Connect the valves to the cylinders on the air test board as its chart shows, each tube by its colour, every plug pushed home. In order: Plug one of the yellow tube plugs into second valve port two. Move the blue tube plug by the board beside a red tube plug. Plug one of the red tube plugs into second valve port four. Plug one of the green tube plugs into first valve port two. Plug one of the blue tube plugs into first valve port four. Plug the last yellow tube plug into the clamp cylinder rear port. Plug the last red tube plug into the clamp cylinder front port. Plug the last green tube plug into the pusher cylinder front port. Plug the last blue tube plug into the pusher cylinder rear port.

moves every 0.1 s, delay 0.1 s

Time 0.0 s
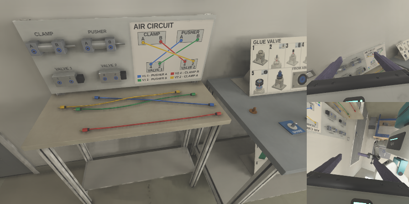C539 R554510293404507525475502403128e627571241 L438492319521507597597512478128e368537259 E503540

hold
R500497500 L500497500
R500491500e500491500 L500491500e500491500
R500486500e499486499 L500486500e499486498
R500487500e499487499 L500487500e499486498
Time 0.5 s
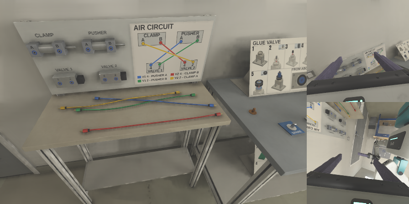C539 R554509293404507525475502403128e627571241 L438492319522507597597512478128e368538259 E503540

R500494500 L500493500e500493499
hold
L500500500
hold
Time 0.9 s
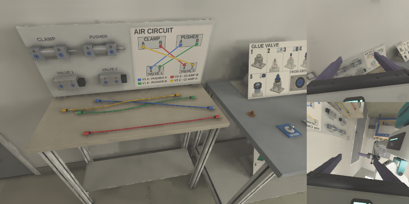C539 R554510293404507525475502403128e627571241 L438492319521507597597512478128e368537259 E503540

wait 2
B500500503
B500500510
B500500520
R499500500 L499500500 B500500529
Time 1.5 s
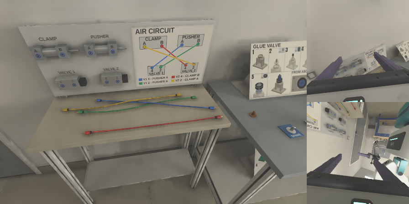C539 R554510293404507525475502403128e626571242 L438492319521507597597512478128e368537257 E503540

B500500536
B500500544
B500500551
L499500499 B500500557
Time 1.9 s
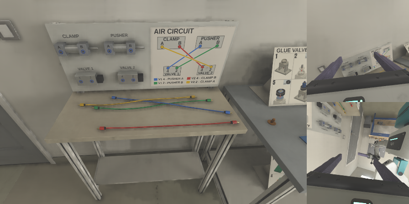C539 R554510293404507525475502403128e626571244 L438492319521507597597512478128e367537256 E503540

R499500501 B500500563
B500500569
B500500573
B500500575
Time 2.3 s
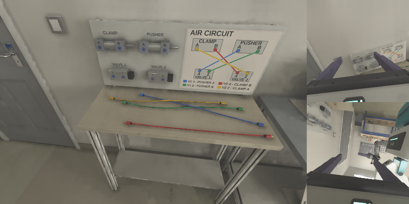C539 R553510293404507525475502403128e626571245 L438492318521507597597512478128e367537254 E503540

B500500578
B500500579
L499500500 B500500580
B500500579
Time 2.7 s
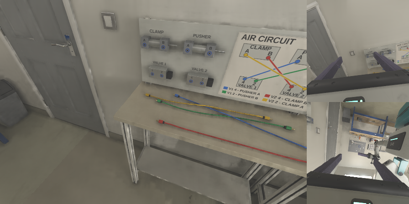C539 R553510293403507525475502403128e626571245 L438492318522507597597512478128e366538254 E503540

R500500500500500500500 B500500577
B500500575
B500500572
R500499499 B500500567
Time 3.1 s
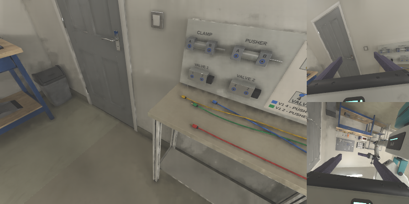C539 R553510294403507525475502403128e626571245 L438492318522507597597512478128e367538254 E503540

B500500561
L501500500 B500500556
B500500549
B500500542
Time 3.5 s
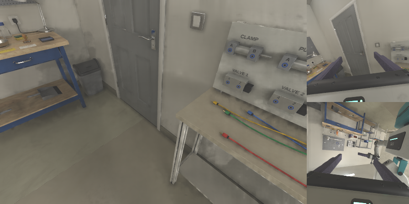C539 R553510293403507525475502403128e626571243 L438492319522507597597512478128e367537256 E503540

R501500500 B500500534
B500500526
L501500501 B500500517
R501500500 B500500509
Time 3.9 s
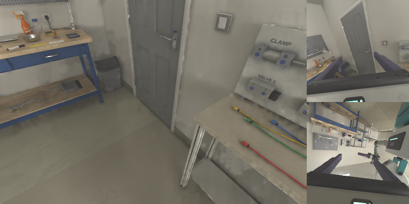C539 R553510293403507525475502403128e627571242 L438492319522507597597512478128e368537258 E503540

B503500502
B512500500
R500501501 B525500500
B537500501
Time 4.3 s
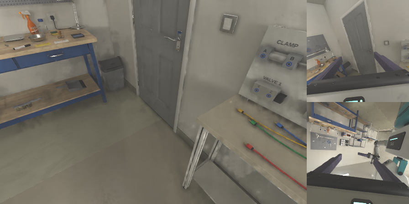C539 R554509293404507525475503403128e627571244 L438492319521507597597512478128e368538261 E503540

B546500501
B554500501
B559500501
B562500502
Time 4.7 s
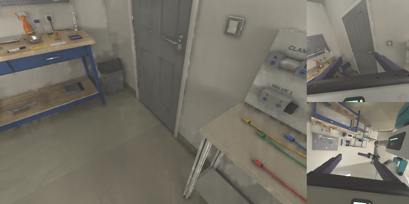C539 R554510293404507525475502403128e627571245 L438492319521507597597512478128e368538262 E503540

B562500502
B560500501
B556500501
B550500501
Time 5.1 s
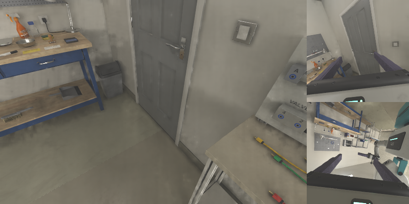C539 R554510293403507525475502403128e627571244 L438492319521507597597512478128e368537261 E503540

B541500501
B530500501
B519500500
hold
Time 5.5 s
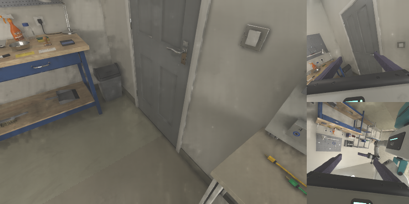C539 R554510293403507525475502403128e627571241 L438492319522507597597512478128e368537259 E503540

B501500494
B499500483
B500500470
R501501501 L502500502 B500500459
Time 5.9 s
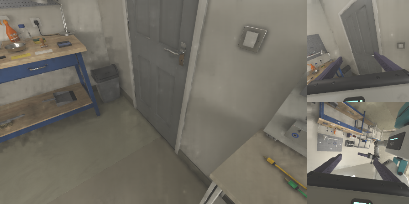C539 R554510293403507525475502403128e627571239 L438492319522507597597512478128e369538261 E503540

R501500500 B500500449
R501500499 B501500440
R501500499 B501500434
R501500500500501500500 L501501501 B500500429
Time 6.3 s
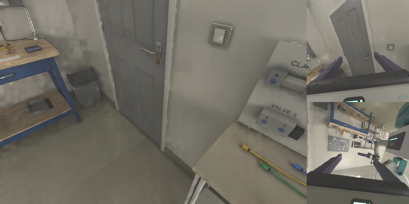C539 R554510293403507525475502403128e627571238 L438492319522507597597512478128e370537263 E503540

B500500426
B500500425
B500500427
B500500431
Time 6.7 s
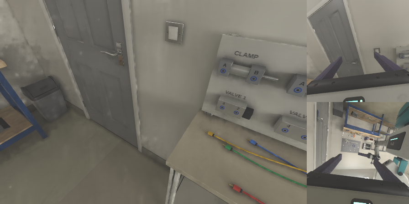C539 R554510293404507526474502404128e627571237 L439492319522507597597512478128e370537263 E503540

B500500436
R499500500 B500500443
B500500451
L499500500 B500500462
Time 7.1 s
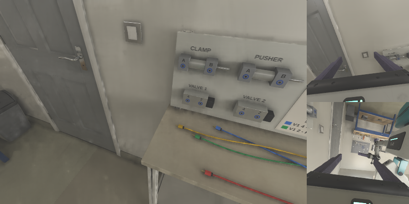C539 R554510293404507526474502403128e627571238 L439492319521507597597512478128e369537262 E503540

R499500500500499500500 B500500473
L499500499 B500500485
R499500501 L499500499
hold
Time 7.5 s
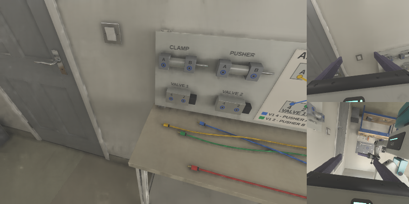C539 R554510293404507525475502403128e627571241 L438492319521507597597512478128e368537259 E503540

hold
hold
hold
E493500
E470499
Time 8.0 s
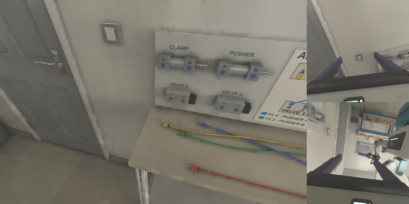C539 R554510293403507525475502403128e627571241 L438492319521507597597512478128e368537259 E503540

E438497
E409496
E394495
E399495
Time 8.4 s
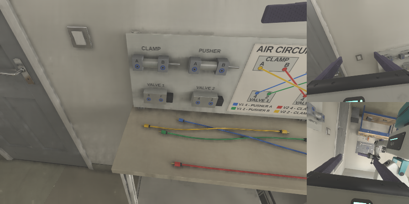C538 R534510305400507498502502400128e618571275 L416492298494507600599512505128e365538222 E487539

E424496
hold
hold
hold
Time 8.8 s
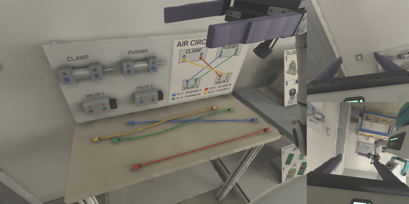C537 R508510312406507467533502406128e598572310 L399493269463507593593512536128e374538180 E469538

hold
hold
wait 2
R497505502495496502500
R495511505490492504493
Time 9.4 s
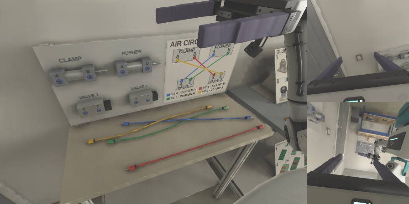C537 R507510312406506465535502406128e596573311 L398493268462507592592512537128e374538179 E468538

R492516508486489506500
R491518509483488507488
R490520511481488508500
R490520512480489509494
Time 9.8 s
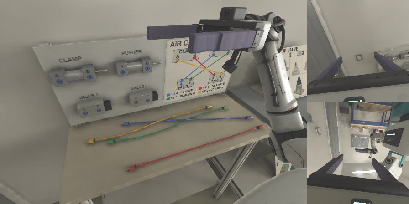C537 R504518316414487450551485415116e586586308 L398493268462507592592512537128e374538179 E468538

R488519514480491509500
R487518515479494509494
R486518517478497509500
R486519519477498508494
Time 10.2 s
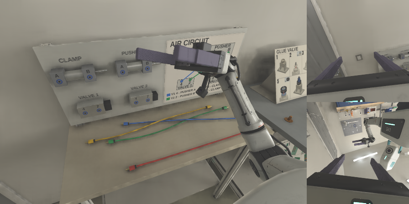C537 R499526322425458449564468430104e576598300 L398493268462507592592512537128e375538179 E468538

R484520520476499507500
R482520520476501506493
R480521521476502504500
R478522522476503501493
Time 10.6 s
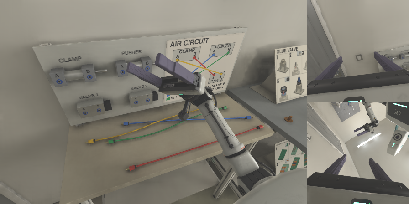C537 R491535331431435469569453445091e567608288 L398493268462507592592512537128e374538179 E468538

R475523521475503499500
R474523520475502498493
R472524520475501497500
R470525518476501495493
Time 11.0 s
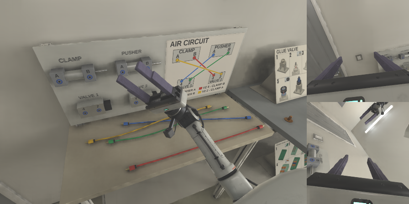C537 R480545341430429497567435465077e563612279 L398493268462507592592512537128e374538179 E468538

R468526516476500493500
R466526513476498491492
R465526510477497490500
R465526509478496489493
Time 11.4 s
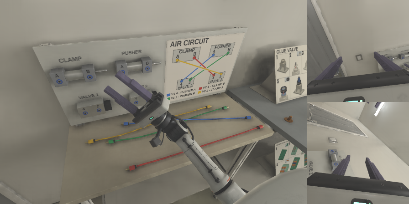C537 R465557347422441520559420494062e564613277 L398493268462507592592512537128e374538179 E468538

R465527506478495488500
R466527504479495488493
R466527501480494487500
R467527499480494485494
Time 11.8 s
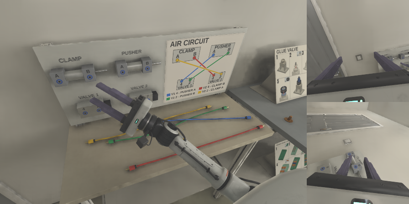C537 R449569350412463530545414525048e569607289 L398493268462507592592512537128e374538179 E468538

R470528499480494484500
R473529499481493484494
R476530499482494483500
R479531499482494482497
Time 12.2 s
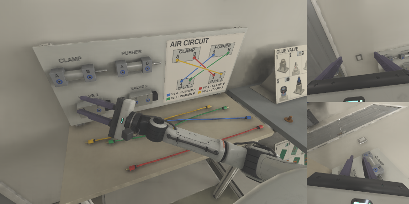C537 R436581349404493528522419554036e572587314 L398493268462507592592512537128e374538179 E468538

R484530500482495482500
R488528501483495481500e482433537
R492526500484495481500
R494524499484496482500
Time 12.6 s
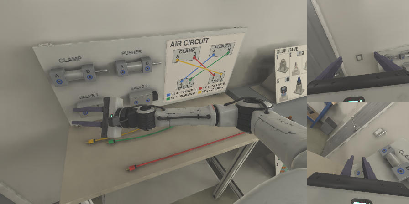C537 R428594348405524518497434575033e565559330 L398493268462507592592512537128e374538179 E468538

R497521500485497483500
R500518501486498483500
R503516502487499483500
R506512503488499484500e451436487
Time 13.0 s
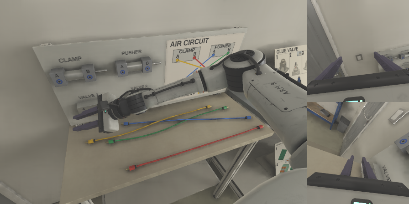C537 R427603348413549506480455587033e547528333 L398493268462507592592512537128e374538179 E468538

R508508504488499485500e458454484
R509508502488499485500e469475487
R511510500487499484500e479491492
R512516500487500485500e484506498
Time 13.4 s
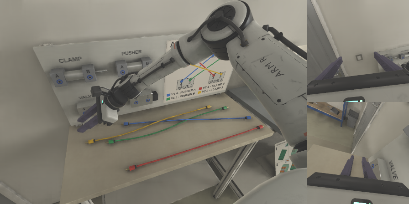C537 R431606349426567493471478593033e534516328 L398493268462507592592512537128e374538179 E468538

R509526501490500489500e488519502
R505534500493500493500e491527503
R502532499e497529505
R500524499e501522504
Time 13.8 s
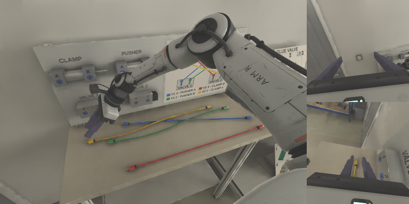C537 R434618350437576483468495595033e530526329 L398493268462507592592512537128e374538179 E468538

R500511501e501510502
Re501503501
hold
R500500499500500499500
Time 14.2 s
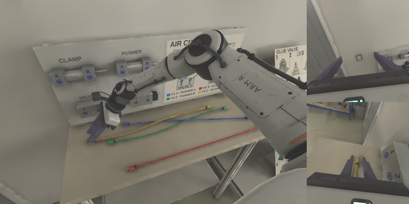C537 R434623350437576483469495595033e531529330 L398493268462507592592512537128e374538179 E468538

R500500500
hold
hold
hold
hold
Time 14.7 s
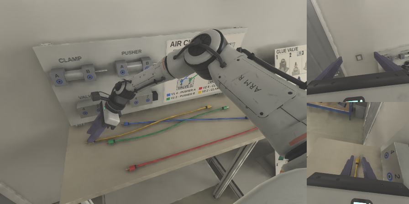C537 R434623350437576483469495595033e530529330 L398493268462507592592512537128e374538179 E468538

hold
R500505500500501500500
R500510501e503511502
R499513501500501501500
R500513502500502501500
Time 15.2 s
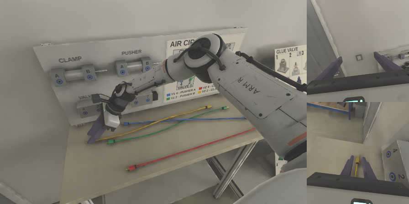C537 R434626350437576484470495595033e531533330 L398493268462507592592512537128e374538179 E468538

R500512501500502500500
R499510501e501509500
R499507500500501500500e503509501
Re502502500
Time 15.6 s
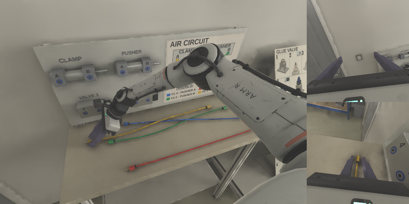C537 R434630350436576485472495596033e531537331 L398493268462507592592512537128e374538179 E468538

hold
hold
R500503501501500500467
hold
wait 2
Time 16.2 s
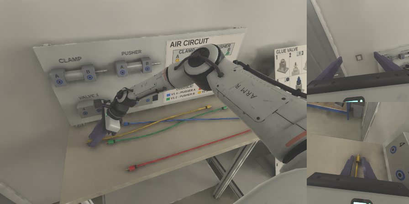C537 R434630350436575485472495596033e531537331 L398493268462507592592512537128e374538179 E468538

R500503501
hold
hold
hold
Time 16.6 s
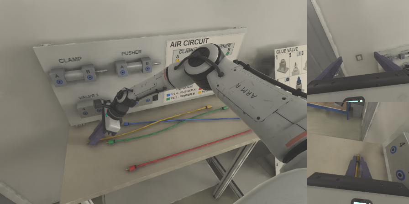C537 R434630350436576486472494596016e531537331 L398493268462507592592512537128e374538178 E468538

R501493497
R503483494e509485502
R507474491e517483504
R511473487e519479503
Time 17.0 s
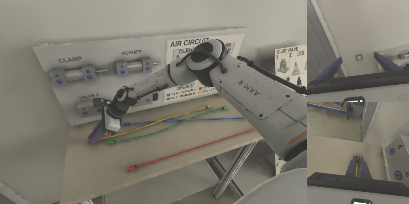C537 R435625348436576486472494596016e536531331 L398493268462507592592512537128e375538179 E468538

R516474484
R519477482
R517483484
R512488489
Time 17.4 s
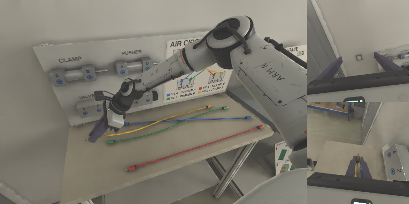C537 R442614341436575487473494596016e544519331 L398493268462507592592512537128e375538179 E468538

R506494495
hold
hold
R500500500
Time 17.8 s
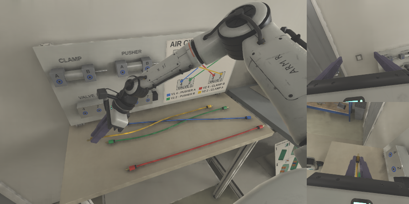C537 R444612339436576486472494596016e546518331 L398493268462507592592512537128e375538179 E468538

R501500500499500501500
R507499505497502504500
R514498511495505509500
R522496516493509515500
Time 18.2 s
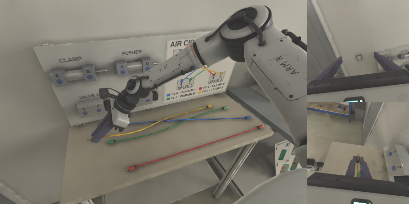C537 R446612341433572485474496597016e554522332 L398493268462507592592512537128e375538179 E468538

R528496520492512518500
R530497521492513518500
R531497520493515517500
R531497518495518515500
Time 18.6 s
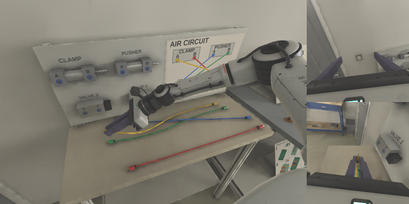C537 R458610349414551492493503600016e580542329 L398493268462507592592512537128e374538178 E468538

R530498516496520512500
R526498513497520508500
R522498510498519505500
R519499509499519503500
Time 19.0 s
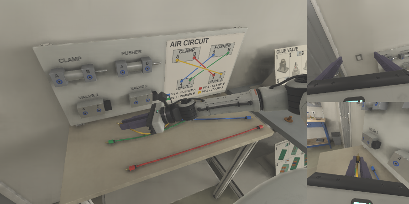C537 R471609356409538517522510597016e597553318 L398493268462507592592512537128e374538178 E468538

R520499509499521501500
R522498510499523499500
R522496510498524498500
R521495511497524497500
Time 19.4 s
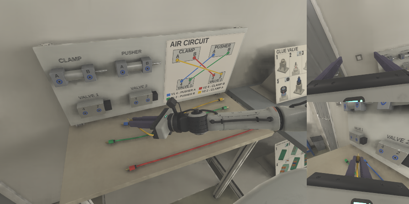C537 R480609359419538545552511584016e605561310 L398493268462507592592512537128e374538179 E468538

R522494512495523495500
R523494512493522492500
R522492513491520489500
R521491513489518488500
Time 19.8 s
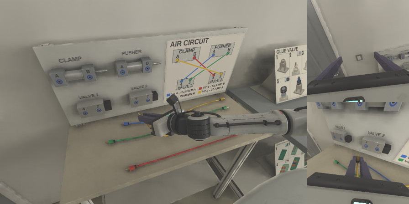C537 R491606365443550565579511561016e602561312 L398493268462507592592512537128e374538179 E468538

R521491513487516487500
R518493513487514487500e476494519
R513496515490512489500
R507501516492509492500
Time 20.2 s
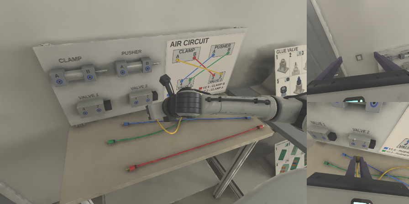C537 R499602370469570565592504539016e593559320 L398493268462507592592512537128e374538179 E468538

R501507516495505495500
R498507513498503497500
R498504507
hold
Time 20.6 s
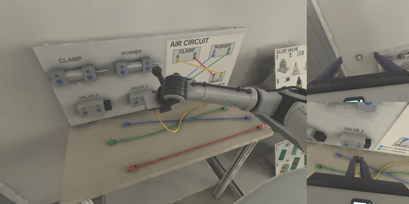C537 R499605376479576561595500532016e587561322 L398493268462507592592512537128e375538178 E468538

hold
hold
hold
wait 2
R496500508
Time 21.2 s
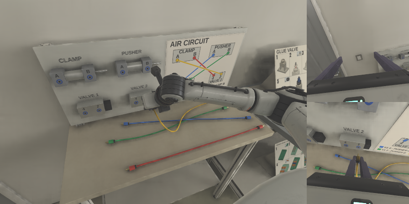C537 R499605376479576562595500532016e587561322 L398493268462507592592512537128e375538179 E468538

R491499516
R491499516
R495499512
R497499509
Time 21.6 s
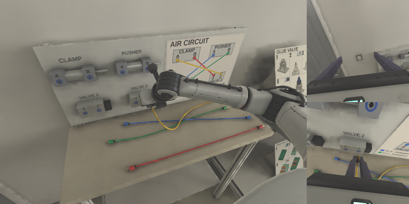C537 R496605382479576561595500532016e583561324 L398493268462507592592512537128e375538178 E468538

R498500508
R498500505
hold
hold
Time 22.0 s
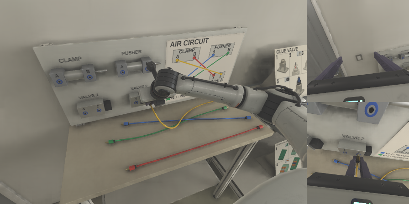C537 R496604385480576561595500532016e582562325 L398493268462507592592512537128e374538179 E468538

R498500506
R497500509
R496500511
R496500512
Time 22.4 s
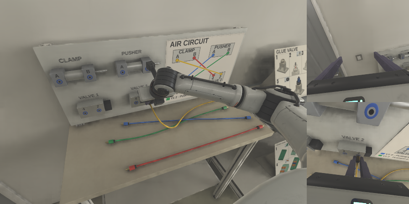C537 R495604386480577561595500532016e580562326 L398493268462507592592512537128e374538179 E468538

R496499511
hold
hold
R499499505
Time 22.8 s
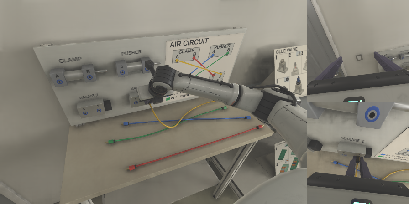C537 R494605387480577560595500532016e579562326 L398493268462507592592512537128e374538179 E468538

R500499501
R500499499
R501499498
hold
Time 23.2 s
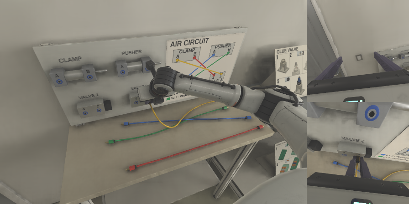C538 R495604387479576562595500532016e581562325 L398493268462507592592512537128e375538178 E468538

hold
R501499498499500500515
hold
hold
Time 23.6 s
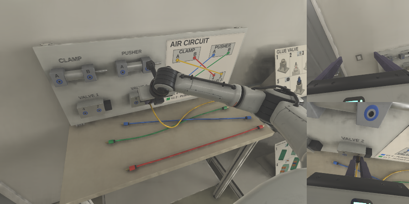C538 R495604387479576561595500532024e581562325 L398493268462507592592512537128e375538178 E468538

hold
hold
R500501500
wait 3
R503490491
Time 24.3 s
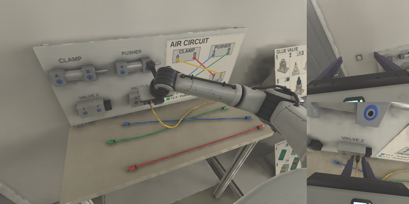C537 R495604386479576561595500532031e581562325 L398493268462507592592512537128e375538179 E468538

R504480483501498499500
R500476480501491498500
R493480481501483496500
R482489487501479495500
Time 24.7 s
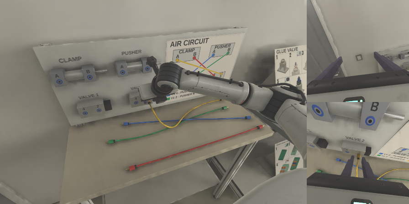C537 R495596379475576560591498541031e585558324 L398493268462507592592512537128e375538179 E468538

R472497494501478494505e491494506
R468502498501478494500
R468502499501477495500
R469503498501477495500
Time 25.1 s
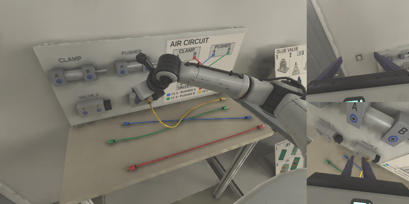C537 R483595376463578550572489569036e580556327 L398492268462507592592512537128e375538179 E468538

R470504498501478495497
R471513498501479495500
R475523498501482496500
R485531498501488497500
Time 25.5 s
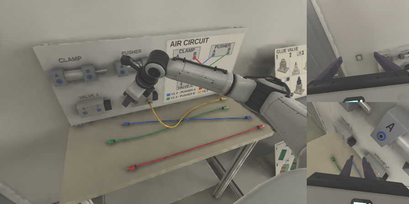C537 R470599376455581537544484588035e571558329 L398492268462507592592512537128e375538179 E468538

R494534500501495499500
R498535500
R499533500
R500528500500500500500
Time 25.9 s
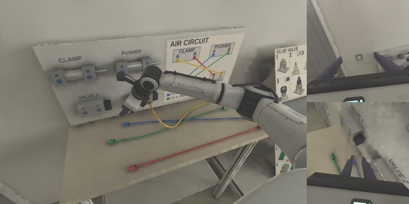C537 R467614375453582534537483591033e569564328 L398492268462507592592512537128e374538179 E468538

R500523500500500500504
R501513500
hold
hold
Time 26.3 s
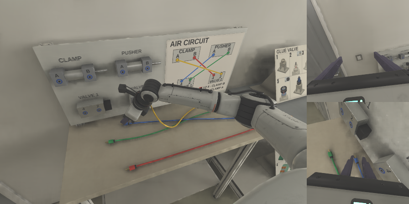C537 R467622376453582534537483591033e569566327 L398492268462507592592512537128e374538179 E468538

R500500500
R500500500500500500497
hold
R500500500
R500500500500500500507
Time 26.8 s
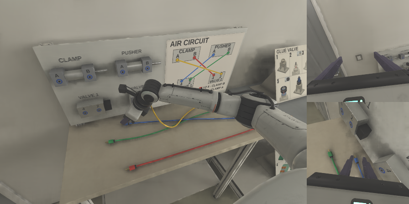C537 R467622375453581534537483591034e569566327 L398492268462507592592512537128e374538179 E468538

hold
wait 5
R499507503500496500500
R498514504500493500500
R499517503
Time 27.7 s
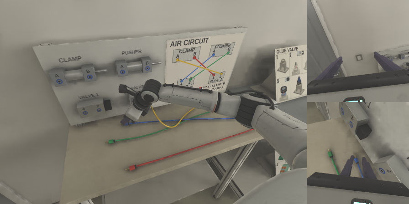C537 R467624376452582532533483593034e569567327 L398492268462507592592512537128e374538179 E468538

R499514501500498500500e498501500
R499509500
R500505500500500500467
hold
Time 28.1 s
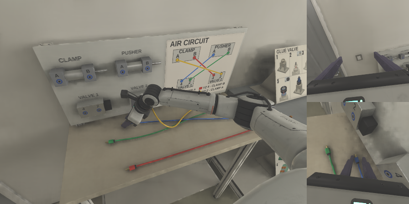C537 R466629377451581531530483594033e568568326 L398492268462507592592512537128e374538179 E468538

hold
hold
R500503500
hold
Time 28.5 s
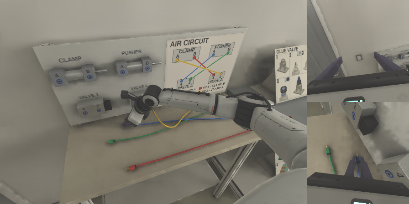C537 R466630377451582531530483594014e568568326 L398492268462507592592512537128e374538179 E468538

R500502500
hold
hold
R502490493500499499500
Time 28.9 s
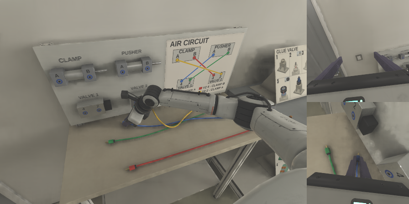C537 R466630377451581531530483594014e568568326 L398492268462507592592512537128e374538179 E468538

R505479483500496499500
R508477470500489500500
R511484458500481500500
R513492453500476500500
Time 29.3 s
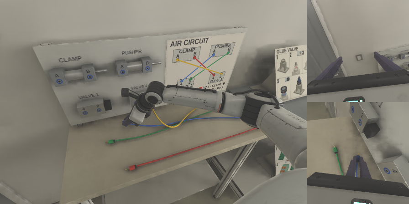C537 R469622367448582526519482597014e577564325 L398492268462507592592512537128e375538179 E468538

R513498451499474500500
R512503452499474500500
R512508455499475500500
R510512463499479500500
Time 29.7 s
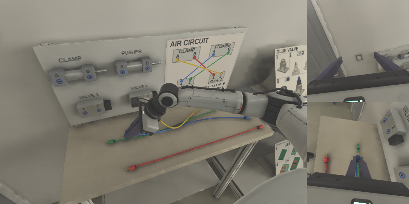C537 R475622346442582504481482597014e587562322 L398492268462507592592512537128e374538179 E468538

R508514471499485500500
R505515482499492500500
R503515492500497500514
R501510497
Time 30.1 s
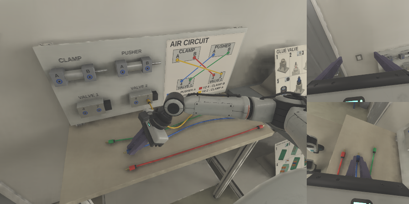C537 R478628335443581493463482591014e589564320 L398492268462507592592512537128e374538179 E468538

hold
R500500500
hold
hold
R501489497499500499500
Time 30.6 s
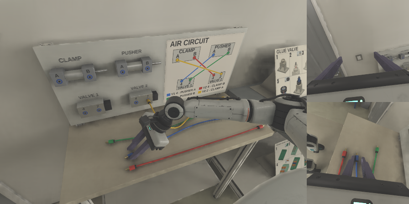C537 R478629335442581493463482591027e589564320 L398492268462507592592512537128e374538179 E468538

R502480493497499499500e502489503
R504483482493498500503
R506493471489497500497
R507498470489497499500
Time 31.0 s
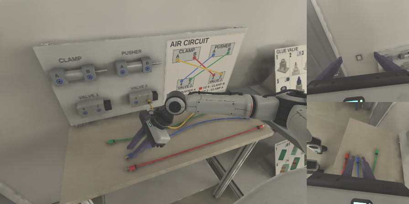C537 R479623329443581485461490592028e591561320 L398493268462507592592512537128e375538179 E468538

R505499476491497499500
R503499485
R501499495498499500500
hold
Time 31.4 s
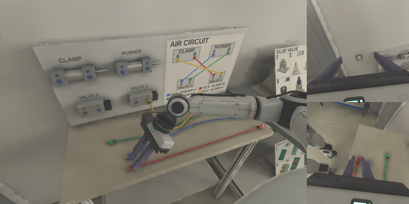C537 R481623320445580475458499591025e591562320 L398493268462507592592512537128e375538179 E468538

hold
hold
hold
hold
R499509502500501500500
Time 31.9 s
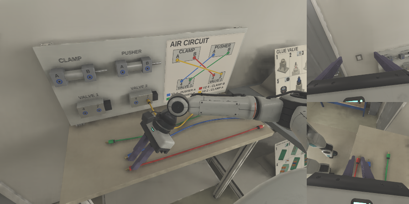C537 R481623320445579474458500591025e591562320 L398493268462507592592512537128e374538179 E468538

R498517503
R499517501500501500500
R500513501
R500508501
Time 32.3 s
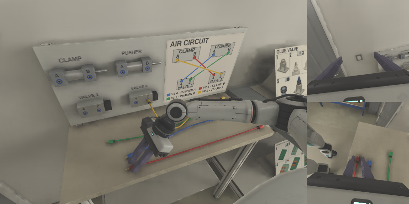C537 R481629321444579475459500591025e590564319 L398493268462507592592512537128e374538179 E468538

R500505500500500500476
hold
R500502500
hold
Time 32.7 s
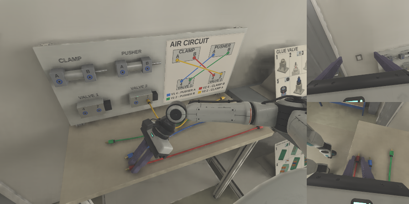C537 R481630321444579475459500591017e590565319 L398493268462507592592512537128e374538179 E468538

hold
hold
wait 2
R500489500500506500500
R500475503500512500500
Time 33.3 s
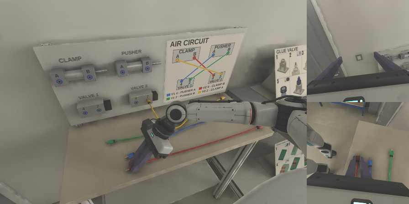C537 R481630321444579476460500592016e591564319 L398493268462507592592512537128e374538179 E468538

R501468511500518500500
R501469518500522500500
R501472524500524500500
R502475528500525500500
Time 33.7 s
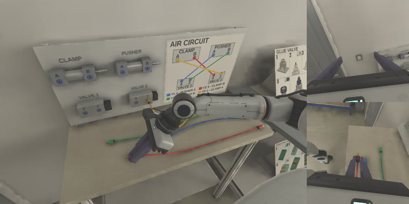C537 R481616327439579494489500599016e596558318 L398493268462507592592512537128e374538179 E468538

R503476529500526500500
R503476529500526500500
R503477529500526500500e495494505
R503479528500526500500e492495507
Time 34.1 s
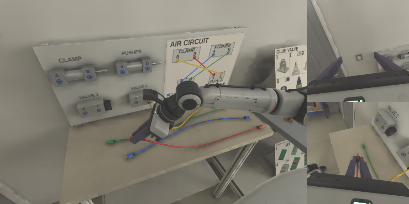C537 R482606340442579518528499596016e596555319 L398493268462507592592512537128e374538179 E468538

R504483528500525500500
R505487529500525500500
R506493528500526500500
R506498528500526500500
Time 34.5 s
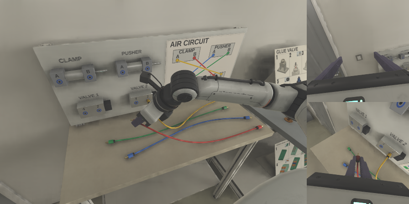C537 R485599352453579538563500578016e590556322 L398493268462507592592512537128e375538178 E468538

R506501528500526500500
R507505527500525500500
R504508524501521500500
R500510521501517500500
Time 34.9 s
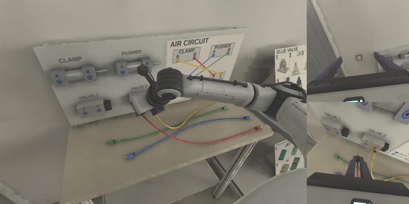C537 R487600364470579553587500548016e580560326 L398493268462507592592512537128e375538178 E468538

R497511518500513500500
R496511515500509500500
R498507509
R499502502
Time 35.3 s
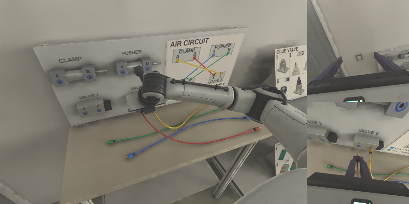C537 R486605372481579558595500532016e574563327 L398493268462507592592512537128e375538178 E468538

hold
hold
hold
hold
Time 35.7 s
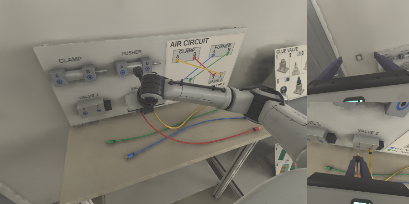C537 R486605372480579558595500532016e574563327 L398493268462507592592512537128e375538178 E468538

hold
R495500508500503500500
R491499516501505500500
R491499515e488497504
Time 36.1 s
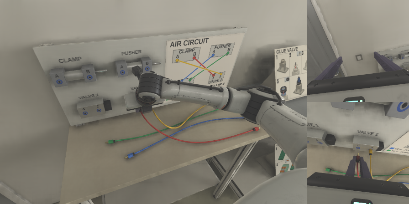C537 R484605376483579559596500529016e570563328 L398493268462507592592512537128e374538178 E468538

R494499511
R497500509
R498500508
R498499505
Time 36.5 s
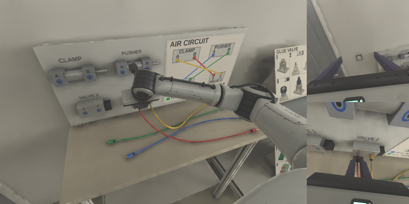C537 R482605380483579559596500529016e568562329 L398493268462507592592512537128e374538179 E468538

hold
hold
R498499506
R497499510
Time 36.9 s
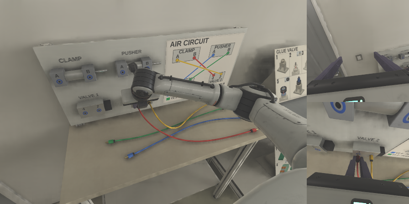C537 R482605381483579559596499528016e567562329 L398493268462507592592512537128e374538179 E468538

R496499511
R496499513
R497499512
hold
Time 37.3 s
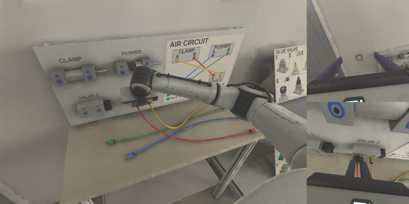C537 R481605383483580557596499529016e565562330 L398493268462507592592512537128e374538179 E468538

hold
R499499505
R500499502503501502500
R501499500
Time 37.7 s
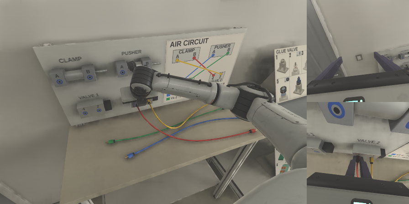C537 R482605382483579559596500528016e566562329 L398493268462507592592512537128e374538179 E468538

R501499498
hold
hold
R501499498500500500515
R501499498500500500510
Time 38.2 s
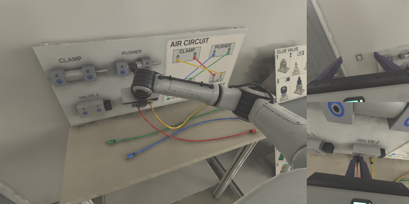C537 R482605382482578560596500528016e567562329 L398493268462507592592512537128e375538178 E468538

hold
hold
hold
R500501500
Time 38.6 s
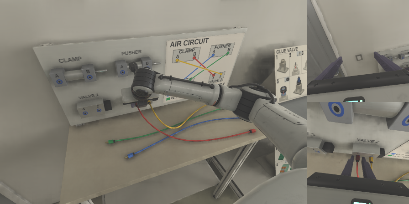C537 R482604382482578560596500528026e567562329 L398493268462507592592512537128e374538179 E468538

hold
hold
hold
R502489491500499500500
R504478481500496500500
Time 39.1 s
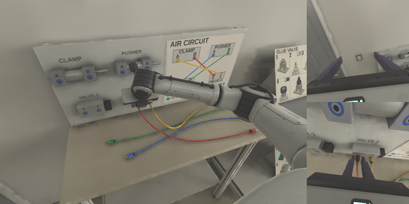C537 R482603380482578559596500529026e568562329 L398493268462507592592512537128e375538178 E468538

R502477477500488500500
R498484477500480500500
R490495481500476500500
R483505484499475500500
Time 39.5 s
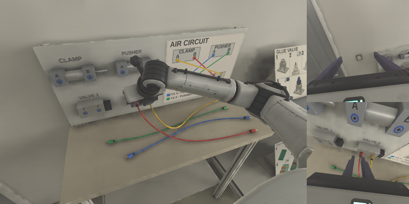C537 R481596370467578553585500553026e576559327 L398493268462507592592512537128e374538179 E468538

R480509485500475500500e511498497
R480509485500475500500
R481509485500475500500
R481510485500475501500
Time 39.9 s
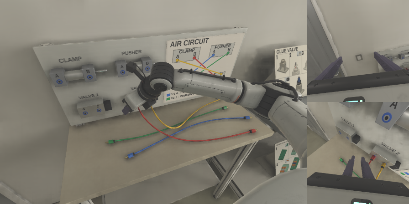C537 R472600364450578536558500581026e579559327 L398493268462507592592512537128e374538179 E468538

R481510485500475501500
R482510484500475500500
R482510484500475500500
R482510484500475501500
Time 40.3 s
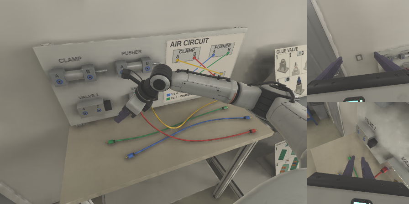C537 R464604357439578514523500597026e577560327 L398493268462507592592512537128e375538178 E468538

R483512484500475501500
R484515484500476500500
R488524488501481500500
R492532492501488500500
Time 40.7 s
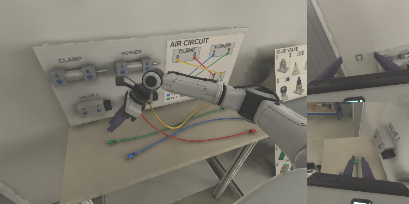C537 R457612350437578493489500599026e569564328 L398493268462507592592512537128e375538179 E468538

R497531496500494500500
R499525499e498508497
R500514500e501502499
R500504500
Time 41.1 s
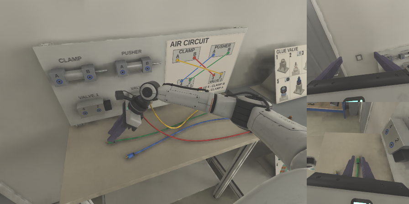C537 R456623349438578489483501599026e567568327 L398493268462507592592512537128e374538179 E468538

hold
hold
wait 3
R500508503501501500500
R499516505501502501500
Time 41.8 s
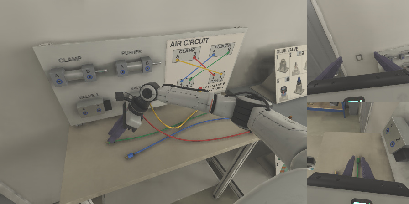C537 R456623349438578490484500599026e567568326 L398493268462507592592512537128e374538179 E468538

R499517503500502501500
R499513500
R500508499
R500505500500500500474
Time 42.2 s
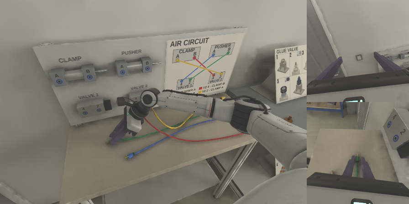C537 R455630350437577491486500599026e566571325 L398493268462507592592512537128e374538179 E468538

hold
R500501500
hold
hold
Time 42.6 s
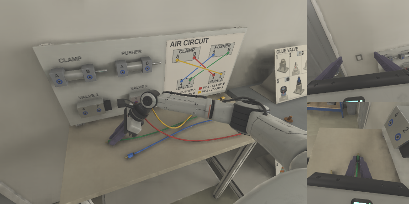C537 R455630350437577491486500599016e566571325 L398493268462507592592512537128e374538179 E468538

hold
R500488499500505500500
R500474499500510499500
R499466499500516500500
R498466499500521500500
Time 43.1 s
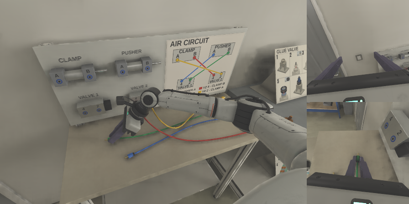C537 R456623350437578498497500600016e570568326 L398493268462507592592512537128e374538179 E468538

R497469498500523500500
R497471499500524500500
R497473499499525500500
R497474500499525500500
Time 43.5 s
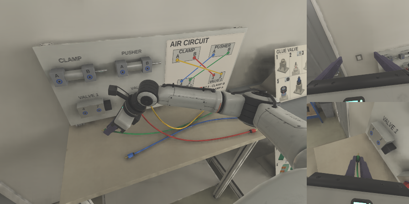C537 R455609349440577521532499595016e568565328 L398493268462507592592512537128e374538179 E468538

R497477501500525500500
R496480501500525501500
R496486502500526501500e468498503
R495492504500526500500
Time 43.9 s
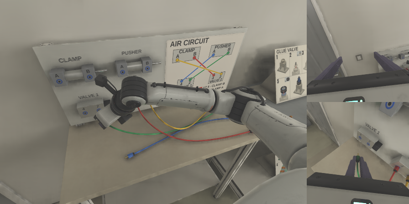C537 R453600350452577542566500576016e557564329 L398493268462507592592512537128e374538179 E468538

R494499506500525500500
R493504508500523500500
R492508511500520500500
R493511512500516500500
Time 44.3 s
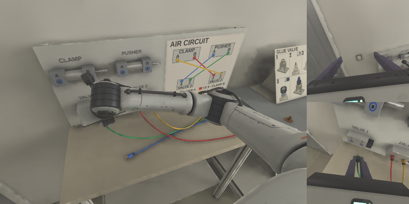C537 R450600353470577556588500547016e541566328 L398493268462507592592512537128e375538179 E468538

R494512513500511500500
R495511513500507500500
R497506508
R499502502
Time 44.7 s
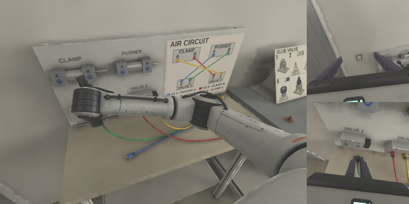C537 R448604359480577560595500532016e535567326 L398493268462507592592512537128e375538179 E468538

hold
hold
hold
R500500500500501500500
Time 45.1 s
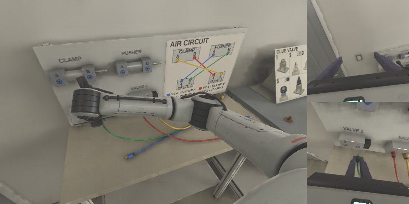C537 R448605359479577560595500533016e535567326 L398493268462507592592512537128e374538179 E468538

hold
hold
hold
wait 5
R494499508500501500500
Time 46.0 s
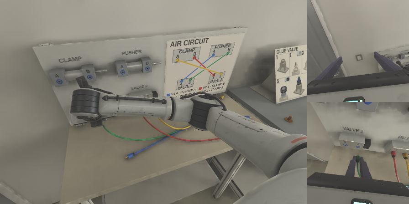C537 R448605359480577560595500532016e535567326 L398493268462507592592512537128e374538179 E468538

R489499515501502500500
R490499515501502501500
R495500511e497495501
R497499509
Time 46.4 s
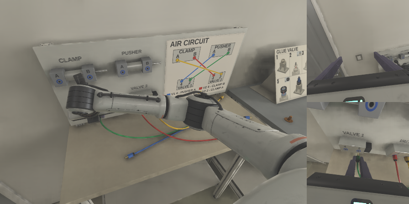C537 R444604364481577562596500529016e531565325 L398493268462507592592512537128e375538179 E468538

R497499509
hold
hold
hold
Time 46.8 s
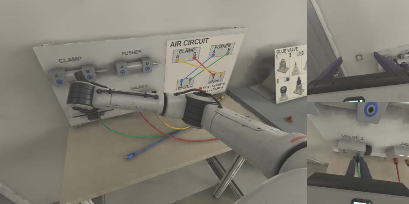C537 R444605367481577561596500529016e530564326 L398493268462507592592512537128e374538179 E468538

R499499501
hold
R498499504
R497499507
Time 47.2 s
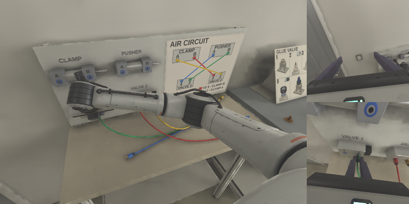C537 R443605367481577561596500529016e530564326 L398493268462507592592512537128e374538179 E468538

R496499510
R495499513
R496499512
R497499509
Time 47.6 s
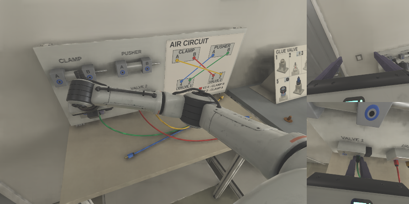C537 R442605369482578560596500530016e529564326 L398493268462507592592512537128e374538179 E468538

hold
hold
R498499505
R499499502
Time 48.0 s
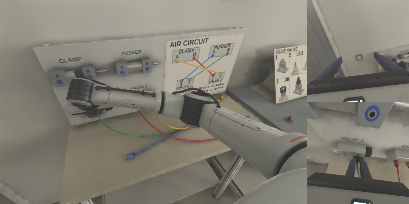C537 R442605369482578560596500530016e529564326 L398493268462507592592512537128e374538179 E468538

R500499500
R500499498
hold
R500499498
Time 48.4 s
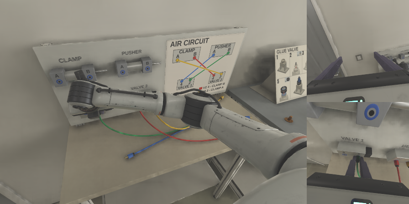C538 R443605369481576562596500530016e530564325 L398493268462507592592512537128e375538178 E468538

hold
hold
R500499498500500500514
R501499498500500500511
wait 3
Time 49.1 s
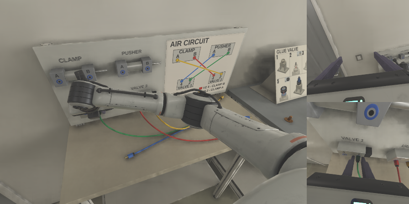C537 R443604368481576562595500530027e530564326 L398493268462507592592512537128e374538179 E468538

hold
hold
hold
R502489490500498500500
R505479481500495499500
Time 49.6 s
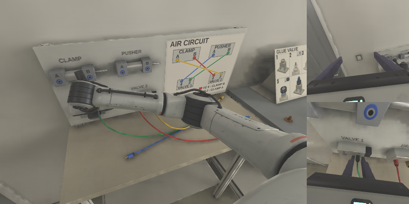C537 R443604368481576562595500530027e531564326 L398493268462507592592512537128e375538178 E468538

R507477479500488499500
R509481480500481499500
R512488482500477499500e539494510
R514496485500475499500
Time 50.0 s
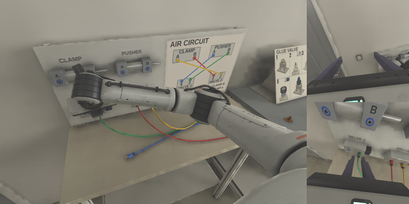C537 R446595358468576556586499550027e543562329 L398493268462507592592512537128e375538178 E468538

R515500486500475499500
R516501486500475499500
R516502486500476499500
R516502487501476499500
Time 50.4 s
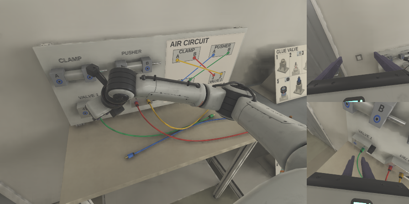C537 R453594352450576541561498579027e561561330 L398493268462507592592512537128e375538178 E468538

R517502486500475499500
R517501486500475499500
R518502486500476498500
R518502485500476498500
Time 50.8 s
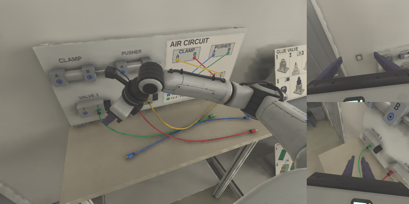C537 R461595346440577521528496596027e576559327 L398493268462507592592512537128e374538178 E468538

R518501486500476499500
R519502486501475499500
R519502486501475499500
R519503485500476499500
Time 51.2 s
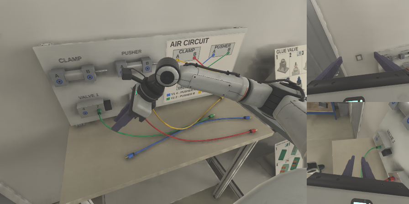C537 R469596339438578498491495599027e584557325 L398493268462507592592512537128e374538179 E468538

R519511485500476499500
R518519487500478499500
R512528492500486499500e503505497
R506535496501493500500
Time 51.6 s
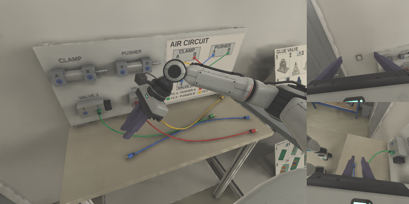C537 R477602333442579478458495591027e586559323 L398493268462507592592512537128e374538178 E468538

R502537498
R500535500
R500531500500500499500
R500525500
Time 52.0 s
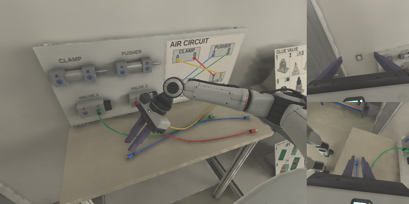C537 R478618333443579476455495589027e586564322 L398493268462507592592512537128e375538178 E468538

R500513500
R500504500
hold
hold
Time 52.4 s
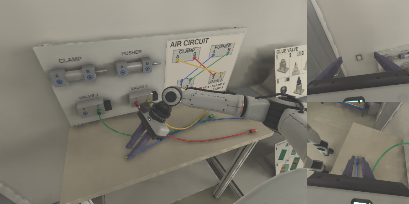C537 R478623333444579476455495589027e586565321 L398493268462507592592512537128e375538178 E468538

hold
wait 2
R500507502500503500500
R499514504500505501500
R500516502500504501500
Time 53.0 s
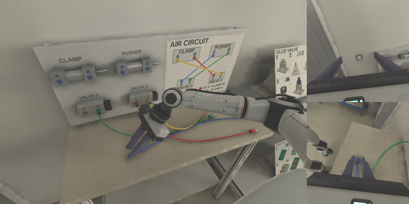C537 R478626333443579478458495591027e586567321 L398493268462507592592512537128e375538178 E468538

R500514501
R500509500
R500505500500500499473
hold
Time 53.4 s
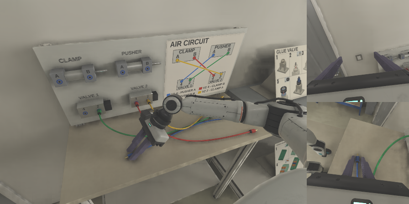C537 R478630334442579479460495591027e586568320 L398493268462507592592512537128e375538178 E468538

R500501500500500500500
hold
hold
hold
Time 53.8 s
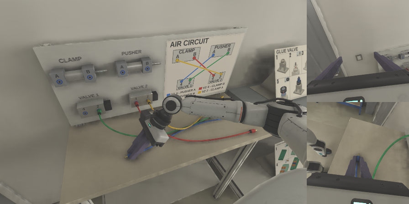C537 R478630334442579479460495591016e586568320 L398493268462507592592512537128e375538178 E468538

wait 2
R499487500500506500500
R497473500500512500500
R491468502500518501500
R485469504499522501500
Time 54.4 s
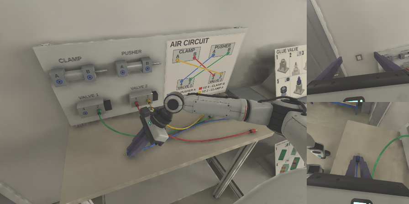C537 R477623334440579487472494596016e589565320 L398493268462507592592512537128e374538178 E468538

R481472506498524500500e492493507
R478475507498525500500
R478476506499526501500
R479476507499526501500
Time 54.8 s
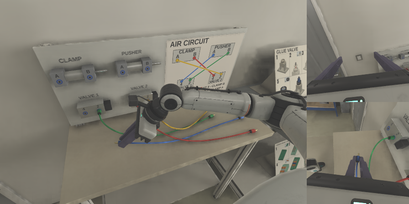C537 R468611336439579508509496600016e583564323 L398493268462507592592512537128e375538178 E468538

R479477508499526500500
R478479508499526500500
R476483508499526501500
R475488510499526501500
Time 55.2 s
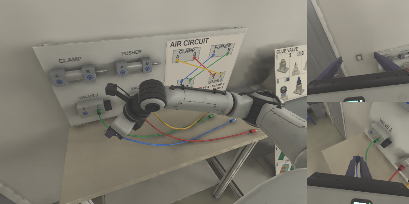C537 R458601340446579530547498589016e565566328 L398493268462507592592512537128e375538178 E468538

R473493511499526500500
R471497511499525500500e442499499
R469501512499525501500e443497494
R469504513500525501500
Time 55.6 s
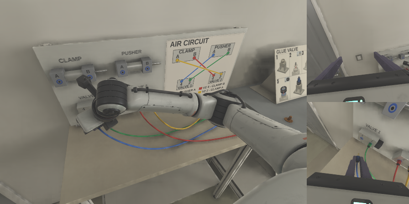C537 R446598345461579547577499564016e539566327 L398493268462507592592512537128e375538179 E468538

R474507514500521501500
R481511515500517501500
R488512516500512500500
R493511514500508500500
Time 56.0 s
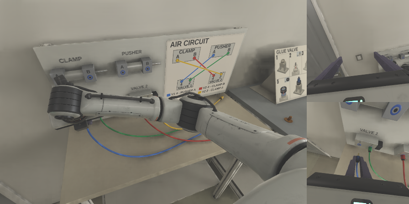C537 R436602351477579557593500537016e523566322 L398493268462507592592512537128e375538178 E468538

R498507508500504501500
R500503502
hold
hold
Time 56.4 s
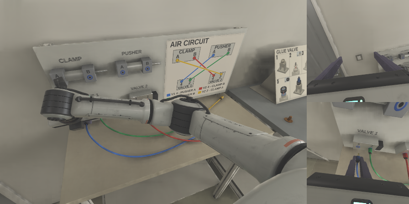C537 R434604354480579558595501532016e521566321 L398493268462507592592512537128e375538178 E468538

hold
hold
hold
R494500508498499499500
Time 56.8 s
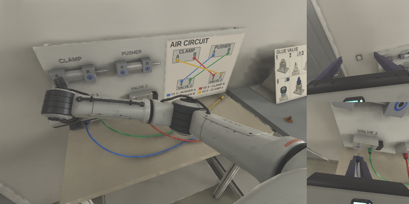C537 R434604354480579558595500532016e521566321 L398493268462507592592512537128e375538178 E468538

R489500515496498499500
R490500515497498499500
R494500511
R497500509
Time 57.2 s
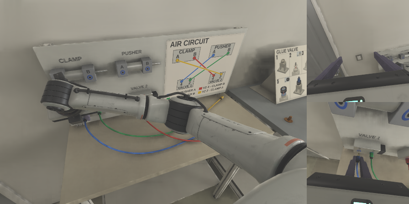C537 R431605360480582554594500534016e518563320 L398493268462507592592512537128e375538178 E468538

R498500509
R498500506
hold
hold
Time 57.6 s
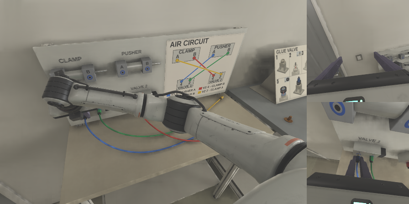C537 R430605362480582554594500534016e517563320 L398493268462507592592512537128e374538178 E468538

R498500505
R496500509
R496500511
R495499512
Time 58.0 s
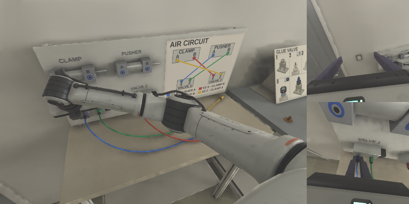C537 R430605364481582553594500534016e516562320 L398493268462507592592512537128e374538179 E468538

R496499511
hold
hold
R498499505
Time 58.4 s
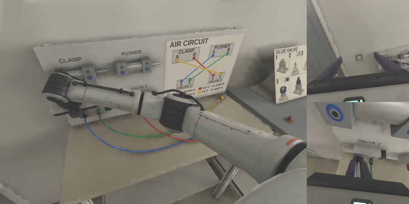C537 R429605365481583553594500534016e515562320 L398493268462507592592512537128e374538179 E468538

R499499502
R500499500
R500499498
hold
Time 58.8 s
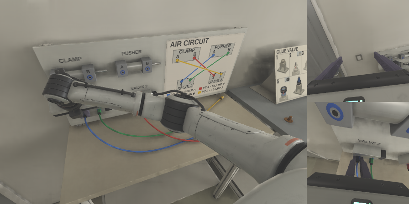C537 R430605364480582554594500534016e517563320 L398493268462507592592512537128e375538178 E468538

hold
R500500498500499500515
R500500498500499500510
hold
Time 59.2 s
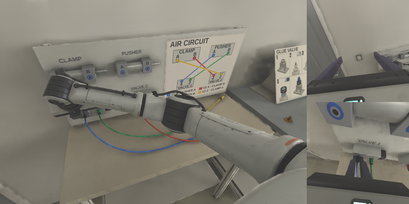C537 R430605364480581555594500535016e517563320 L398493268462507592592512537128e375538178 E468538

hold
hold
hold
hold
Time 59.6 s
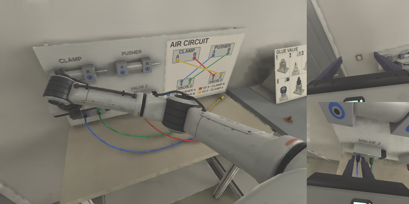C537 R429605364479581554594500535026e517563320 L398493268462507592592512537128e375538178 E468538

R500500500
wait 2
R503488492500501500500e502495503
R509477484500504500500e503491505
R523475484501509500500
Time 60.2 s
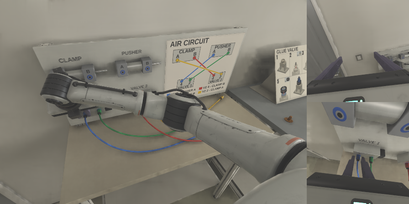C537 R431599360480581555594500533026e518561321 L398493268462507592592512537128e375538178 E468538

R538478489501513500500
R550486501501511500500
R557494512501508500500
R560498516501507499500e546505513
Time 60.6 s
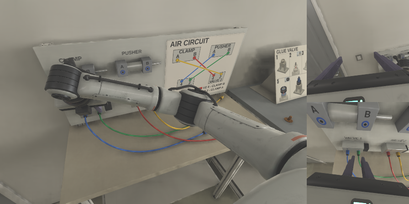C537 R451593360488580559598501519026e530562326 L398493268462507592592512537128e375538179 E468538

R561498515500507499500e547502511
R560498515500507499500e548501508
R560498516500507499500
R560497516500507500500
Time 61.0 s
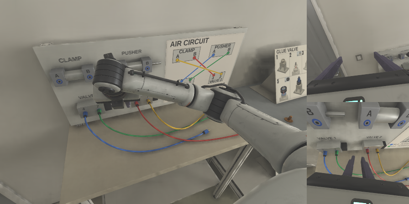C537 R477591366494579561600501509026e552563330 L398493268462507592592512537128e375538178 E468538

R560498515501507500500
R559499516501508499500
R558500518500508499500
R557501520500508499500e546490490
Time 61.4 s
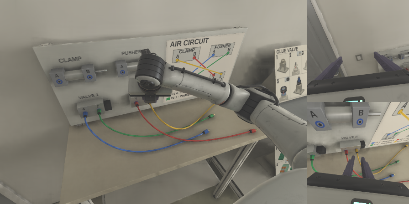C537 R504591373501579562600501498026e574563327 L398493268462507592592512537128e375538178 E468538

R557503521501509500500e544489487
R556505523502510500500e540490485
R555506525501511500500e534490485
R554508527501512500500e528490486
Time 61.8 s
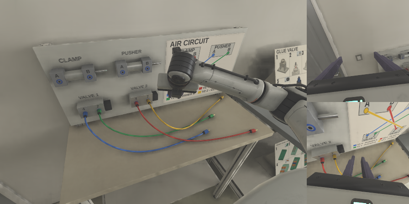C537 R529593383510578562599501483026e592558320 L398493268462507592592512537128e374538178 E468538

R553510528501512500500
R552510529502512500500
R551511530502512500500
R551511530502513500500
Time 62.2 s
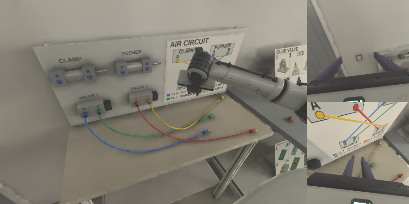C537 R552598396521577561594502465026e601555315 L398493268462507592592512537128e375538178 E468538

R552511530502513500500
R551511529502512500500
R551511529502512500500
R551511529502513500500e496502503
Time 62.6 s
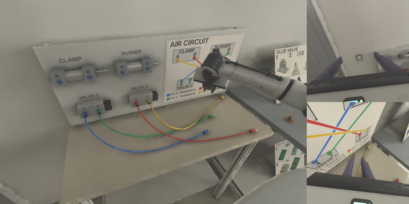C537 R576603410533575557585503448026e603555314 L398493268462507592592512537128e375538178 E468538

R550512529502513500500e492502506
R549513529502512499500
R544516527502510499500
R530524520501507500500
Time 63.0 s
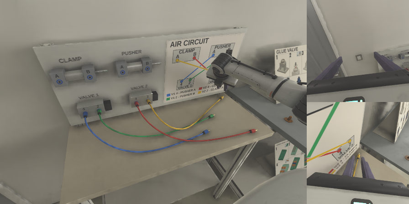C537 R598609422543574552574504433026e597557317 L398493268462507592592512537128e375538178 E468538

R516530514501505500500
R505530508
R499525504
R497514502
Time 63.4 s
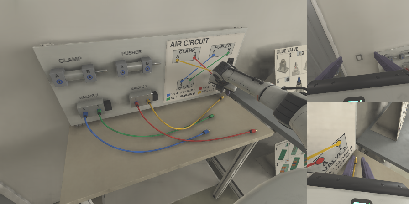C537 R602621426545574550571505429026e591562320 L398493268462507592592512537128e375538178 E468538

hold
R499500500
hold
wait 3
R499508504502500499500
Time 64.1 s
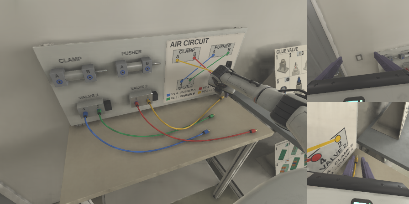C537 R602622426545574550571505430026e590562320 L398493268462507592592512537128e375538178 E468538

R499515508504501497500
R499517506
R500514502
R501509500
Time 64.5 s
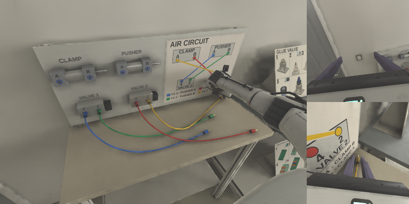C538 R602628428548571552570505429026e586566321 L398493268462507592592512537128e375538178 E468538

R500506500500500500475
hold
hold
hold
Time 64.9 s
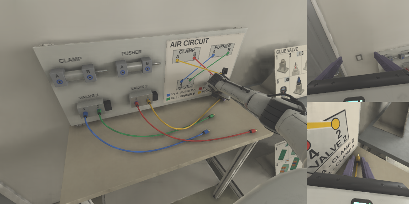C537 R602630428548570552570505429015e585566321 L398493268462507592592512537128e375538178 E468538

hold
hold
hold
hold
R499489496500496500500
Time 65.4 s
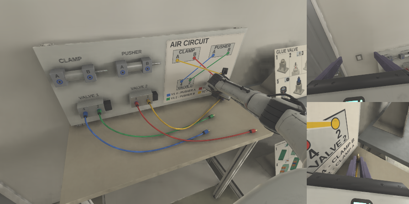C537 R602630428548570552570505429014e585566321 L398493268462507592592512537128e375538178 E468538

R498475491500493500500
R490466482500491500500
R478465473500490500500e540474481
R469466466499489500500
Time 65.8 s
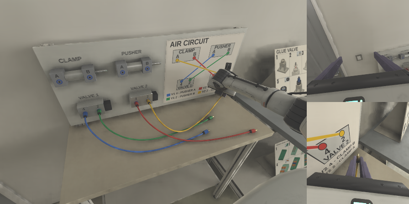C537 R596617421541570559579505439014e601558314 L398493268462507592592512537128e374538178 E468538

R465469463499489500500
R463469463499489499500
R462469464499489499500
R460470465499489500500
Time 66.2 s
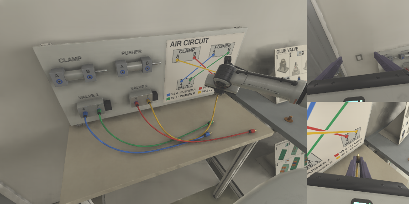C537 R580603405531569565589504454014e611548307 L398492268462507592592512537128e374538179 E468538

R459470466499489500500
R457470468499489499500
R454470471499488499500
R451471474499488500500
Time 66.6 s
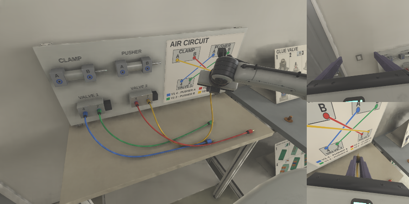C537 R561590391519570569595503470014e612545306 L398493268462507592592512537128e374538179 E468538

R450472475500488500500
R449472477500487499500
R448473480500487499500e474512522
R447474481499488499500e467511526
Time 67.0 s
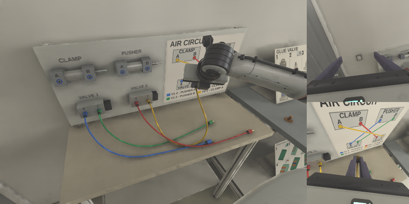C537 R538578381506570571599502489014e604550314 L398493268462507592592512537128e374538179 E468538

R446475481500488499500
R445478481500488500500
R445480481500490500500e455504524
R444484480500491500500e454489522
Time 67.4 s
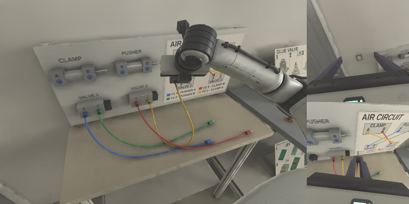C537 R514568372495570571600501506014e585554325 L398493268462507592592512537128e374538178 E468538

R442489481500492500500e457476519
R442493481500494500500e457468516
R442496481499495500500e456465512
R442497482499495501500e457465507 Le499500502
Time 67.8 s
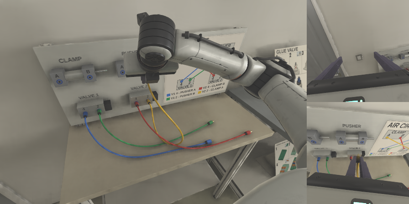C537 R488564364489570570599500516014e565541333 L398493268462507592592512537128e375538178 E468538

R443498482500496501500e456470503
R443498482500496501500e451483499
R442498482499495500500e448491495
R442498481500495500500e448493491
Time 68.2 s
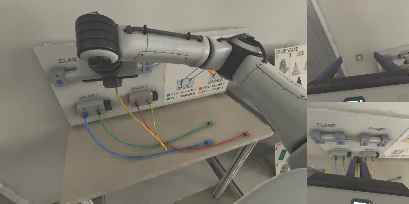C537 R462563356485571569598500521014e542531333 L398493268462507592592512537128e374538179 E468538

R442497481500496501500
R442498482500496501500
R444499484500495501500
R452502490500495501500
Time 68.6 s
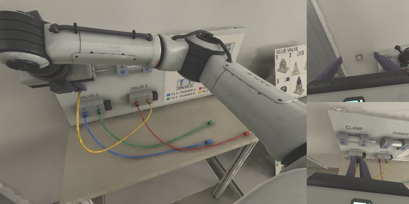C537 R437562348481571568596500527014e519529325 L398493268462507592592512537128e374538179 E468538

R463504499500496501500
R475507507500496501500
R486508511e496503498
R494506509500498500500e500500500
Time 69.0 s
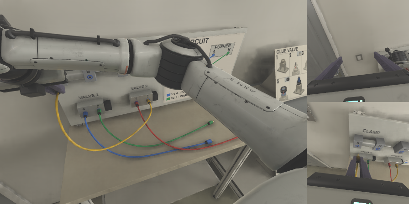C537 R425565350478571567595500531014e512530321 L398493268462507592592512537128e374538179 E468538

hold
hold
hold
hold
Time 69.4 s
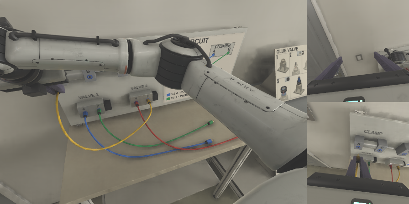C537 R424565351477571567595500532014e512530321 L398492268462507592592512537128e374538180 E468538

hold
hold
hold
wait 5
R495499508
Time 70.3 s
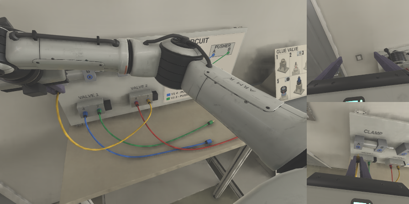C537 R424565351477571567595500532014e512530321 L398492268462507592592512537128e374538179 E468538

R490498516501501501500
R491498516
R494499512
R496499510500500500500
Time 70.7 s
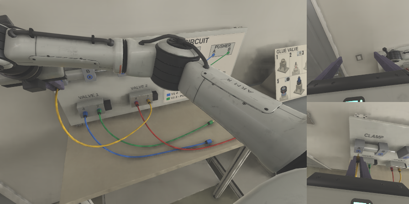C537 R421565356478570568595500531014e510530320 L398492268462507592592512537128e374538179 E468538

R497499509
hold
R499499502
hold
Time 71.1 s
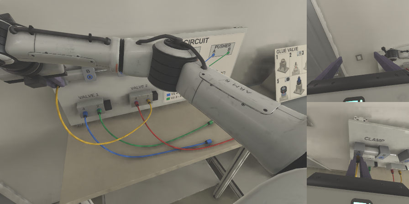C537 R420564359478571567595500531014e509530319 L398492268462507592592512537128e374538180 E468538

hold
R498499505
R497499509
R496499511
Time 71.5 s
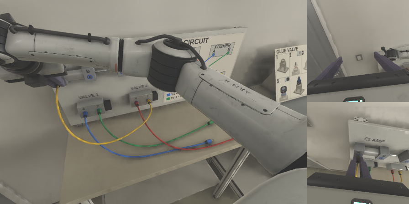C537 R420564360478571567595500531014e508530319 L398492268462507592592512537128e374538180 E468538

R496499512
R496500512
hold
hold
hold
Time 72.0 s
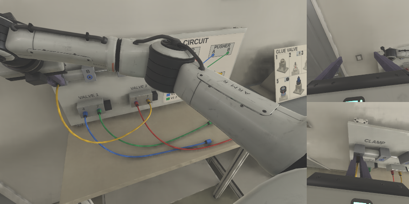C537 R419565362479572566595499531014e507530319 L398492268462507592592512537128e374538180 E468538

R499500504
R500500501
R500499499
R501499498
R501499497
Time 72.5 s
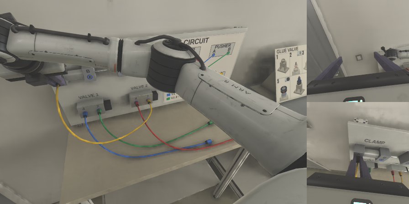C537 R419564361478571567595500531014e508530319 L398492268462507592592512537128e374538179 E468538

hold
hold
R501499497500500500514
R501499497500500500510
hold
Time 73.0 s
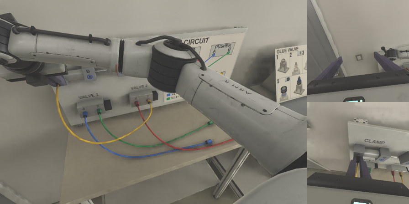C538 R420565361478570568595500531014e509530319 L398493268462507592592512537128e374538179 E468538

hold
hold
hold
hold
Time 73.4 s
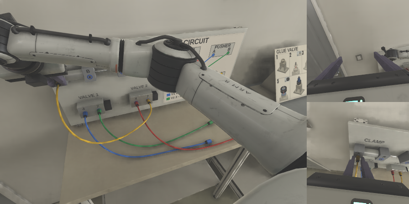C537 R420564361478570568595500531024e509530319 L398492268462507592592512537128e374538179 E468538

hold
R503489490500501500500
R510479481499503500500e501485499
R527479484499509500500
R544486494498515500500
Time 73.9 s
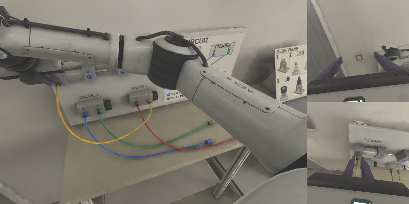C537 R423559355480571568596500528024e510526320 L398493268462507592592512537128e374538179 E468538

R555498506498516500500
R561507515498515500500e537499520
R563512518498515500500e544487518
R563512518498515500500e546477513
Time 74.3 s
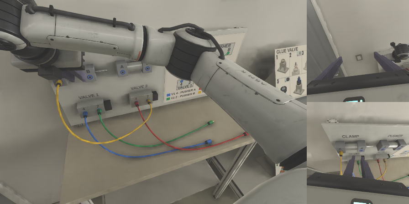C537 R447558358495572569600502506024e526524327 L398493268462507592592512537128e374538179 E468538

R563512518498514499500e546478509
R563512518497514499500e544483506
R563513517497515500500e542489504
R562512517498515500500e542499504
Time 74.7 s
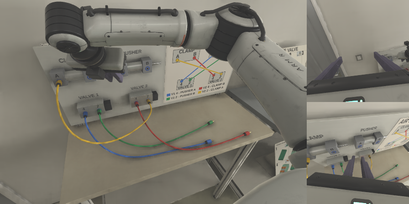C537 R475564366509574567599502484024e546516330 L398493268462507592592512537128e374538179 E468538

R562512516498514500500e541506503
R561512516498514499500e541510502
R558511515498513499500e538508499
R553510514498512500500
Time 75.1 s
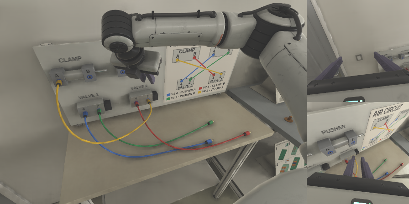C537 R502569373523575562593501464024e564520331 L398493268462507592592512537128e374538179 E468538

R543508511499510500500
R531506508499507499500
R516503504499504499500
hold
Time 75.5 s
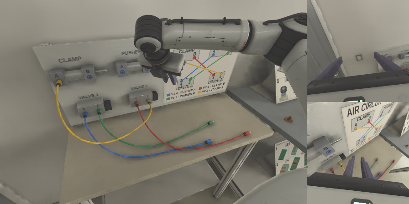C537 R519572377530577557588501452024e573522329 L398493268462507592592512537128e374538179 E468538

hold
R500500500
hold
hold
hold
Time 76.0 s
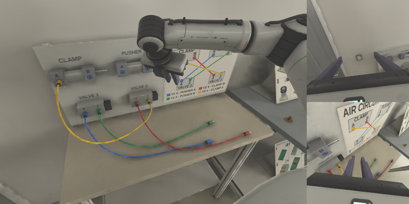C537 R520572378531577556587500451024e573522329 L398493268462507592592512537128e374538179 E468538

R514506497500503500500
R530513494500507501500
R543519492500510501500
R551522490499512500500e534509488
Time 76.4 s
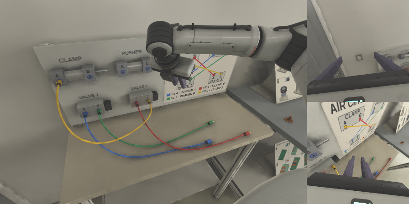C537 R532577375535577553583501444024e582526327 L398493268462507592592512537128e374538179 E468538

R555524488499513500500
R555524488499513500500
R556524488499513500500
R556524488499513500500
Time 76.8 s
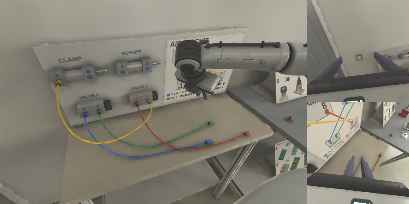C537 R556588370545578544570501428024e598532319 L398493268462507592592512537128e374538179 E468538

R556524488499513500500
R556525488500514501500
R556525488500514501500
R555524488499513500500
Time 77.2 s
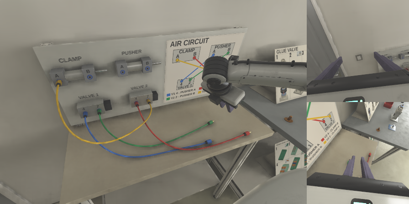C537 R581599364552579534553501415024e612538307 L398493268462507592592512537128e374538179 E468538

R553526488499512500500
R548528489499511500500
R535531492500508500500
R520534496500505500500
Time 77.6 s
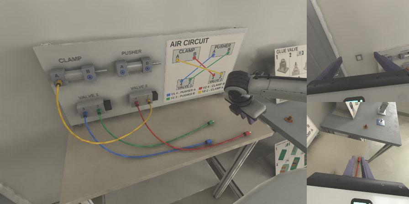C537 R602612360556579524539500408024e619540297 L398493268462507592592512537128e374538179 E468538

R508531499
R502525499
R500514499
R499504500
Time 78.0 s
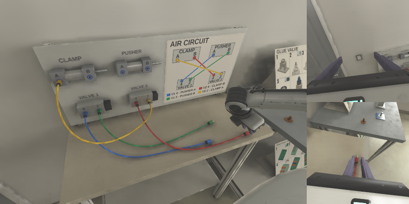C537 R604623359557579523537500407024e618540299 L398493268462507592592512537128e374538179 E468538

hold
hold
R500500500
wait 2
R501508502
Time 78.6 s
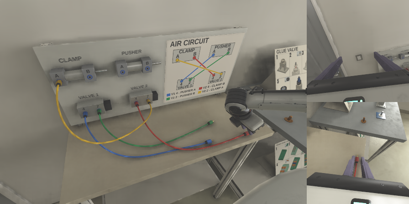C537 R604623359557579523537500407024e618540299 L398493268462507592592512537128e374538179 E468538

R502515503
R502516502
R501512501
R500508500
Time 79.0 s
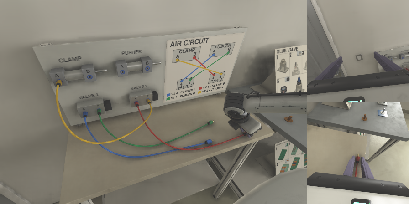C537 R605629360557579523537500407024e617541301 L398493268462507592592512537128e374538179 E468538

R500505500500500500476
hold
hold
hold
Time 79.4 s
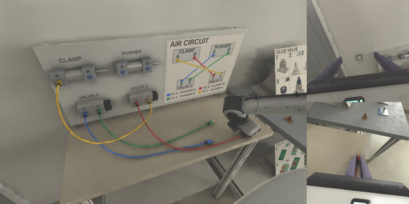C537 R605630360557579523537500407014e616541302 L398493268462507592592512537128e374538179 E468538

hold
hold
R499488500500495500500
R495473501500490500500
R481464506500487500500
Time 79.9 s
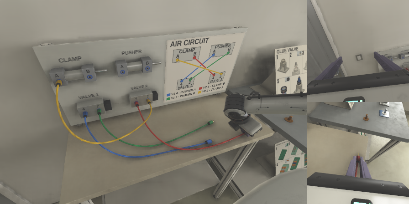C538 R604624360555579527544500410014e619540297 L398493268462507592592512537128e374538179 E468538

R466463513500485500500
R456465518500484500500
R452467519500484500500
R451467519500485499500
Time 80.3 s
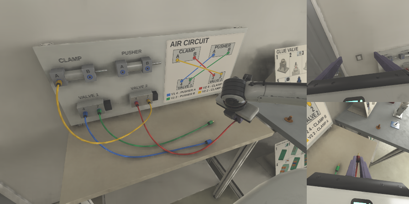C537 R586609367546579540565500424014e617539301 L398493268462507592592512537128e374538179 E468538

R450467518500485500500
R449468516500484500500
R448468513500483500500
R447467509500482500500e480482518
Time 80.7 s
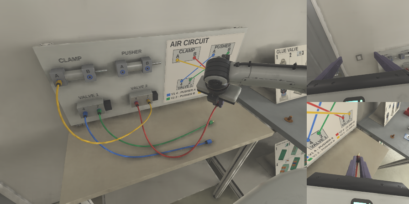C537 R563594374536579550581500442014e608537311 L398493268462507592592512537128e374538179 E468538

R447467505500481500500e481479516
R446467501500481501500e481482514
R446469498500481501500
R446469495500480500500
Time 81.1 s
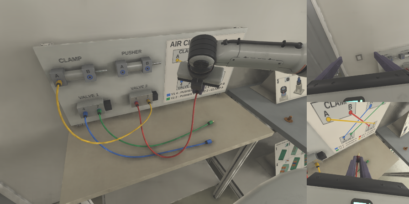C537 R539579375519579558595500468014e599529318 L398493268462507592592512537128e374538179 E468538

R445470492500480500500
R444473491500481501500
R443477489500483501500
R441482487500486500500e464483513
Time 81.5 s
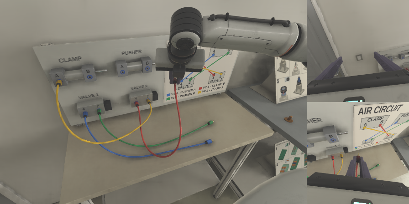C537 R514567371502579561600500497014e587523324 L398493268462507592592512537128e374538179 E468538

R440487486500488500500e460482512
R440491485500490501500e457486510
R441495483500491501500e455490508
R441496483501492501500e453490505
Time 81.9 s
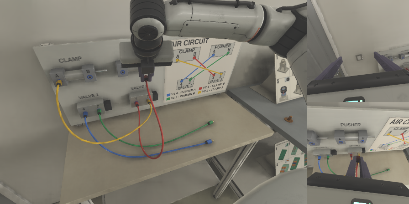C537 R487563364493579560599500513014e567516329 L398492268462507592592512537128e374538179 E468538

R441496483501492501500
R441497483500492500500
R443498484500493500500
R451501491500493501500
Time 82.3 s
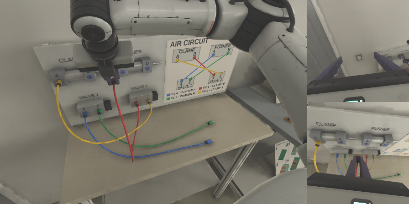C537 R461562357486579559597499523014e544513329 L398493268462507592592512537128e374538179 E468538

R462504499500493501500e474501496
R475506507500494501500
R486507511501496501500
R494505508
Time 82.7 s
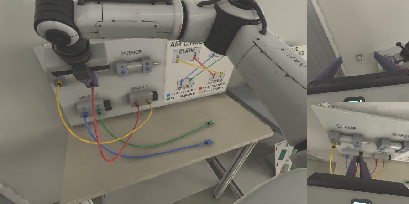C537 R448564359481579558595500531014e536515328 L398493268462507592592512537128e374538179 E468538

R499502503
hold
hold
hold
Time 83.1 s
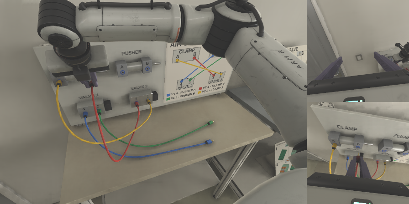C537 R448565359480579558595500532014e536516328 L398493268462507592592512537128e374538179 E468538

hold
hold
R495499508499500500500
R490499514499499500500
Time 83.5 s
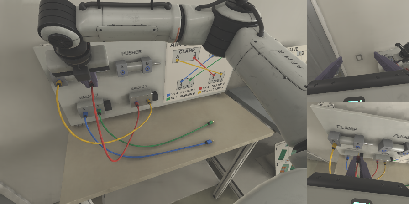C537 R447565361481579558595500532014e535516328 L398493268462507592592512537128e374538179 E468538

R491501513
R494500510
R496499509
R497500509
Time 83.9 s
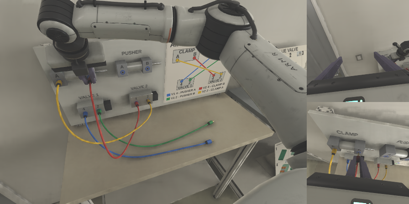C537 R444565366480579557595500533014e533517328 L398493268462507592592512537128e374538179 E468538

hold
hold
hold
R498499506
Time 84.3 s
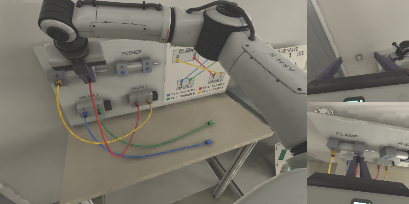C537 R444565367480580557594500533014e532517328 L398493268462507592592512537128e374538179 E468538

R497499510
R497500511
R496500513
R496500512
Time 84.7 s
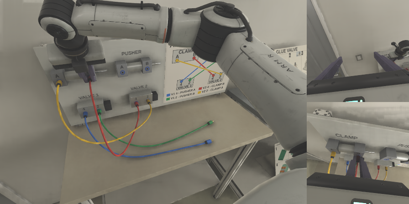C537 R443565370481580556594500533014e531518328 L398493268462507592592512537128e374538180 E468538

hold
hold
R499500505
R500500502
R501499499
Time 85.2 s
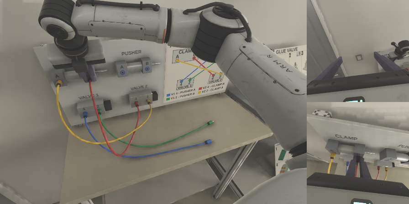C537 R443565369480580557595500533014e531518328 L398493268462507592592512537128e374538179 E468538

R501499498
hold
R501499498
Re500496499
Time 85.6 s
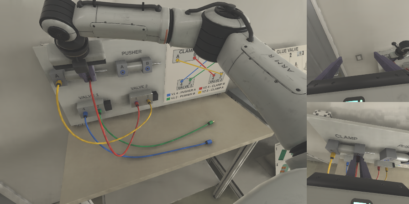C537 R443565369480579558594500533014e532518328 L398493268462507592592512537128e375538179 E468538

hold
hold
R501499497500500500514
R501499497500500500510
hold
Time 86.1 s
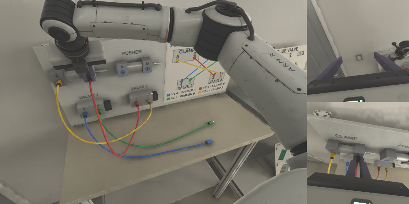C538 R443565369479579558594500533014e532517327 L398493268462507592592512537128e375538179 E468538

hold
hold
hold
hold
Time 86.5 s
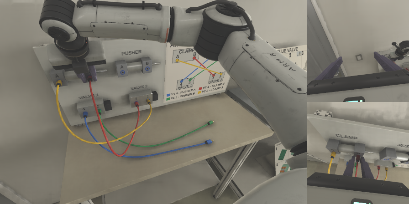C537 R443565368480579558594500533024e532517328 L398493268462507592592512537128e374538179 E468538

hold
hold
R504489491500502500500
R509478483500505500500
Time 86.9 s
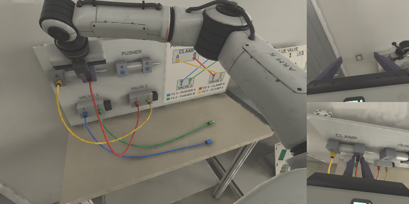C537 R444563367480579558595500532024e532516327 L398493268462507592592512537128e374538179 E468538

R522478483500511500500
R537488489500517499500
R549500501500518499500e523494503
R556511511499515500500e535500507
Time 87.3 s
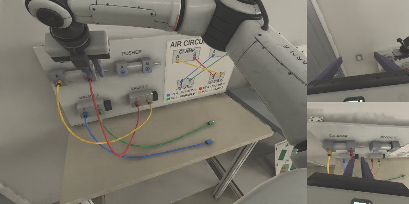C537 R459557362493579561599500511024e538511327 L398493268462507592592512537128e375538179 E468538

R560516515499513500500e541506508
R561516515500513499500e540508506
R559516514500513499500e540510504
R559516514499513499500e539509501
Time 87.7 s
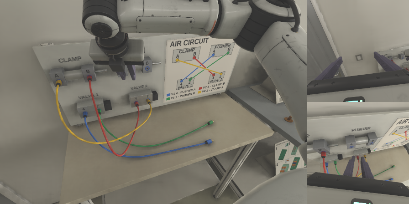C537 R485564369505579561600501491024e557515330 L398493268462507592592512537128e374538179 E468538

R559517513499514499500
R559517512500515500500
R559519510500517499500
R559520508500518499500
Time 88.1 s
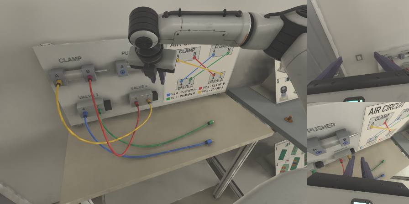C537 R512572374519579558595500469024e574520329 L398493268462507592592512537128e374538179 E468538

R558522507500519499500e530511493
R558523505500520499500e527511492
R557523503500521500500e524514492
R557526502500522500500e524514491
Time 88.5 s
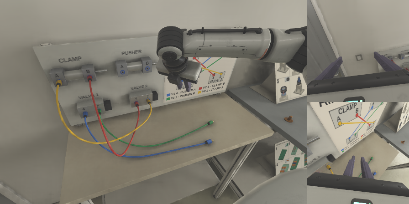C537 R538582376536579550581500441024e587526325 L398493268462507592592512537128e374538179 E468538

R558527501500523499500e521512491
R555527500500523499500e517512492
R548531500500520500500e514513493
R538535500500516500500e510513495
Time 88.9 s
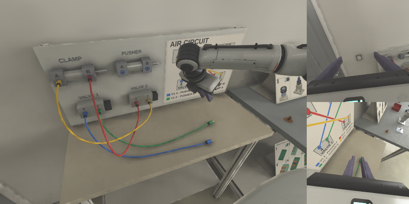C537 R562595376551579535557500418024e595532321 L398493268462507592592512537128e374538179 E468538

R524538499500510500500e504510498
R510538500501504500500
R502536500501501500500
R500536500500500500500
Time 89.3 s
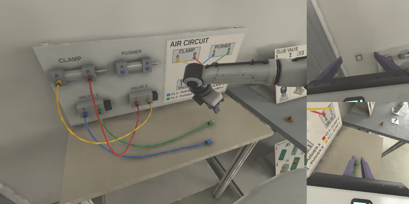C537 R569612376554579530548500413024e595537322 L398493268462507592592512537128e374538179 E468538

R500532500
R499525500
R499513500
R500504500
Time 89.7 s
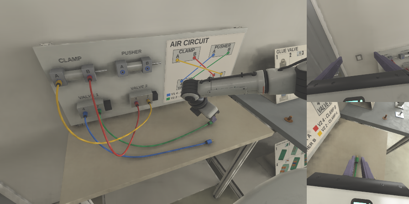C537 R569623376554578530549500413024e593540323 L398493268462507592592512537128e374538179 E468538

hold
hold
hold
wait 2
R501508502
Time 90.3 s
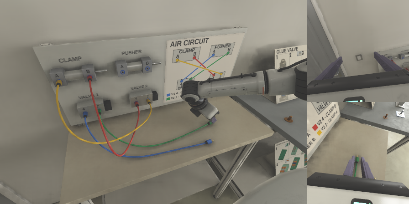C537 R569623376554579530549500413024e593540323 L398493268462507592592512537128e374538179 E468538

R502515503500499500500
R502516502
R500513500
R499508500e495499503
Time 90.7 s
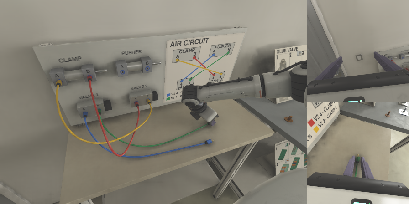C537 R569629377554579530549500413024e592542324 L398493268462507592592512537128e374538179 E468538

R500505500500500500476e498498501
hold
hold
hold
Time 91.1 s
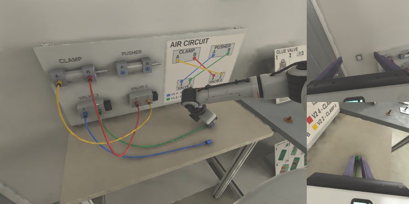C537 R569631377554579531549500413014e591542324 L398493268462507592592512537128e374538179 E468538

hold
hold
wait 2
R499486500500495500500
R496471499500490500500
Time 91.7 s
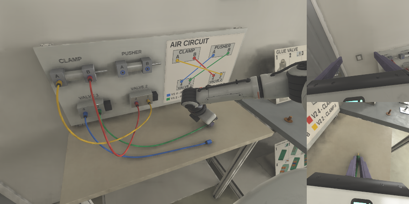C538 R569628377553579532552500415014e593542323 L398493268462507592592512537128e375538179 E468538

R485459499500484500500
R474453499500479500500
R466450500500476500500
R462450500500475499500e504487496
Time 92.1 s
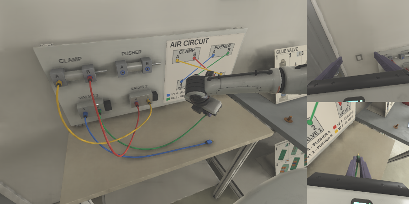C537 R559608376540579547576501435014e600537318 L398493268462507592592512537128e374538179 E468538

R461450500500475499500e503485497
R460450500500475500500e503486497
R460450499500475500500
R459451498500475500500
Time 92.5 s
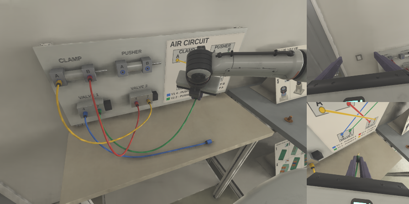C537 R541585376520578559595500469014e600530317 L398493268462507592592512537128e374538179 E468538

R457452497500475500500
R454455496500474500500
R449464494500475500500e487484506
R445474493500476500500e480483509
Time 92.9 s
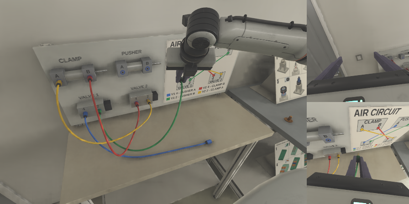C537 R520566374496579562600500507014e596524319 L398493268462507592592512537128e374538179 E468538

R449486496500480500500e480489510
R459497502500485501500e482495509
R473506508500491501500e489499506
R485508511500495501500
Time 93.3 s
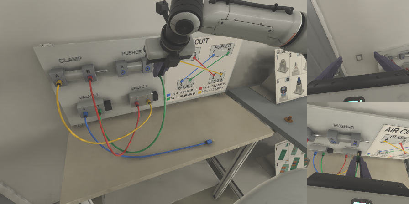C537 R502563375482579559595500530014e588521323 L398493268462507592592512537128e374538179 E468538

R493505507
R498501502
hold
R501500500
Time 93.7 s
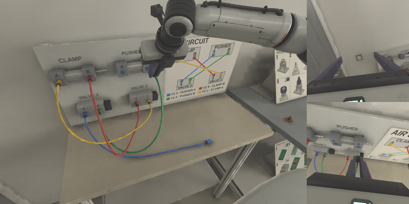C537 R500565377480579559595500532014e587521324 L398493268462507592592512537128e374538179 E468538

hold
hold
hold
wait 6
R494500508
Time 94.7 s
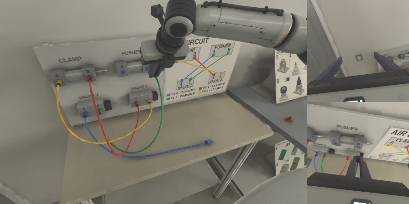C537 R500565377480579559595500532014e587521324 L398493268462507592592512537128e374538179 E468538

R489500515
R490501515500501500500
R495501511
R497500509
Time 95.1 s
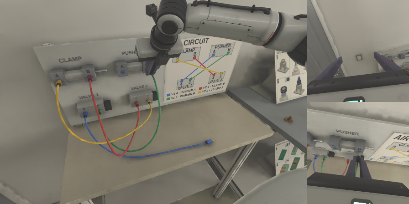C537 R497565383481579559595500531014e582521326 L398493268462507592592512537128e375538179 E468538

R497499508
R498500505
hold
R499500502
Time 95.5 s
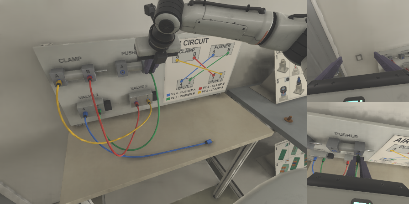C537 R496565385481579558595500531014e581521327 L398493268462507592592512537128e374538179 E468538

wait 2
R498500505
R496500509
R496500511
R495500513
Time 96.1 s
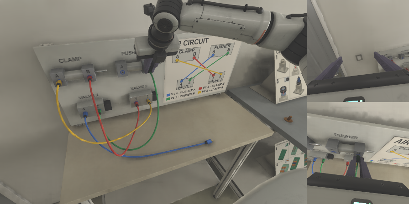C537 R495565387481579558595500531014e579521328 L398493268462507592592512537128e374538180 E468538

hold
hold
hold
R498499505
R499499502
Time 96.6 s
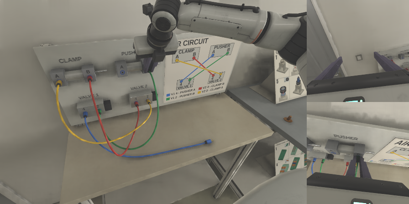C537 R495565387481580558595500531014e579521328 L398493268462507592592512537128e374538180 E468538

R500499499
R500499498
R500499498
hold
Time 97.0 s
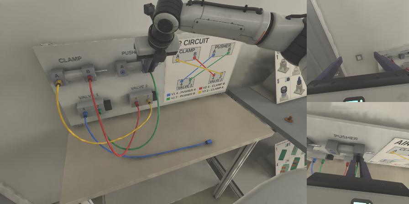C538 R495565387481579559595500531014e580521327 L398493268462507592592512537128e374538179 E468538

hold
R500499498500500500514
R500499497500500500513
hold
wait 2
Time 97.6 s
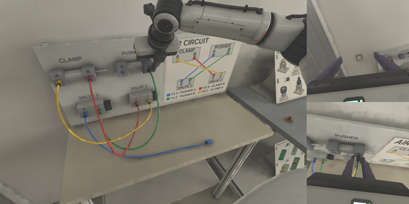C537 R495565386481579559595500531027e580521327 L398493268462507592592512537128e374538179 E468538

hold
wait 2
R504488491500501500500
R509478482500505500500e504488495
R517481477500514500500e502485495
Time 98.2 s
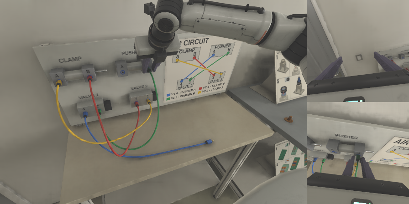C538 R497561383481578559596500529027e582519325 L398493268462507592592512537128e374538179 E468538

R525493475499522500500
R533510478499525500500
R540524482499526499500
R544530483499527499500
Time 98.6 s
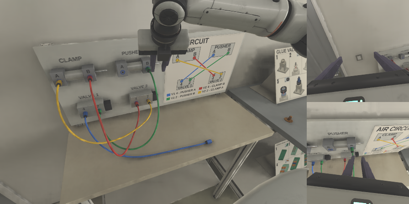C537 R509561373501579562600501498027e583517325 L398493268462507592592512537128e375538179 E468538

R543530481500526500500
R542530480500526500500
R542530480499526499500e507507499
R543530481499527499500
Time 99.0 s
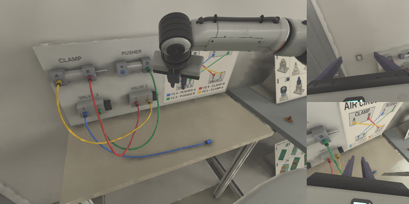C537 R528574365525579557591501459027e587522324 L398493268462507592592512537128e374538179 E468538

R542530480499527500500e508509498
R541530479499526500500e511505496
R540530479499525500500
R537534480499524500500
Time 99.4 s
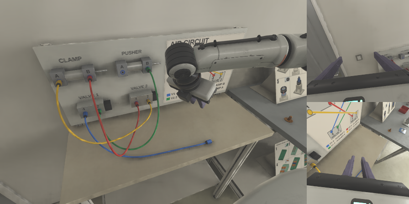C537 R546588356545579542567501426027e591526323 L398493268462507592592512537128e374538179 E468538

R532539483500521500500
R521541489500514500500
R510540494499507500500
R503539498
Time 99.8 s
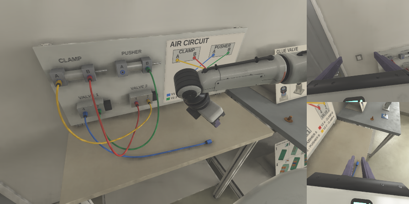C537 R558605349554579528545500411027e593533322 L398493268462507592592512537128e374538179 E468538

R500537500
R500532500
R500526500
R499515500
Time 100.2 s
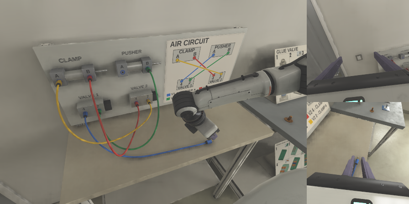C537 R559620349555579527544500410027e590538324 L398493268462507592592512537128e374538179 E468538

hold
hold
hold
R500500500
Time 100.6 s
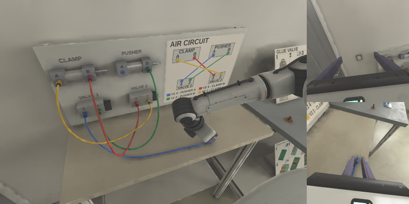C537 R559623349554579527545500410027e590539325 L398493268462507592592512537128e374538179 E468538

hold
hold
R501508501
R501515501501501500500
R501516500
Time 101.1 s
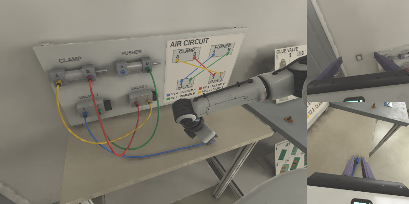C537 R559626349555579527544500410027e589540325 L398493268462507592592512537128e374538179 E468538

R500513500500500500500e494502503
R501509500
R500505501500500500473
hold
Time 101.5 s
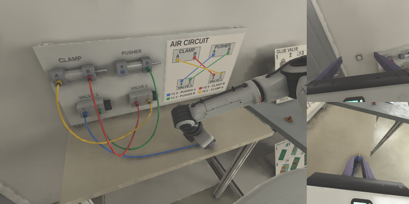C537 R559630349555579527544500410027e588541326 L398492268462507592592512537128e374538179 E468538

hold
hold
hold
hold
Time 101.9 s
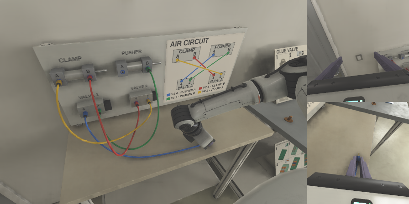C537 R559630349555579527544500410014e587541326 L398492268462507592592512537128e374538179 E468538

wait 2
R499488500500495501500
R497473500500490500500
R488460505500485500500
R478454511500481499500
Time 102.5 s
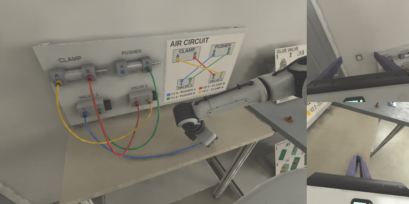C537 R558622349551579533553500415014e592537323 L398492268462507592592512537128e374538179 E468538

R471452515500479499500e498480500
R467452517500478499500
R466451517500478500500
R465452517500478500500
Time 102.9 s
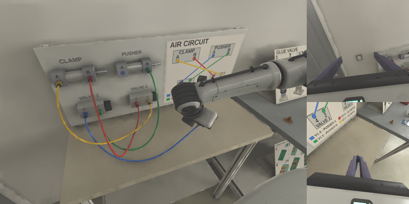C537 R544602356538579548578500437014e592530323 L398493268462507592592512537128e375539178 E468538

R465452518500478500500
R465452517500477500500e497481497
R464451516500477500500e497480497
R463452515501477500500e495483498
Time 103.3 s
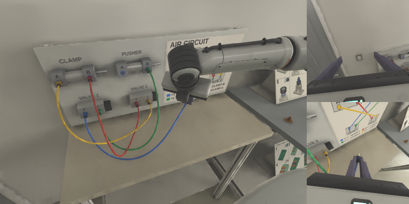C537 R529579364520579557595500468014e590521322 L398493268462507592592512537128e374538179 E468538

R459456512501477500500e490483500
R453461509500477500500
R447472502500479500500
R442484496501481500500
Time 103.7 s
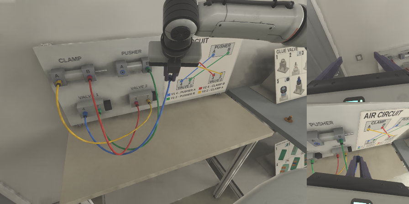C537 R509560369499580561600500502014e583514324 L398493268462507592592512537128e374538179 E468538

R441495491501483501500e467490508
R444503489500486501500e467492507
R457510495500490501500
R470514503500492501500
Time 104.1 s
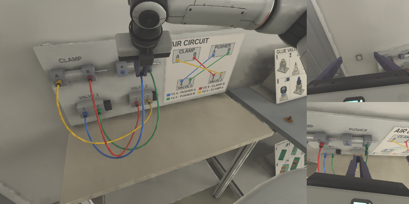C537 R484559365485579559597499525014e568511327 L398493268462507592592512537128e374538179 E468538

R482514509500495501500
R490512510500497500500
R495507506
R498503502
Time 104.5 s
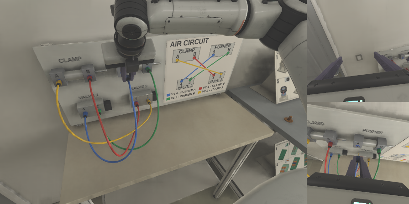C537 R477565368481579558595500532014e565514329 L398493268462507592592512537128e374538179 E468538

hold
hold
hold
hold
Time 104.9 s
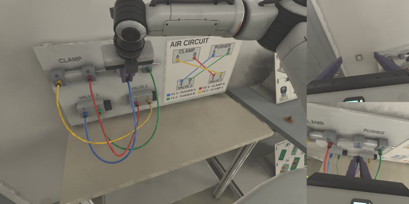C537 R476565369481579558595500532014e565514329 L398493268462507592592512537128e374538179 E468538

hold
R495499508499498500500
R491499516
R492500515499499500500
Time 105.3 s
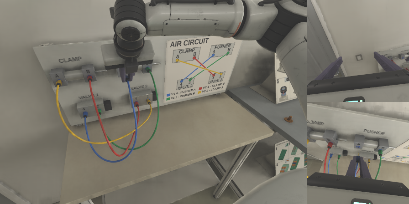C537 R475565371480580557594500533014e563514329 L398493268462507592592512537128e374538179 E468538

R494500511500499500500
R496500510
R497500509
R498500505
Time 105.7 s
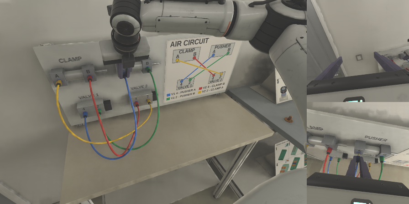C537 R472565376479580556594500535014e561515330 L398493268462507592592512537128e374538179 E468538

hold
hold
R499499506
R497499510
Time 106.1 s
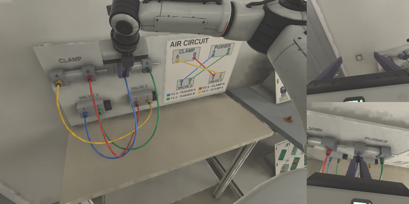C537 R472565377480580556594500534014e560515330 L398493268462507592592512537128e374538179 E468538

R496499511e497497499
R496500512
R496500512
hold
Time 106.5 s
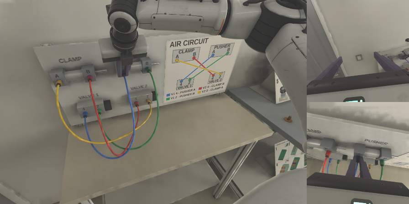C537 R471565379480581555594500534014e558514330 L398492268462507592592512537128e374538180 E468538

hold
hold
R499499505
R500499501
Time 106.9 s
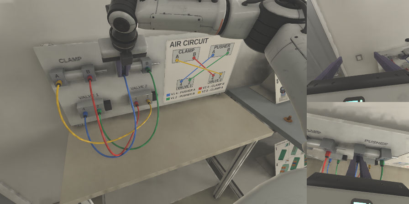C537 R471565379480581555594500534014e559514330 L398492268462507592592512537128e374538180 E468538

R501499499
R501499498
R501499497
hold
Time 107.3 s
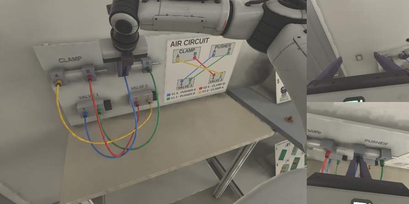C538 R472565379479580557594500534014e560514329 L398493268462507592592512537128e374538179 E468538

hold
R501499497500500500515
R501499497500500500512
hold
hold
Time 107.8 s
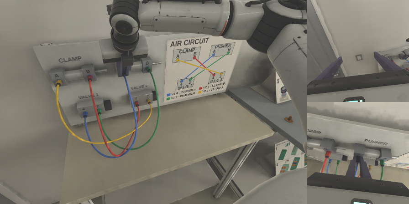C537 R472565378479580557594500534029e560514330 L398493268462507592592512537128e374538179 E468538

hold
hold
hold
hold
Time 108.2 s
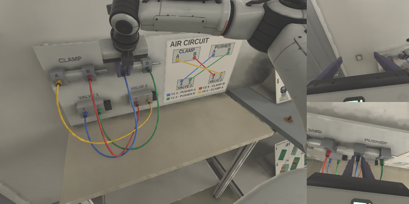C537 R472565378479580557594500534026e560514330 L398493268462507592592512537128e374538179 E468538

R503490493500500500506
R507480484500500500527
R513474473
R517472466500500500540
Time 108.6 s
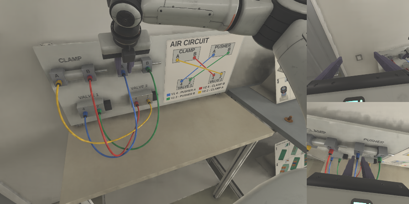C537 R475557371479579557594500534026e564511328 L398493268462507592592512537128e374538179 E468538

R519472464499500499540e517484491
R519475466499500499540e515484490
R515481473499500499526
R510488482
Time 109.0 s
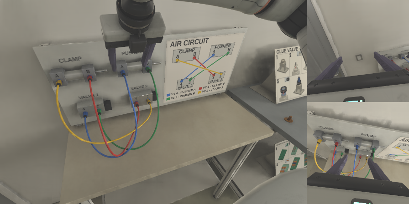C537 R483546357479580557594500535090e570506325 L398493268462507592592512537128e374538179 E468538

R505494491
R502498497500501500500
R500500500
hold
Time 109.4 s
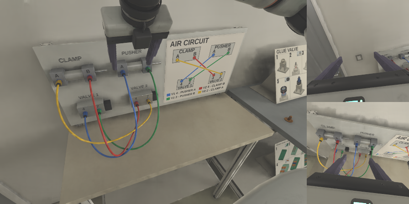C537 R484545354480580557594500534090e571505324 L398493268462507592592512537128e374538179 E468538

hold
hold
hold
hold
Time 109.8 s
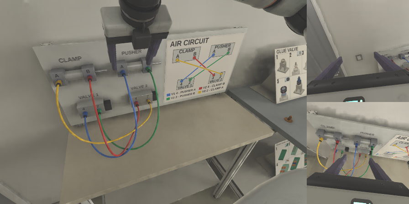C537 R484545354480580557594500534090e571505324 L398493268462507592592512537128e374538179 E468538

hold
hold
hold
hold
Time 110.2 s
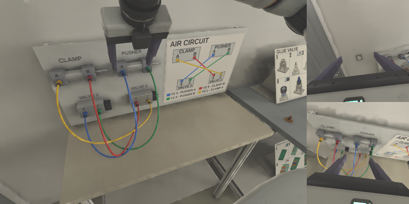C537 R484545354480580557594500534090e571505324 L398493268462507592592512537128e374538179 E468538

done
